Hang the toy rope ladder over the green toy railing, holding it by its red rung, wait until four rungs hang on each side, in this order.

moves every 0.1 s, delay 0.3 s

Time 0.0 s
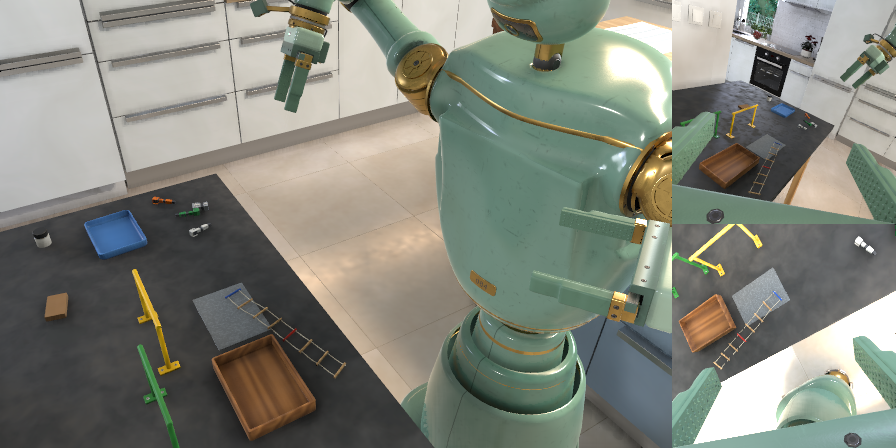C536 R476603484470590469476524594110e511574568 L553593370415507553553496585110e617658352

hold
R500502498500501500500
R499505493500502500500
R496511486502505501500
R493517479503509502500
R491522471503511502500e484457470
R489525466503513502500e488438454 L501499500
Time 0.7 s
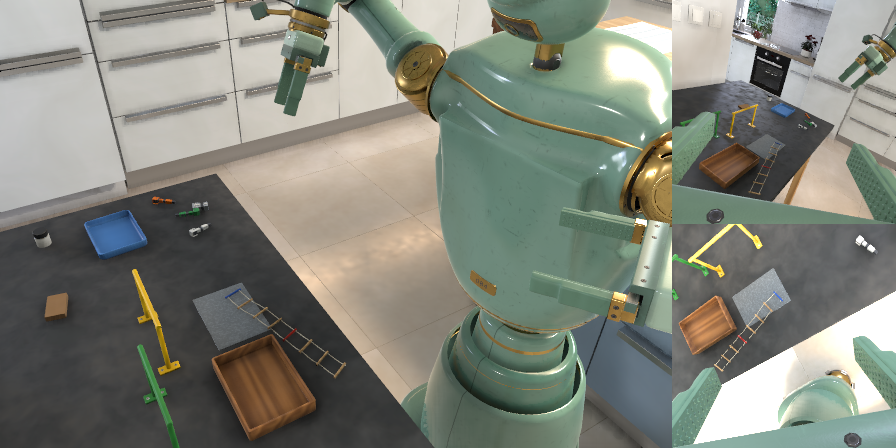C536 R476604482469590470478523595110e510574567 L553593370415507553553496585110e617658352

R489528461504514503490e482438437
R489533456504515503500
R489538452504517503482e461472410
R493541453505518503500e454497408
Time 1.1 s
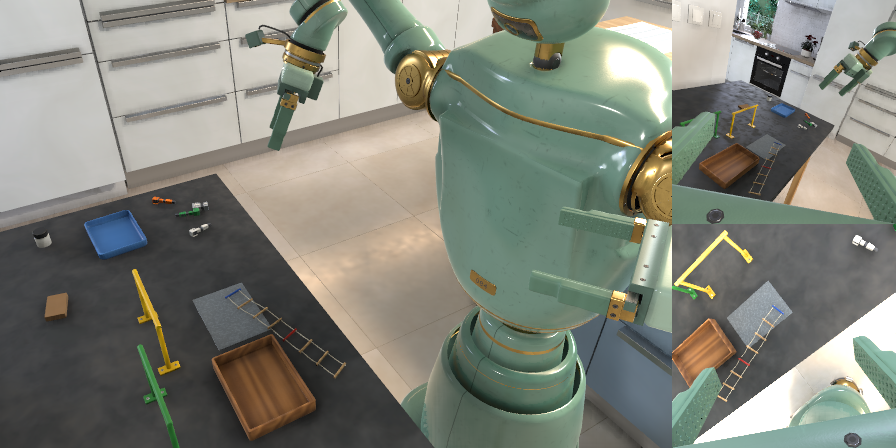C536 R471614470462591482495517598110e502556554 L553593370415507553553496585110e617658352

R499541457505518503482e454519416
R504536465503516503500e458537436
R506531472503513503500e459555453
R506528476503512503496e459574465
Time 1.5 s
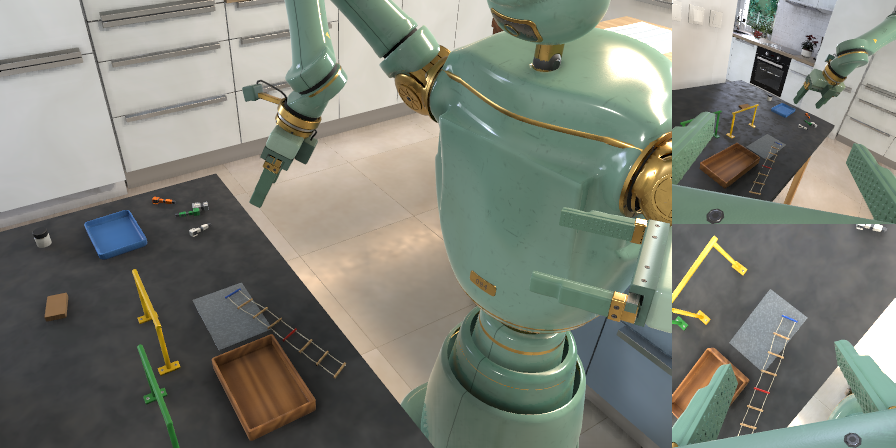C536 R468630451456590501519508598068e487543518 L553593369415507553553496585110e617658351

R506527480503512503500e464590472 Le501500500
R505521488502509502500e477576484
R503510496501505500500e491541494
R502502500
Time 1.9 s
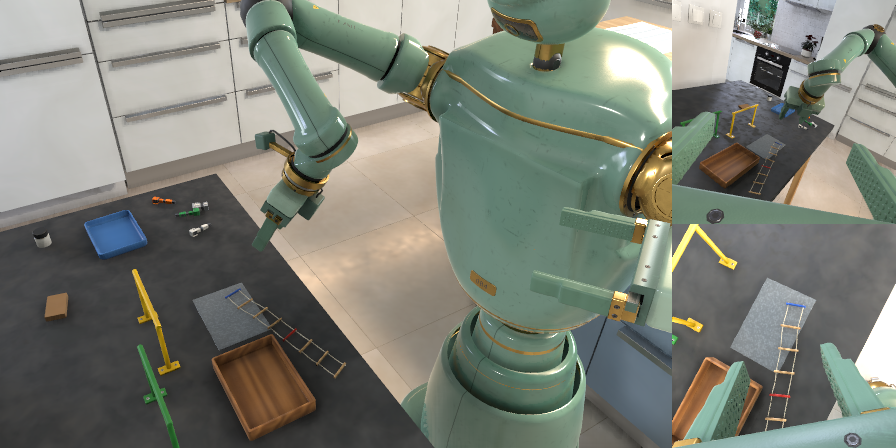C536 R470643439454588514537504593060e470565495 L553593370415507553553496585110e617658352

hold
hold
hold
hold
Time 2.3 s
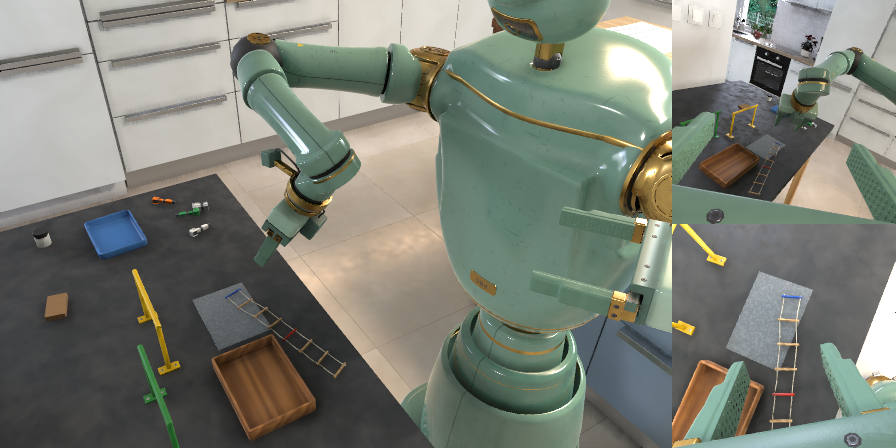C536 R471647437455587519543503590060e464585491 L553593370415507553553496585110e618658352

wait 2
R499499501
R498499502
R495498506
R491498510501500501500
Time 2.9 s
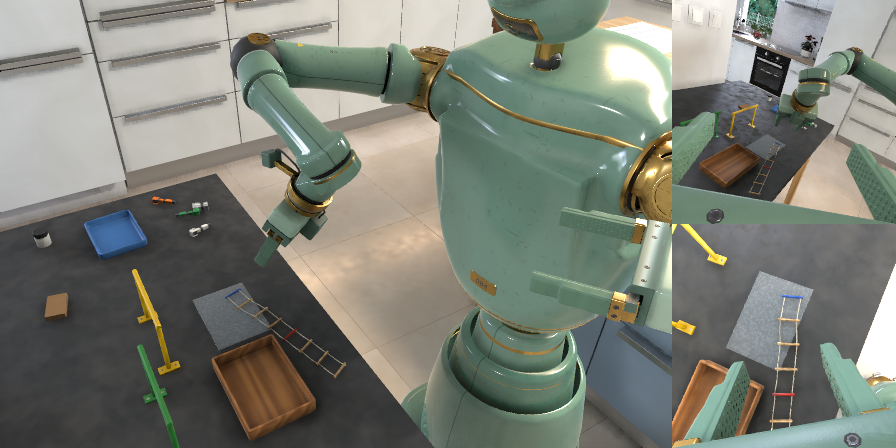C536 R471647437455587518543503590060e464585491 L553593370415507553553496585110e618658352

R487497514502500501500
R484496517502499500500e501490519
R482495521502500499500e502486524
R480496526502500499500e503488528
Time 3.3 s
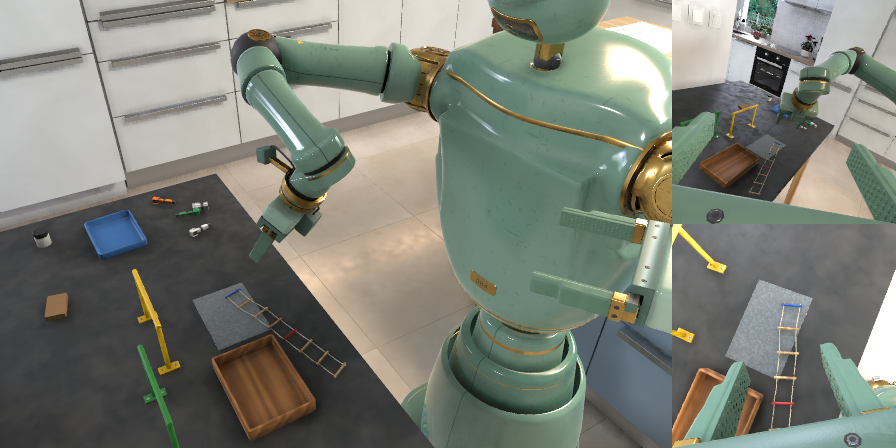C536 R468646440454587519543503590060e464584493 L553593370415507553553496585110e618658352

R479496529502500498500e504490532
R479496533502500497500e505491536
R481496535501500496500e508492539 Le500499500
R483498538500499495500e511495544
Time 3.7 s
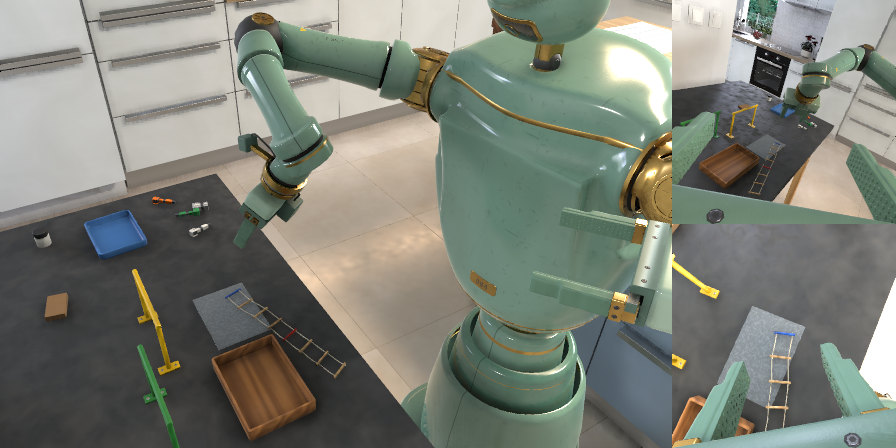C536 R460645449455587521543500591060e464580503 L553593369415507553553496585110e618658352

R486501539498499494500e514498545
R490504539496499493500e517502546
R496508537494498491500e520508548
R501511532491497490500e523513548
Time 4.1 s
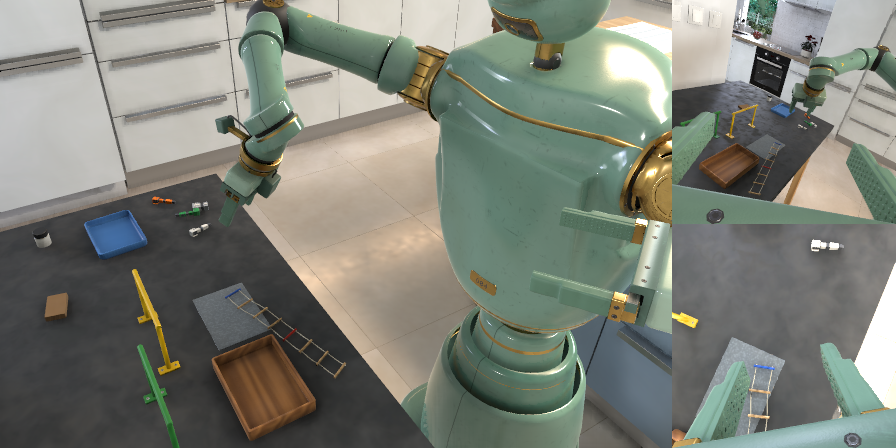C536 R452644464461590521541496591060e468577520 L553593369415507553553496585110e618658352

R506515525487496489500e526520548
R512518516484495489500e527528544
R518520506480494489500e529538540
R521520496478495489500e528544533
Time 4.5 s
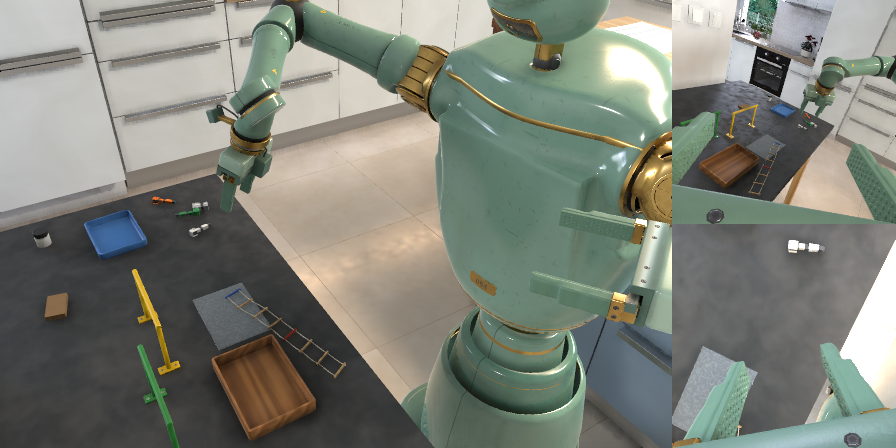C536 R451648478473596510538501593060e476580541 L553593369415507553553496585110e618658352

R520518492479499489500e525545524
R515514494485507488500e517542513 Le497502496
R510510498492513486500e510536504
R509507499497516484500e502529496
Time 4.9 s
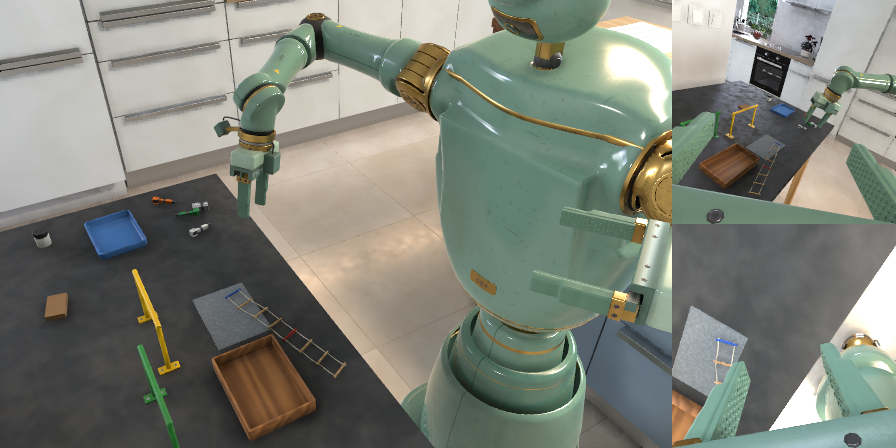C536 R458656480489597479533523592060e488595557 L553593370415507553553496585110e618658352

R511507498500516482500e497526491
R512506492501514482500e494528487
R513504486501512482500e490526482
R515501482502509482500
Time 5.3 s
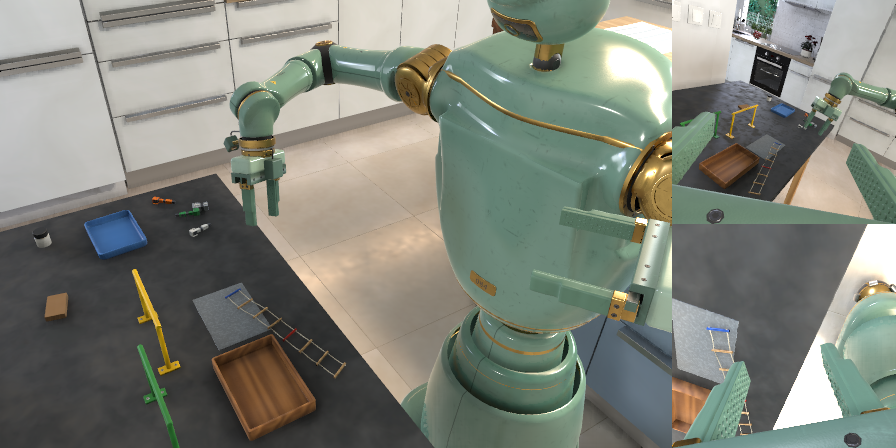C536 R463660479504595469554523581060e493610560 L553593370415507553553496585110e617658351

R517497479503507482500
R518495473503504484500
R520497466503501486500e480516466
R522500457503497490500e477512460
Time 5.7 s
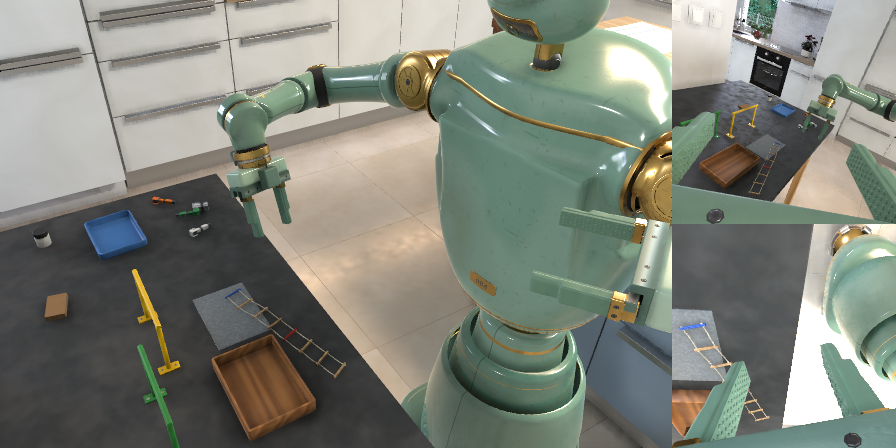C536 R468661472525592470570505571060e489621553 L553593370415507553553496585110e617658352

R524501450503494494500e476509455
R527500448503492498500e476506450
R528499451504491501500e477499448
R527498456506491504500e479491448
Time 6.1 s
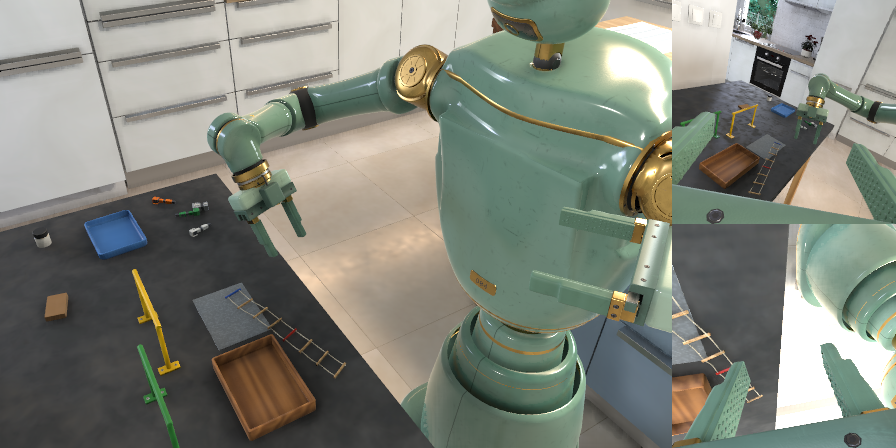C536 R477661457541588475569488571060e481628539 L553593370415507553553496585110e618658352

R525497461507491506500e480482448
R521498468508491509500e483478451
R517498475509492512500e487474453
R512498480509493514500e491470455
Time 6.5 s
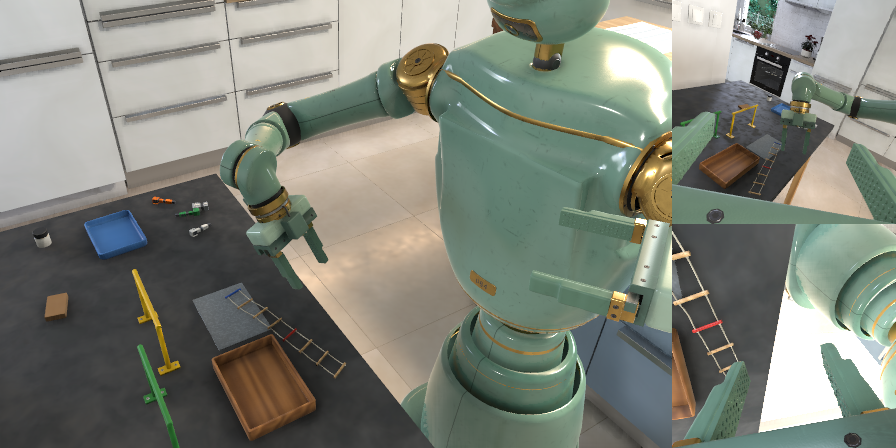C536 R488661437542590488560483578060e471628517 L553593370415507553553496585110e617658352

R507498485509494516500e494465459
R501499489509495517500e497463462
R495498493509496518500e500462465
R491497495508497518500e502462469
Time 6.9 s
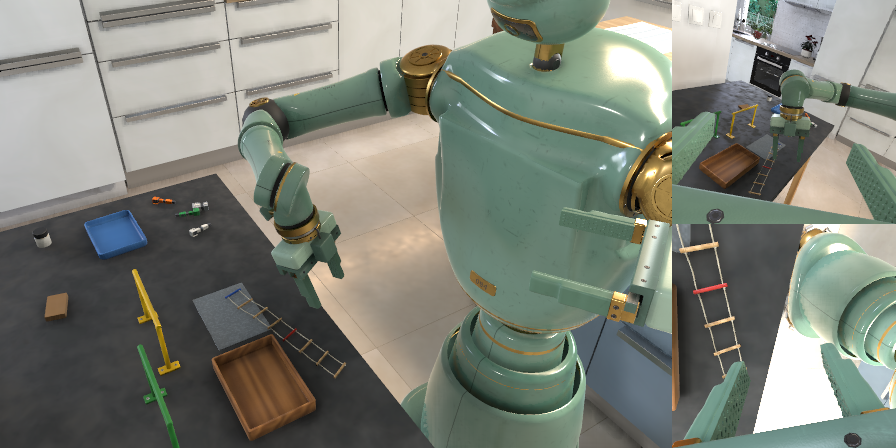C536 R494660427526597505554481582060e465617497 L553593370415507553553496585110e617658352

R487496498508498519500e505464472
R484494500507499519500e507465476
R482492501506500518500e509467478
R481491501505500517500e509471482
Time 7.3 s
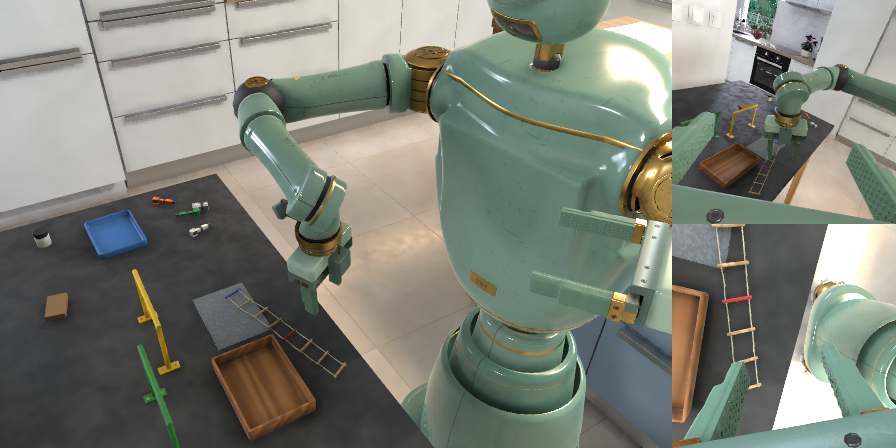C536 R492660424500598518554485583060e464601482 L553593369415507553553496585110e617658352

R481491502504501516500e509473486
R482490503504501514500e509476488
R484490502503501512500e509480489
R486491502502501510500e508481492
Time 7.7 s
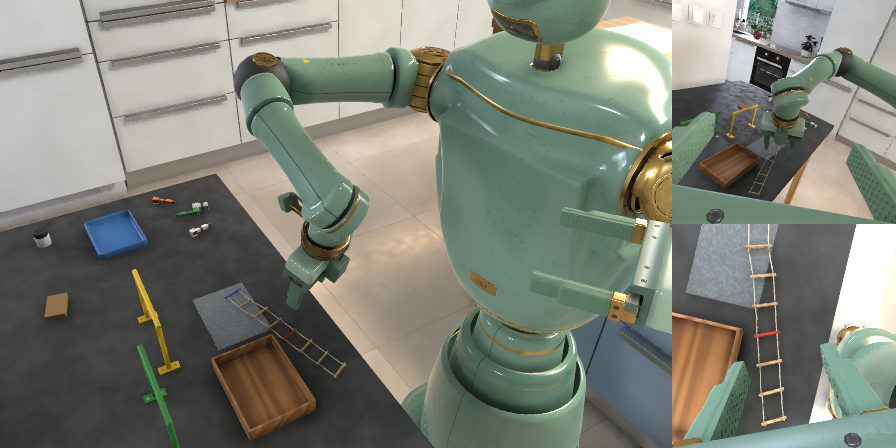C536 R484657425475593527557492582060e468588473 L553593369415507553553496585110e617658352

R488492502502501509500
R492494502501500506500
R495496501501500504500
R498498501
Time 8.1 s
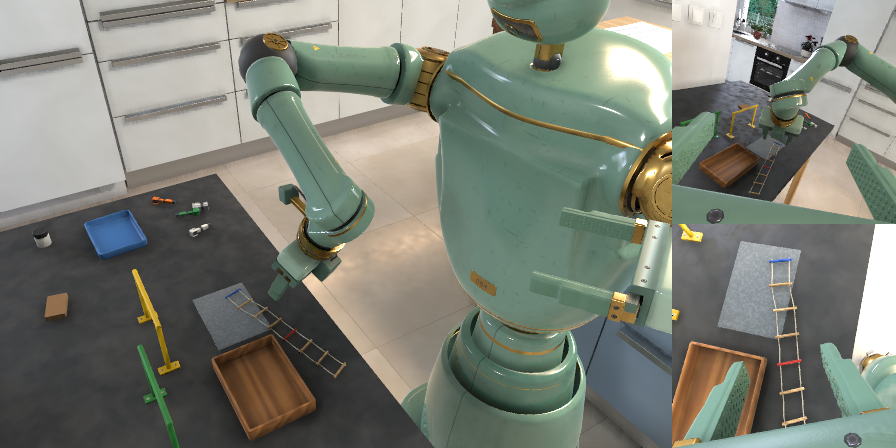C536 R477654426460586531559498580060e471578469 L553593369415507553553496585110e617658352

hold
hold
hold
hold
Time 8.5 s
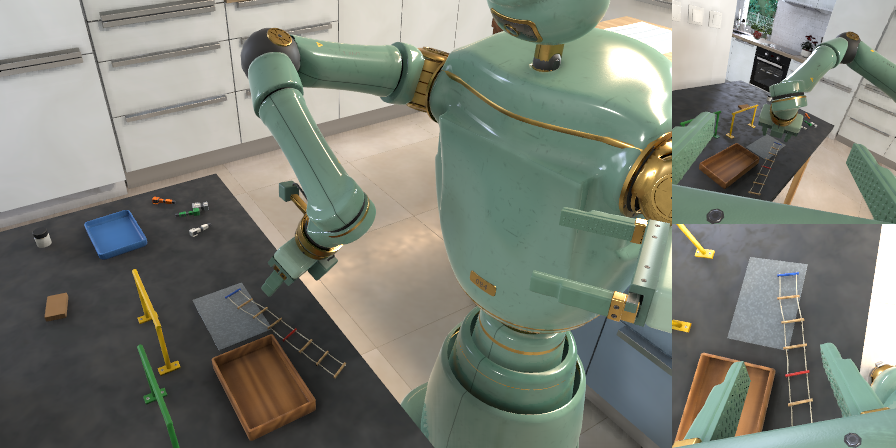C536 R476653426456584533560500580060e472576468 L553593369415507553553496585110e617658351

hold
R501499501
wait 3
R501505500500500500490
R503511499500500500485
R505520498
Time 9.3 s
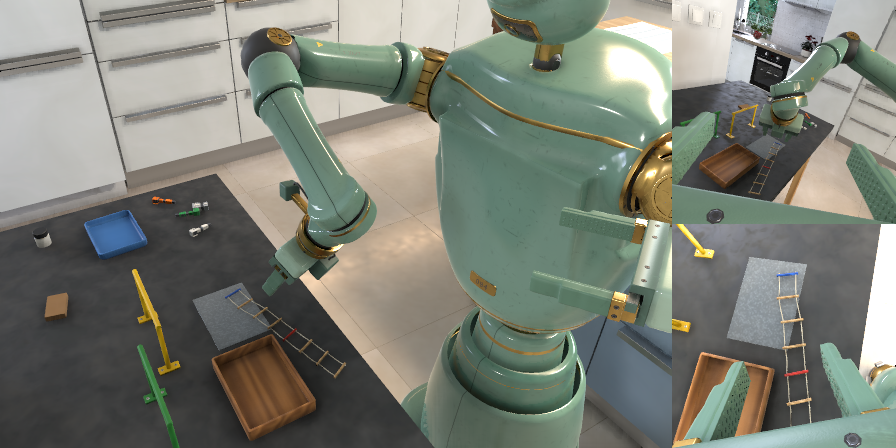C536 R476652426456584533560500580060e472576468 L553593370415507553553496585110e617658351

R506528498499501500500
R506534499
R506536500
R504532500
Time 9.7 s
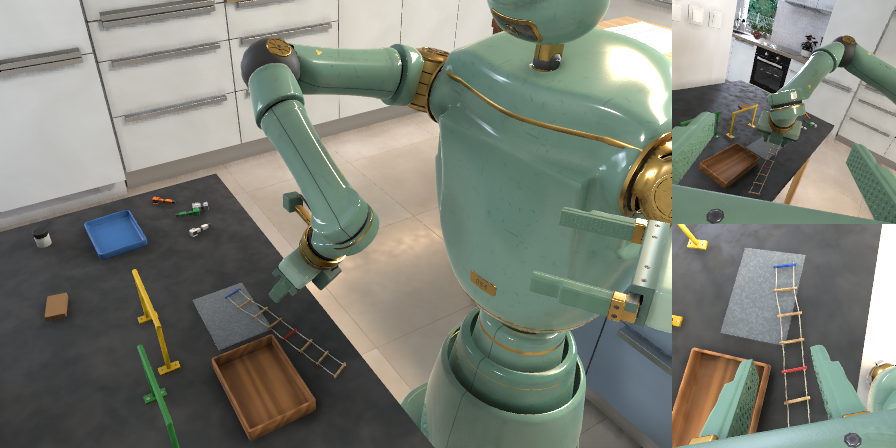C536 R477659426456584533560500580045e472579466 L553593370415507553553496585110e617658351

R502525500500500500500
R500517500
R500510500
R500504500
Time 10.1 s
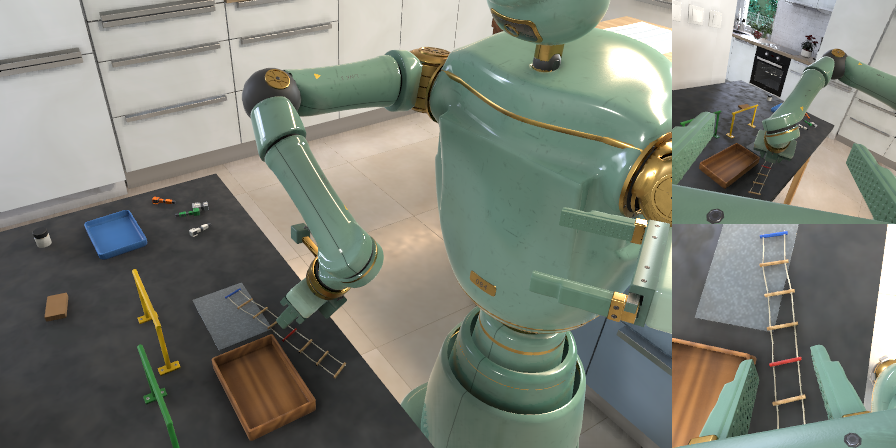C536 R479673425457584533561500580045e472590462 L553593369415507553553496585110e617658351

R500501500
hold
hold
R500501501
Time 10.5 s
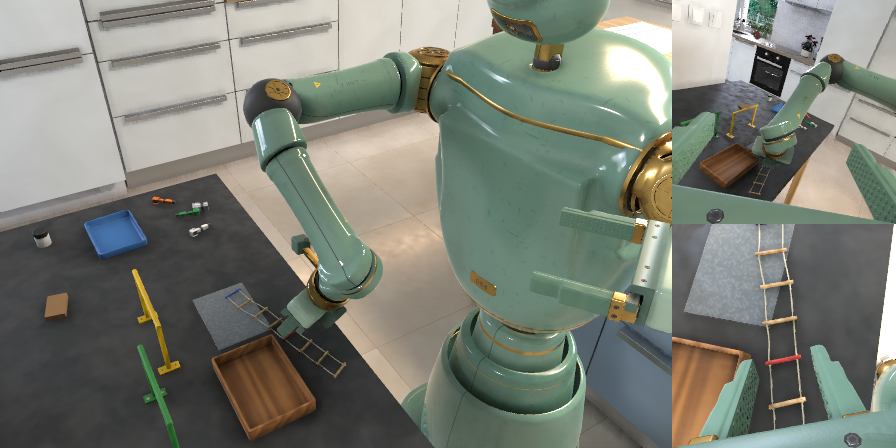C536 R479677425457584533561500580045e472593461 L553593369415507553553496585110e617658351

R499503502
R497506503
R495509503
R495510504
R495510504
R497507503
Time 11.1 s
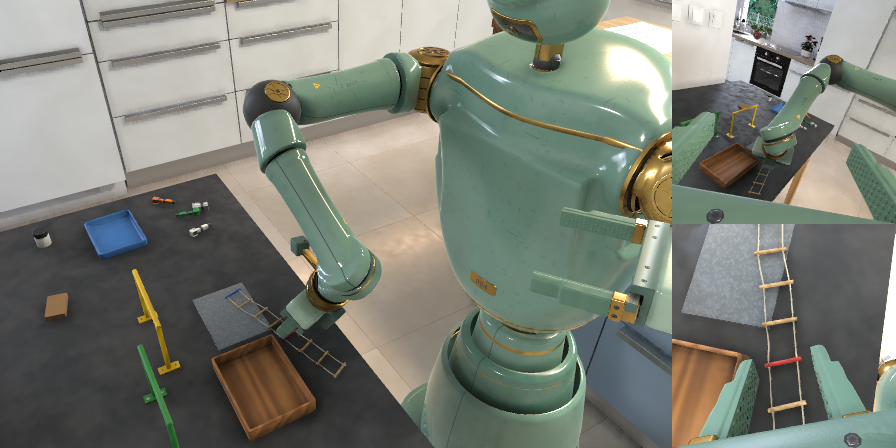C536 R478678426457584533561500580045e472594462 L553593369415507553553496585110e617658351

R498505501
R499504501
hold
hold
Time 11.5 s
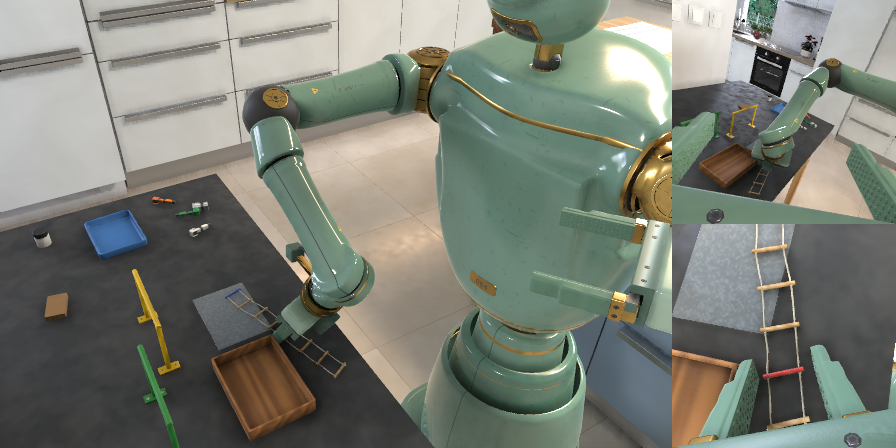C536 R476682427457584533561500579045e472597463 L553593370415507553553496585110e617658351

R500501500500499500484
hold
hold
hold
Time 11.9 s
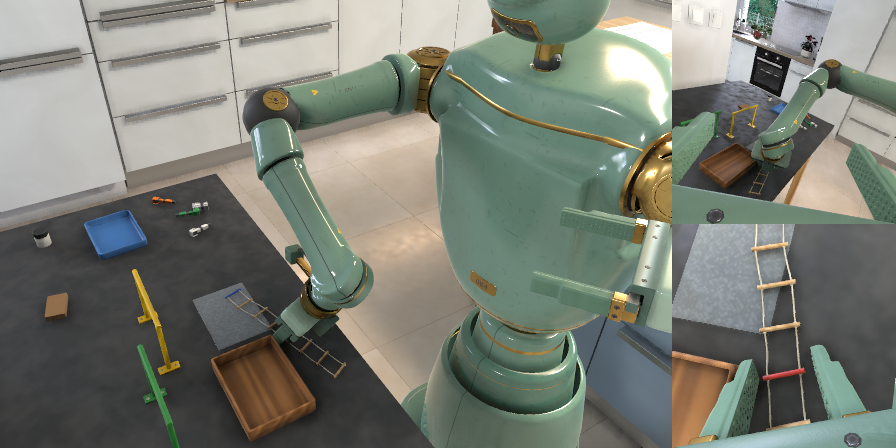C536 R476683427457584533561500580045e471598463 L553593369415507553553496585110e617658351

hold
R500499500
R500497500
R500490501
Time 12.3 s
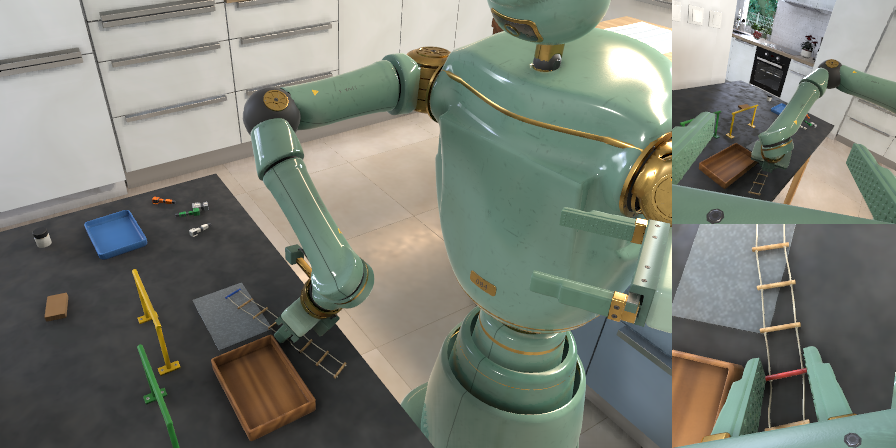C536 R476683427457584533560500580034e472598463 L553593370415507553553496585110e617658351

R501483501
R501474500
R500467500
R499458500
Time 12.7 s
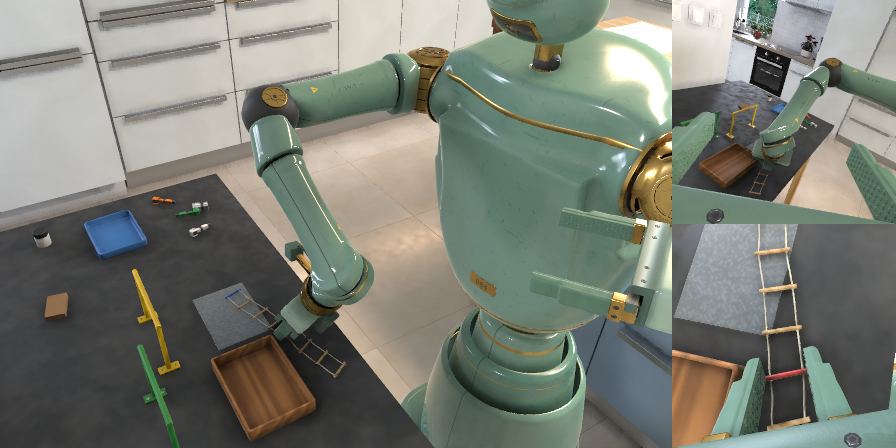C536 R476681427457584532560500580034e471597463 L553593369415507553553496585110e617658351

R499452499
R498448497500499500500
R496445494501496501500
R493447490501493501500
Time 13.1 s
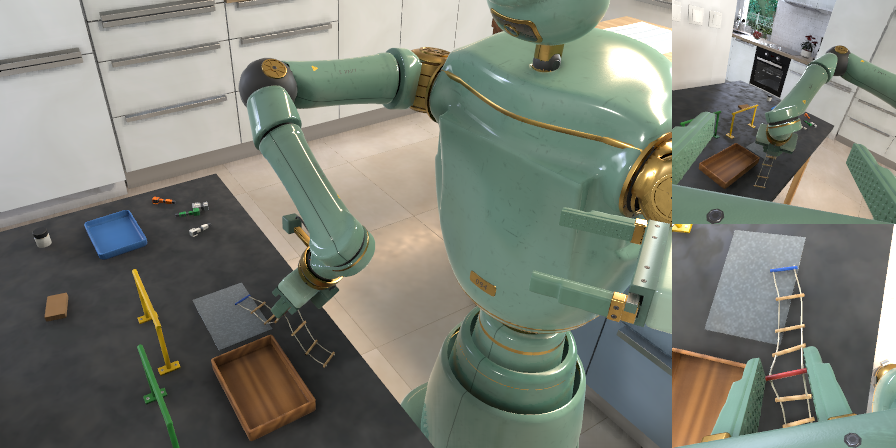C536 R476666427456584532560500580034e471587465 L553593369415507553553496585110e617658351

R491450486501490501500
R487456481500485502500
R484462477500481502500
R482468474500478503500
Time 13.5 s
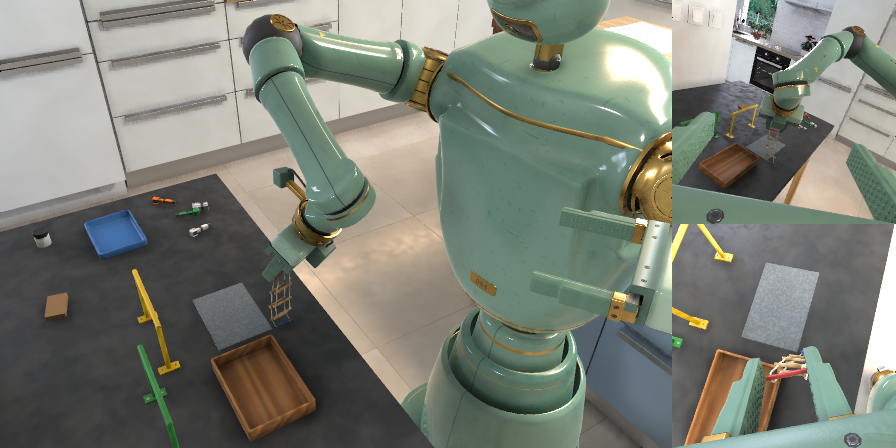C536 R474643424453584529553500585034e473571469 L553593370415507553553496585110e617658352

R481473473500476503500
R480477471500474503500
R480479470500473503500
R479480470500472503500
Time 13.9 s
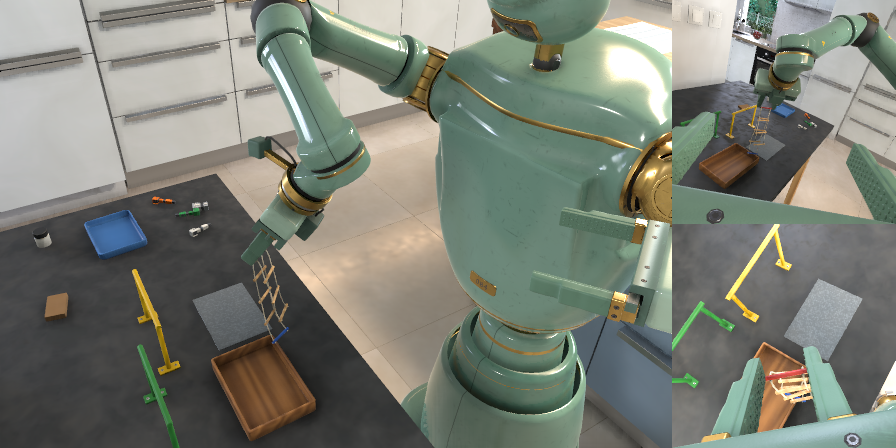C536 R467628414445582515527501596034e477561471 L553593370415507553553496585110e617658352

R480481470500472503500
R482483472499474503500
R483485475499477503500
R486488480500481502500
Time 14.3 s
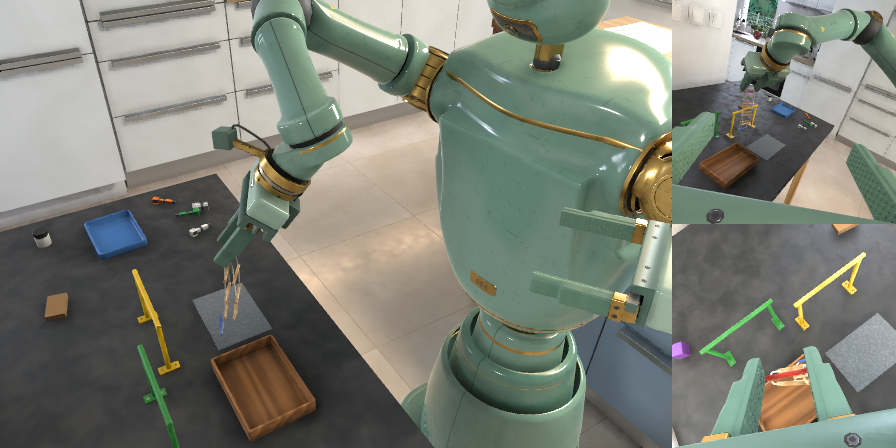C536 R458620401441580492488501599034e477559474 L553593369415507553553496585110e617658351

R490490484500485501500
R493493489499490501500
R496495493499494501500
R498498497500497500500
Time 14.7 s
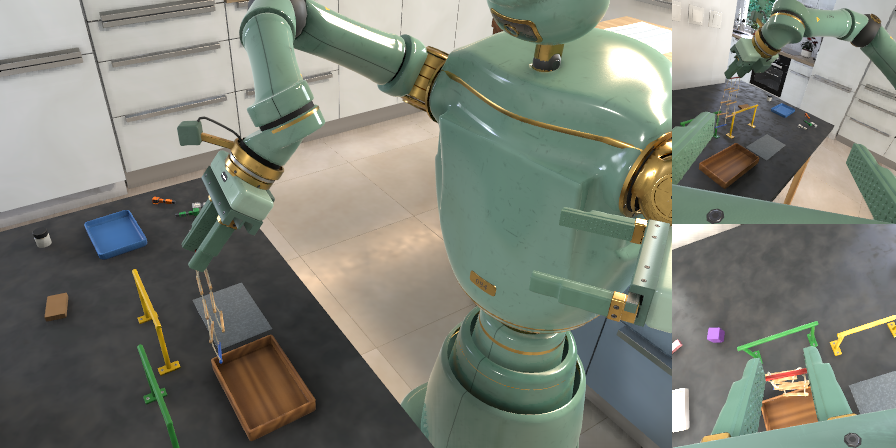C536 R452614391443578474458500591034e475561476 L553593370415507553553496585110e617658351

R500500499500499500500
hold
hold
R500499501
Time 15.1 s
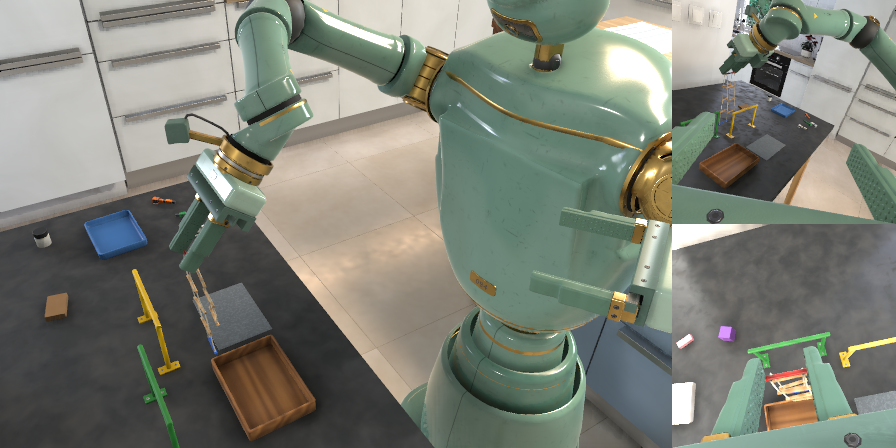C536 R450612388445578469451500587034e475562477 L553593370415507553553496585110e617658351

hold
hold
hold
hold
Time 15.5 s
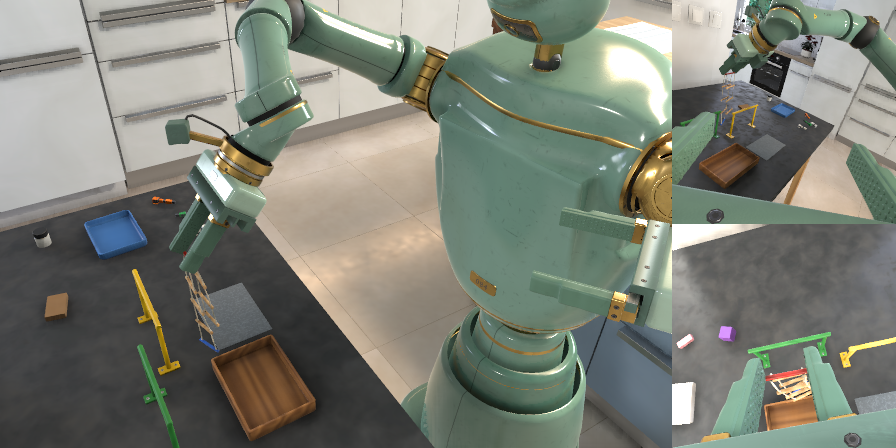C536 R450612388445577469451500587034e474562477 L553593369415507553553496585110e617658351

R498500499
R495500496
R490500493
R484499490
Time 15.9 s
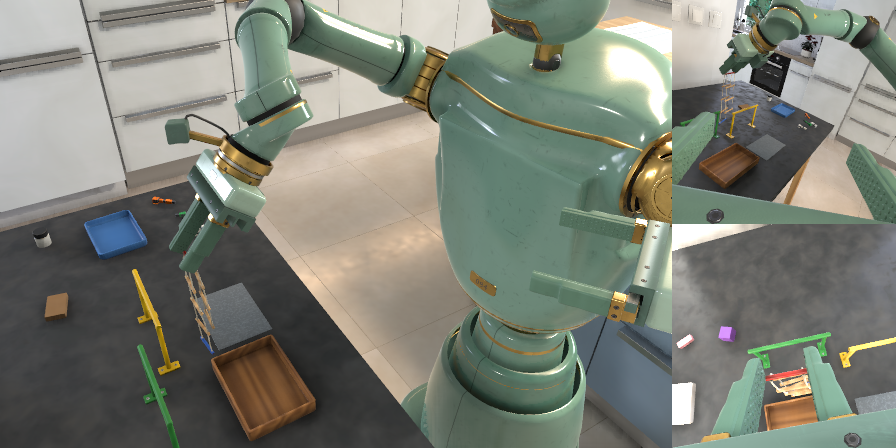C536 R450612388445577469451500587034e474562477 L553593370415507553553496585110e617658351

R478499487
R474500484
R472500482
R471500482500499501500
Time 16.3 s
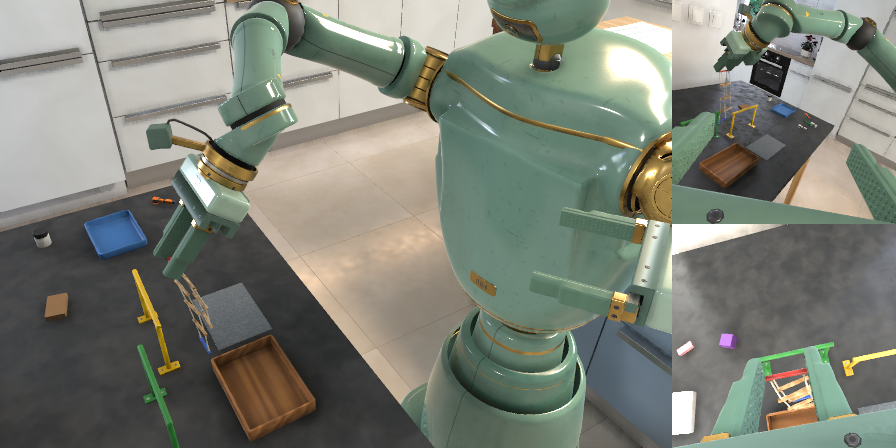C536 R444612385445578469451500587034e475564474 L553593370415507553553496585110e617658351

R473502484
R476504486
R483509489
R489513492
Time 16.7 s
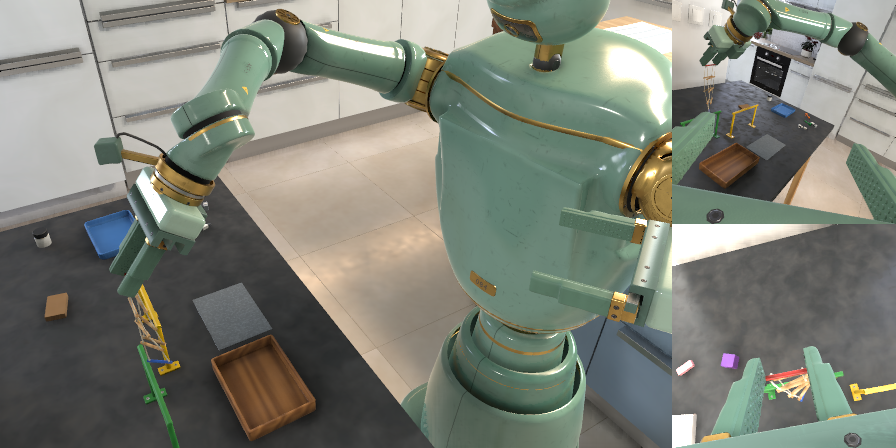C536 R432613377446578469450500587034e476569466 L553593369415507553553496585110e617658351

R495516497
R500517501500500500500
R506515504
R510512505
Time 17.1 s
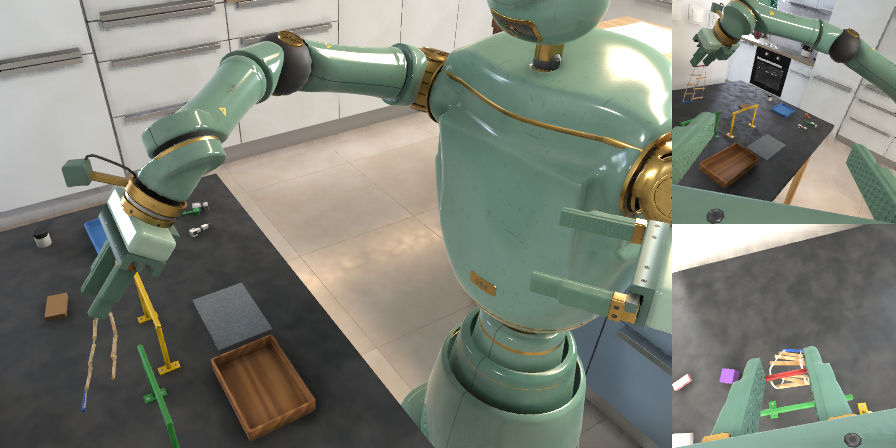C536 R426617373445578469450500587034e477575459 L553593369415507553553496585110e617658351

R514507507
R516504509
R517501510
R517500510
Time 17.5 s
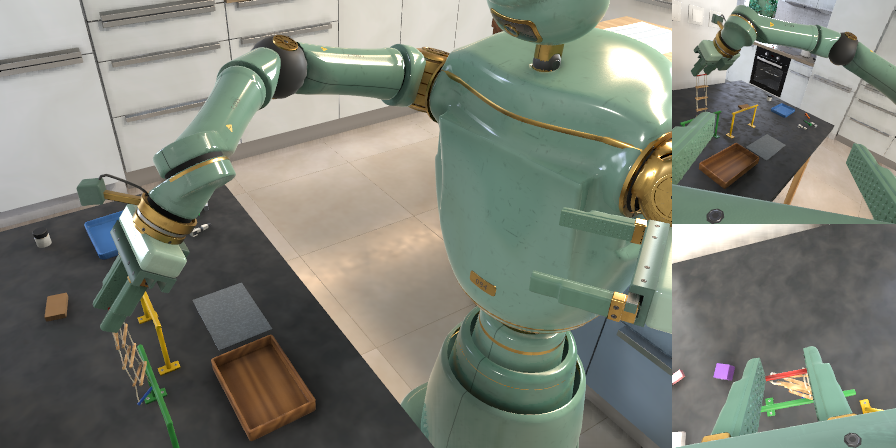C536 R428623374445578469450500587034e475577461 L553593369415507553553496585110e617658351

R515499509
R512499508
R508499505
R505499503
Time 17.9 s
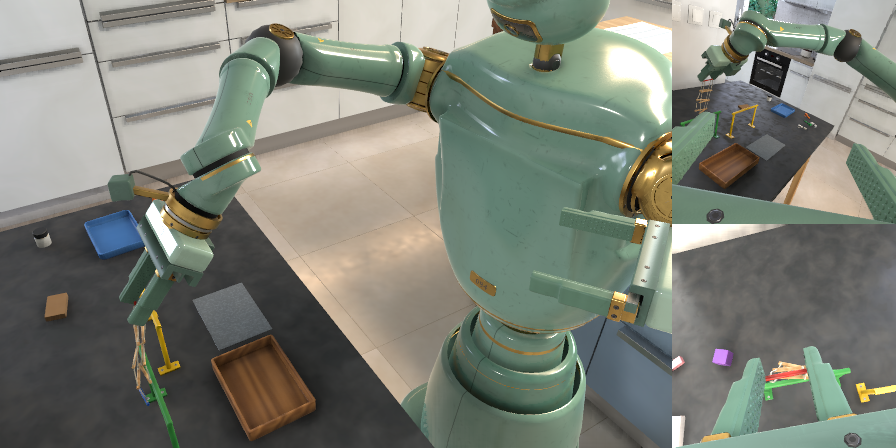C536 R435624378445578469450500587034e474574466 L553593369415507553553496585110e617658351

hold
hold
hold
hold
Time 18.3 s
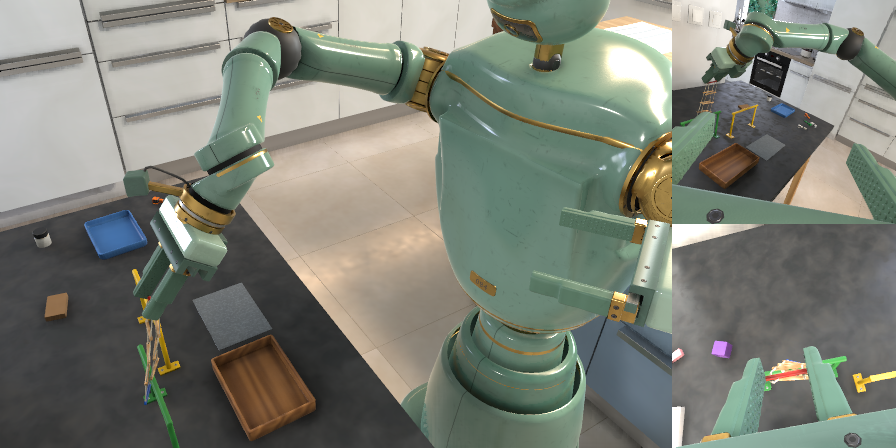C536 R438624380445578469450500587034e473573469 L553593369415507553553496585110e617658351

hold
hold
hold
hold
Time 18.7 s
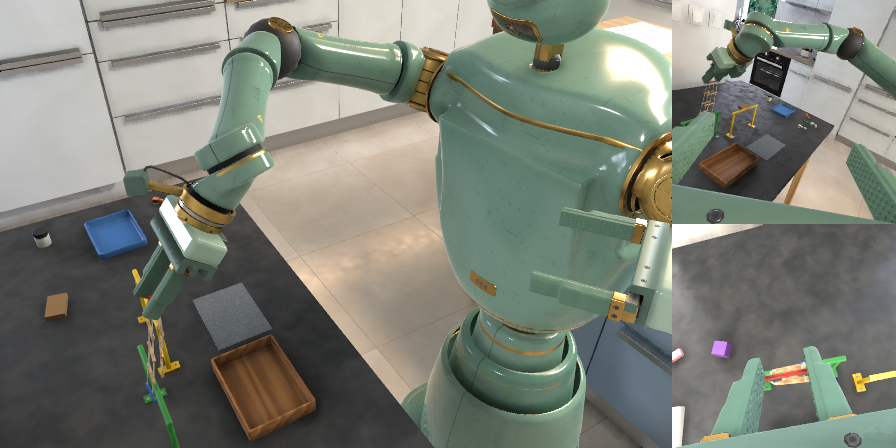C536 R438624380445578469450500587034e473573469 L553593370415507553553496585110e617658351

hold
hold
hold
hold
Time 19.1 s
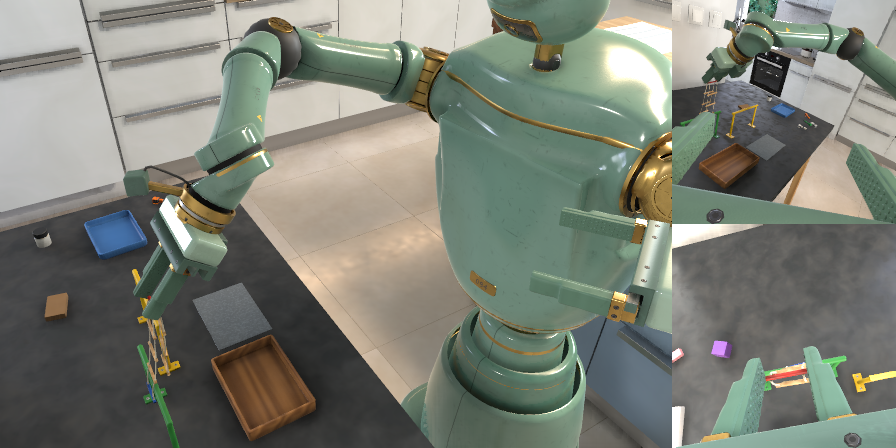C536 R438624380445578469450500587034e473573469 L553593369415507553553496585110e617658351

hold
hold
hold
hold
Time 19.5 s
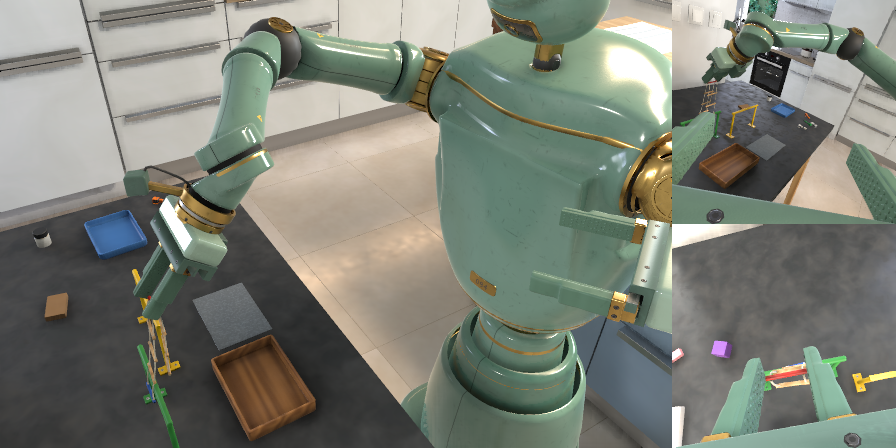C536 R438624380445578469450500587034e473573469 L553593369415507553553496585110e617658351

hold
hold
hold
hold
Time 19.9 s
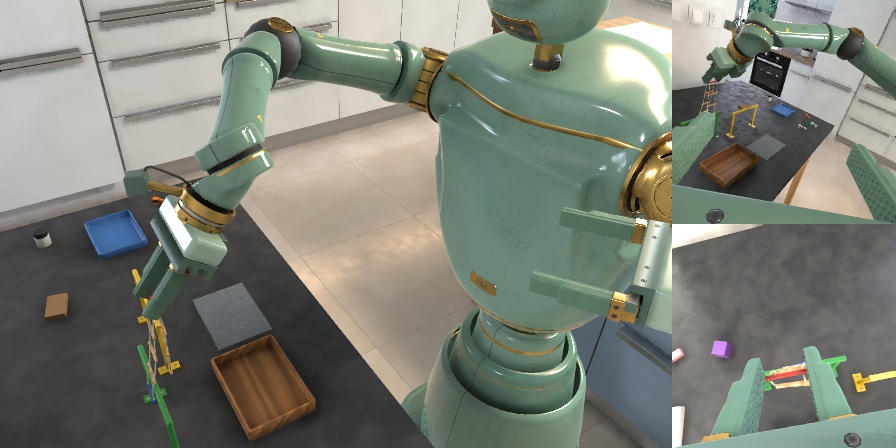C536 R438624380445578469450500587034e473573469 L553593369415507553553496585110e617658351

hold
R499500499
R498500499
R496501497
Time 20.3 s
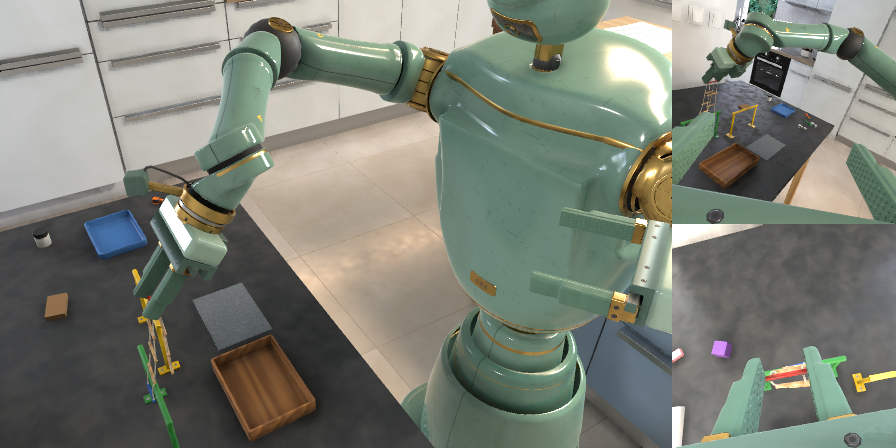C536 R438624380445578469450500587034e473573469 L553593369415507553553496585110e617658351

R494501496
R493503496
R494504496
R495507497
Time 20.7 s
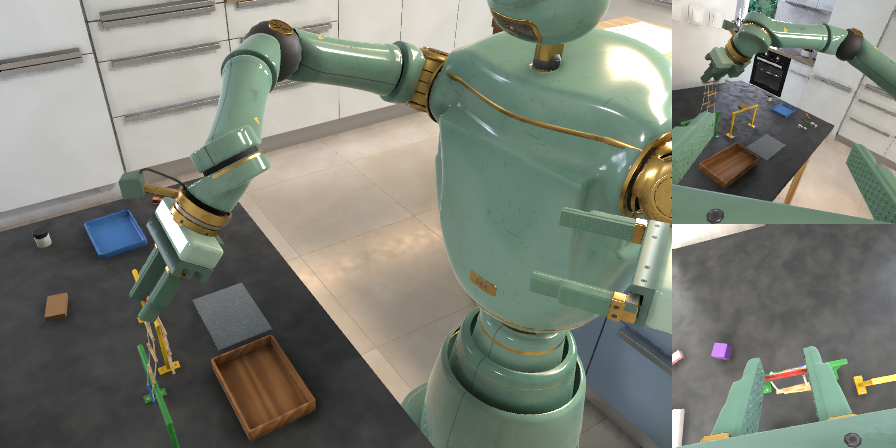C536 R437624379446578469450500587034e473573468 L553593370415507553553496585110e617658351

R496509498
R497513499e500505496
R499516499
R500519500
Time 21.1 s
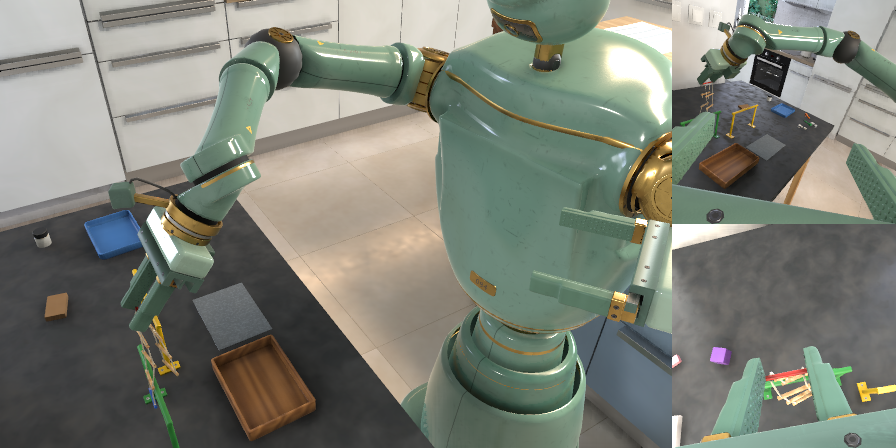C536 R434627377446578469450500587034e473576466 L553593369415507553553496585110e617658351

R498520499
R494520497
R491518495
R489516494
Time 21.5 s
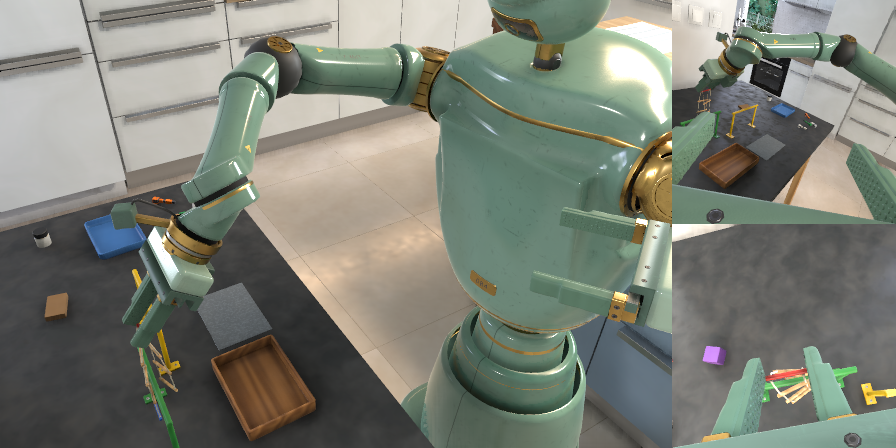C536 R433634377446578469450500587034e473579465 L553593369415507553553496585110e618658352

R487514493
R489512494
R491510495
R497509499
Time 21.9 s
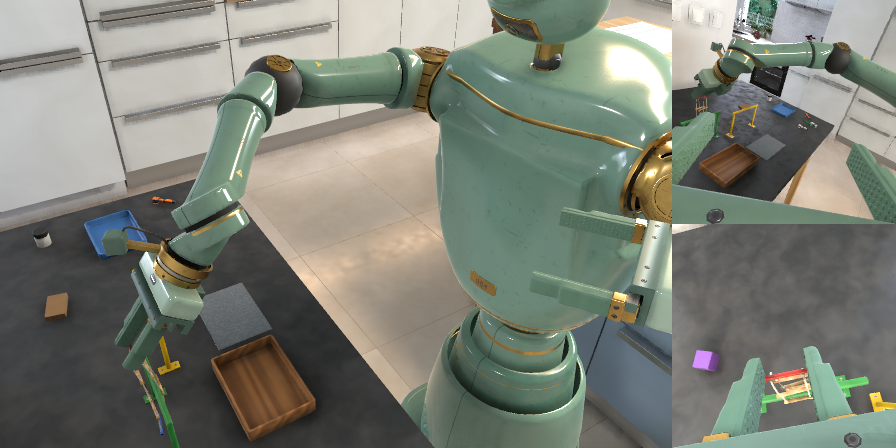C536 R429642375446578469450500587034e473585462 L553593369415507553553496585110e618658352

R504508502
R510506506
R514505508
R518505511
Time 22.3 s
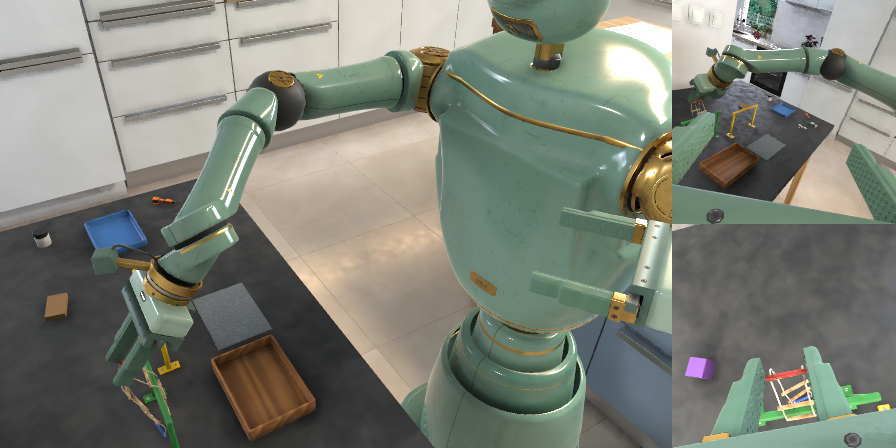C536 R426647373446578469451500587034e474589459 L553593369415507553553496585110e617658352

R520505512
R520507511
R517508509
R513510508
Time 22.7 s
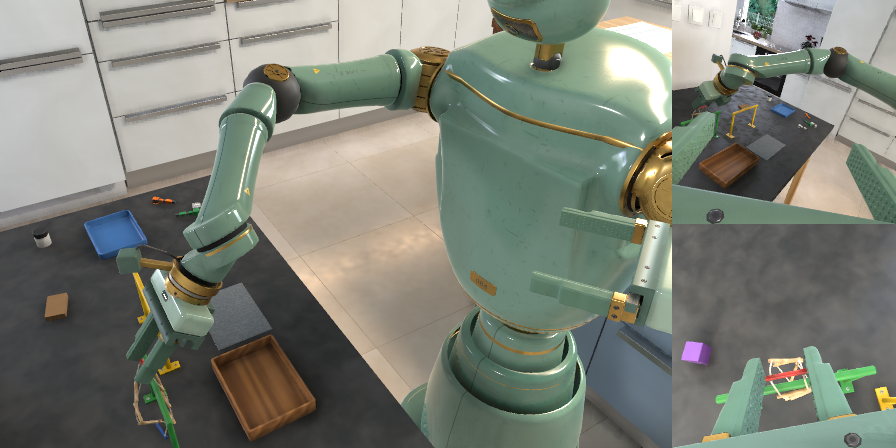C536 R433649377445578469450500587034e472588462 L553593369415507553553496585110e617658352

R509511506
R505511503
R501510500
R498508499
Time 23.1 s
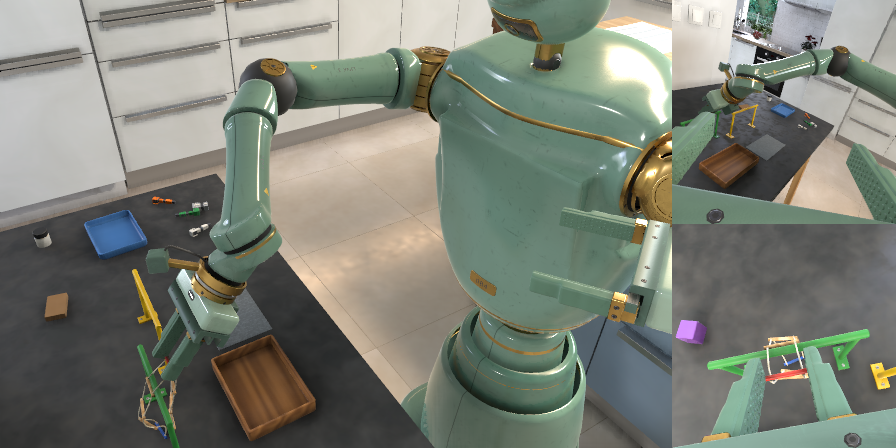C536 R439653380445578469451500587034e471587466 L553593369415507553553496585110e617658352

R497506498
R496504498
R497502498
R497500499
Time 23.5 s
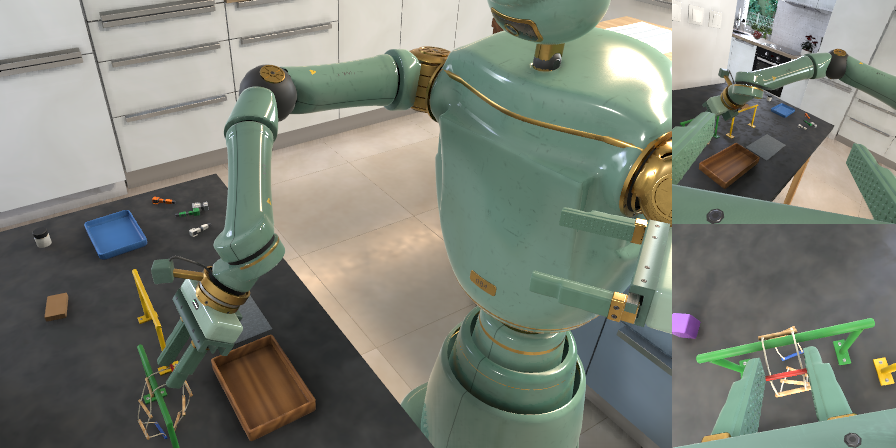C536 R439657380445578469451500587034e471590466 L553593369415507553553496585110e618658352

hold
hold
hold
hold
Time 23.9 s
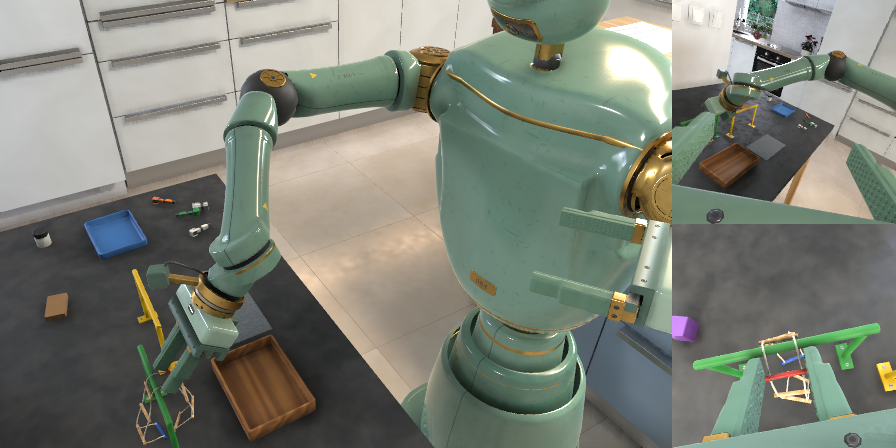C536 R438658379445578469451500587034e471591465 L553593369415507553553496585110e618658352

hold
hold
hold
hold
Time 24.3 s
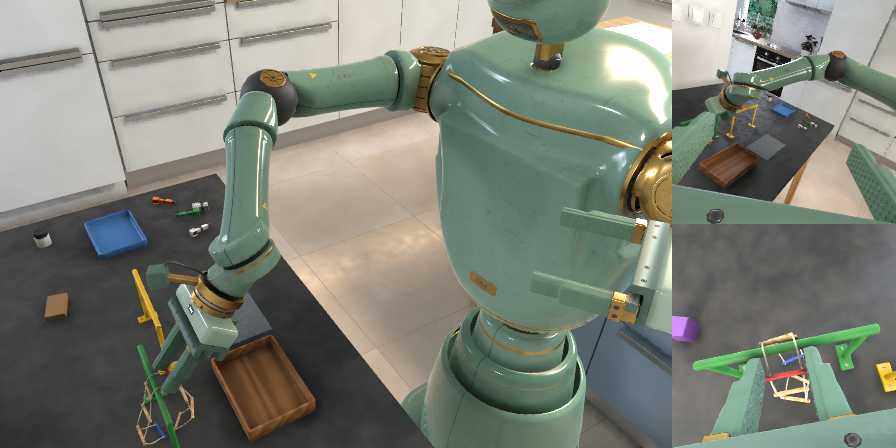C536 R438658379445578469451500587034e471591465 L553593369415507553553496585110e618658352

hold
hold
hold
hold
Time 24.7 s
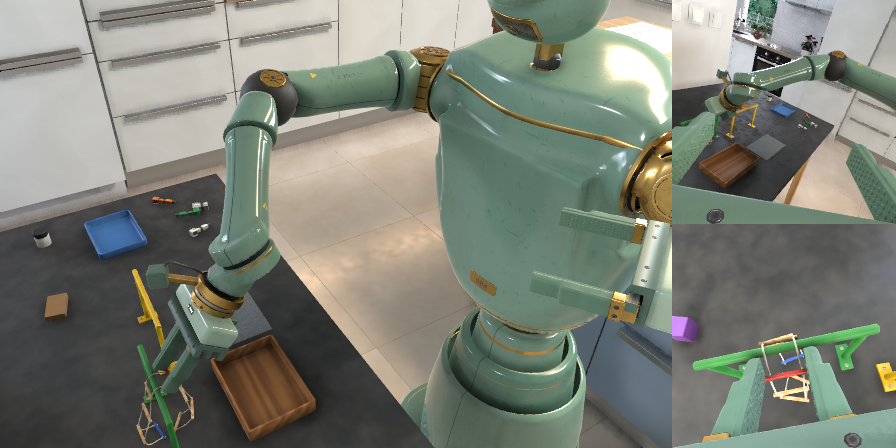C536 R438658379445578469451500587034e471591465 L553593369415507553553496585110e618658352

hold
R500499500500500500526
hold
hold
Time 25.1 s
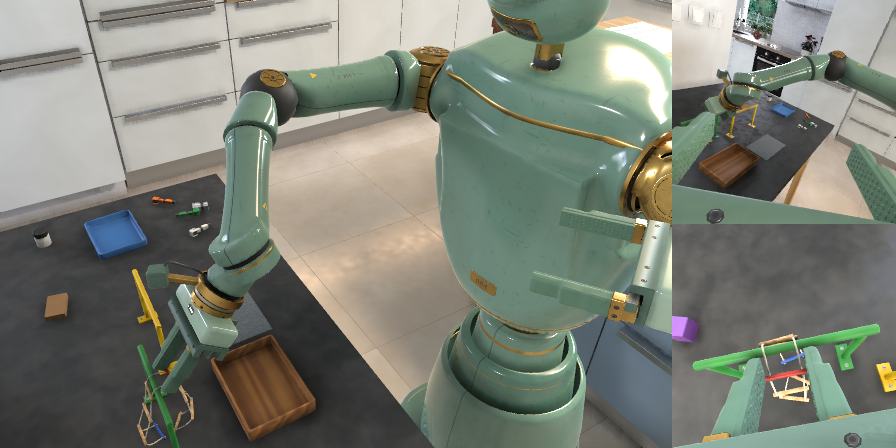C536 R438658379445578469451500587034e471591465 L553593369415507553553496585110e618658352

hold
hold
hold
hold
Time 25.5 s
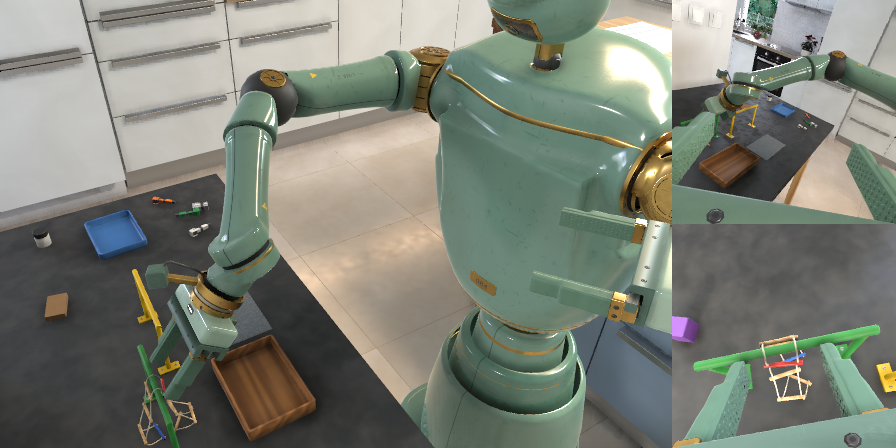C536 R438658379445578469451500587060e471591465 L553593369415507553553496585110e618658352

R501497501
R502494502
R504486503
R507478504
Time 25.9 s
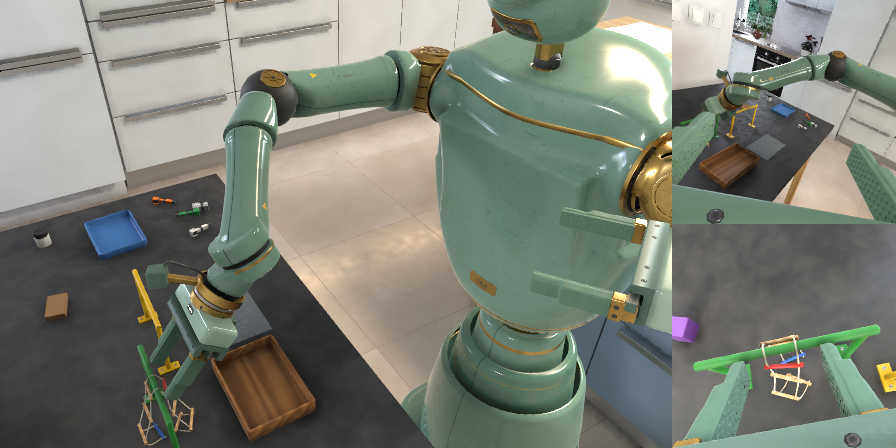C536 R438658379446578469451500587060e471591465 L553593369415507553553496585110e618658352

R510468505
R512460507e502469509
R513455508
R514455508
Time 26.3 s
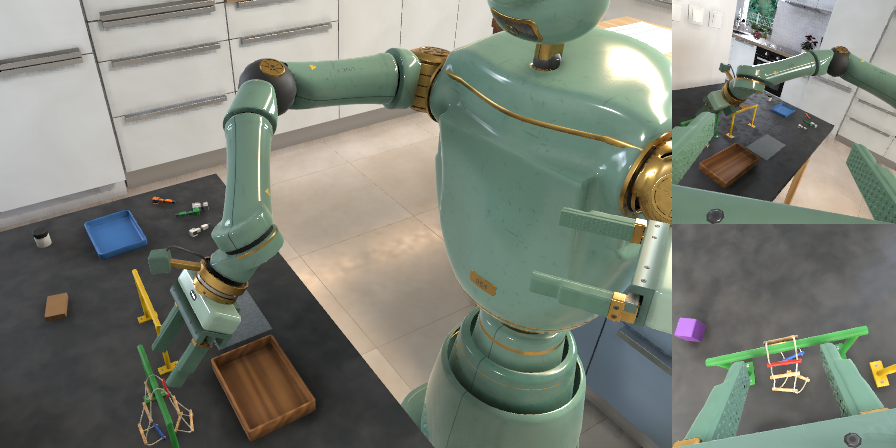C536 R440651381445578469450500587060e471587466 L553593369415507553553496585110e617658352

R511465506
R507475504
R504487502
hold
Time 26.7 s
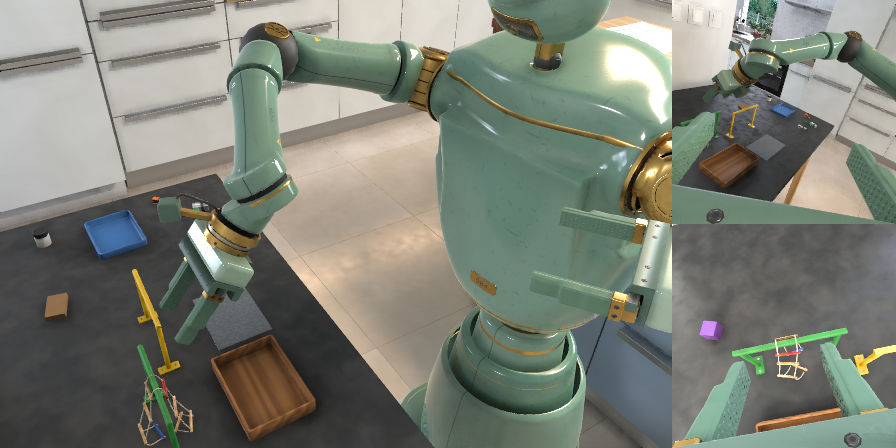C536 R445633384445578469450500587060e472575471 L553593370415507553553496585110e618658352

R500499501499500500500
hold
hold
hold
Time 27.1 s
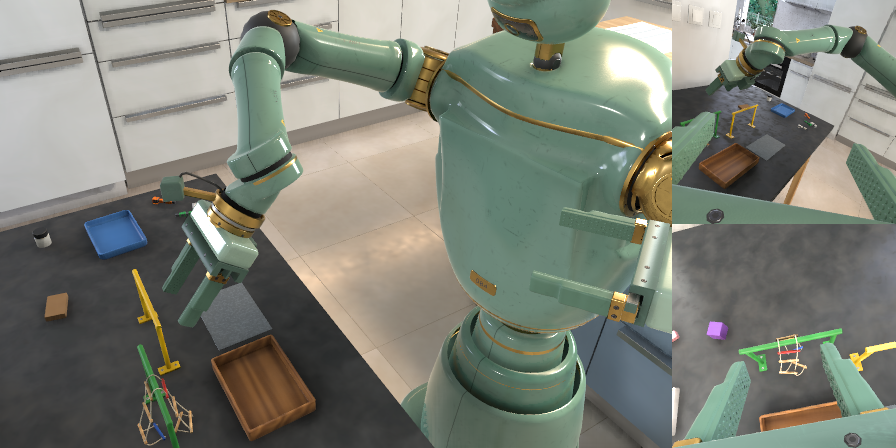C536 R447629384445578469450500587060e472571472 L553593370415507553553496585110e618658352

hold
R501500500
hold
hold
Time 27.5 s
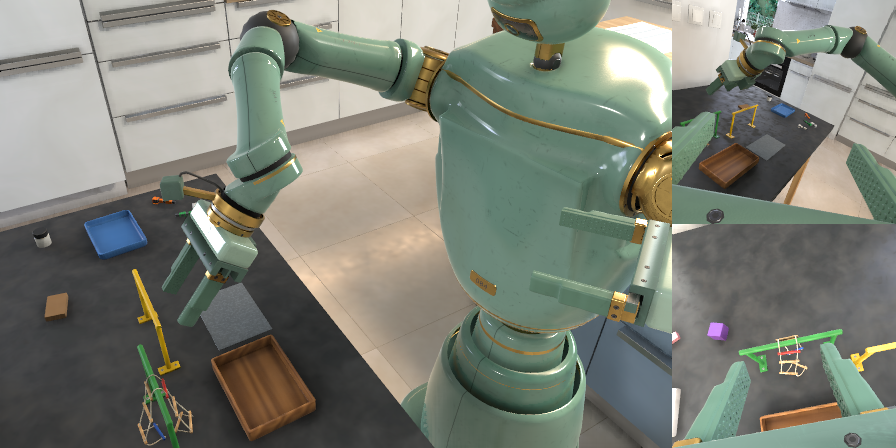C536 R446629385445578468450501587060e472571473 L553593369415507553553496585110e618658352

hold
hold
hold
hold
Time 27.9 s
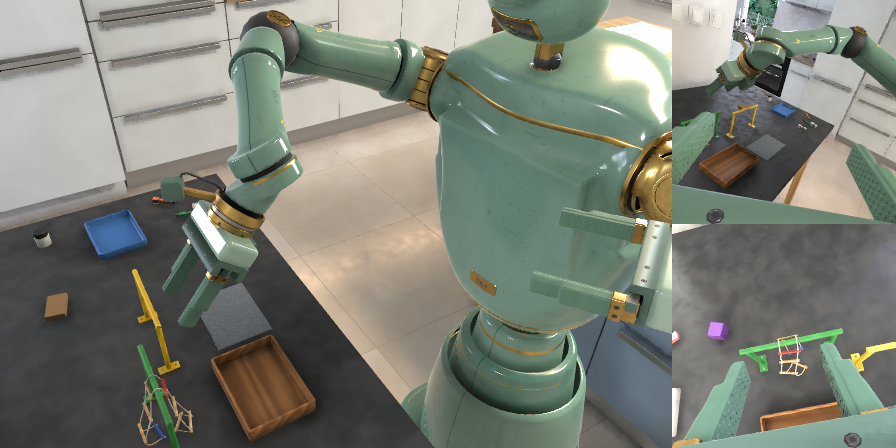C536 R446629385445578468450501587060e472571473 L553593369415507553553496585110e618658352

hold
hold
hold
hold
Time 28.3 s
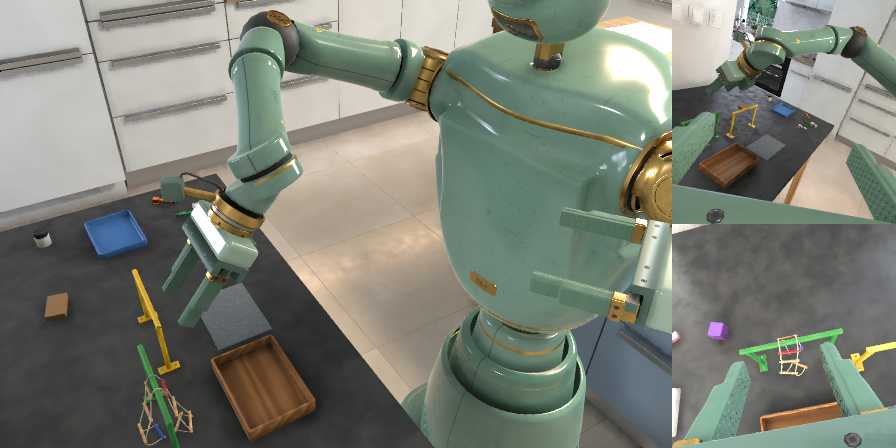C536 R446629385445578468450500587060e472571473 L553593369415507553553496585110e618658352

hold
hold
hold
hold
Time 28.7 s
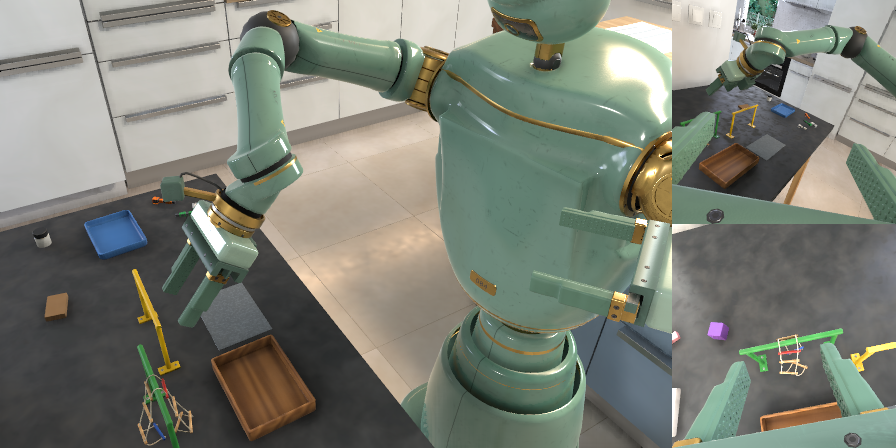C536 R446629385445578468450500587060e472571473 L553593369415507553553496585110e618658352

hold
hold
hold
hold
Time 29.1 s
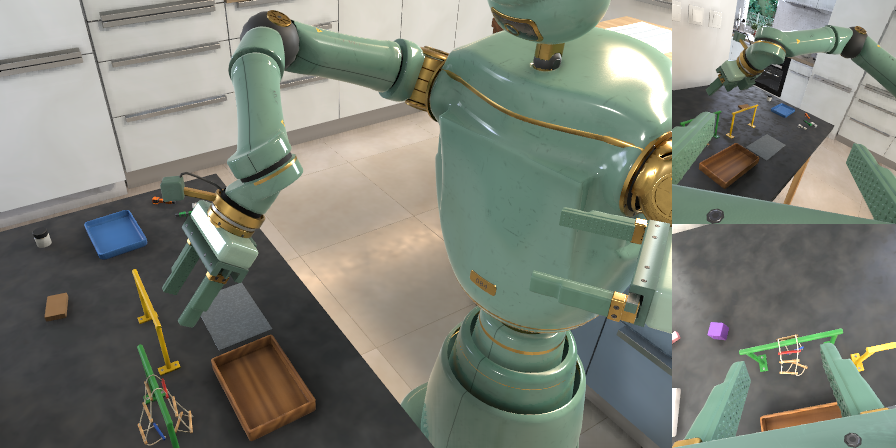C536 R446629385445578468450500587060e472571473 L553593369415507553553496585110e618658352

hold
hold
hold
hold
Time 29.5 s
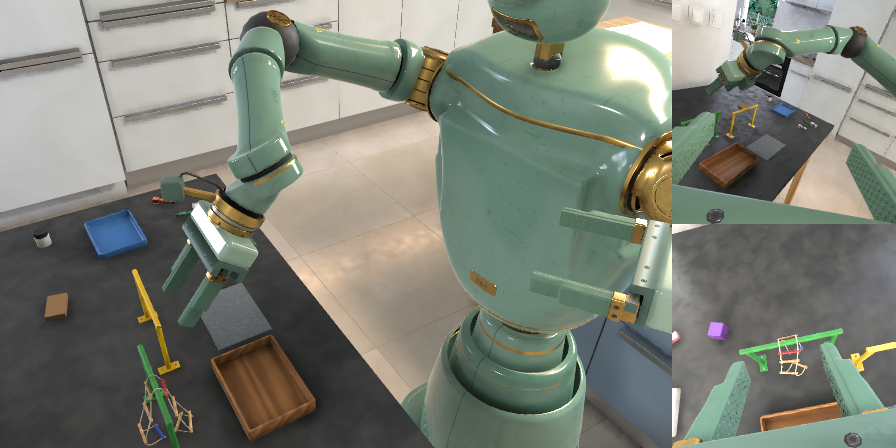C536 R446629385445578468450501587060e472571473 L553593369415507553553496585110e618658352

hold
hold
hold
hold
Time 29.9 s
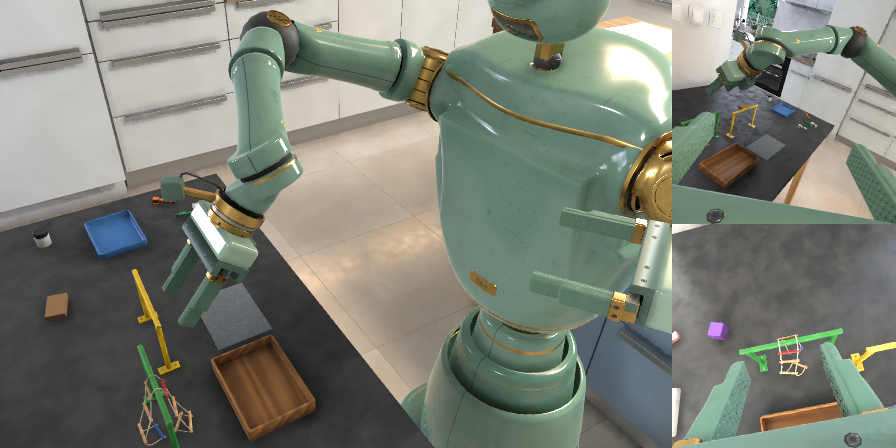C536 R446629385445578468450500587060e472571473 L553593369415507553553496585110e618658352

hold
hold
hold
hold
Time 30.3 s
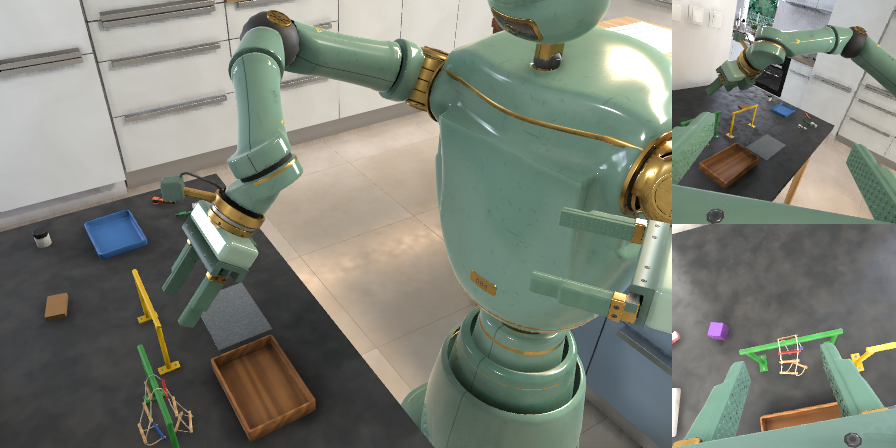C536 R446629385445578468450501587060e472571473 L553593369415507553553496585110e618658352

done
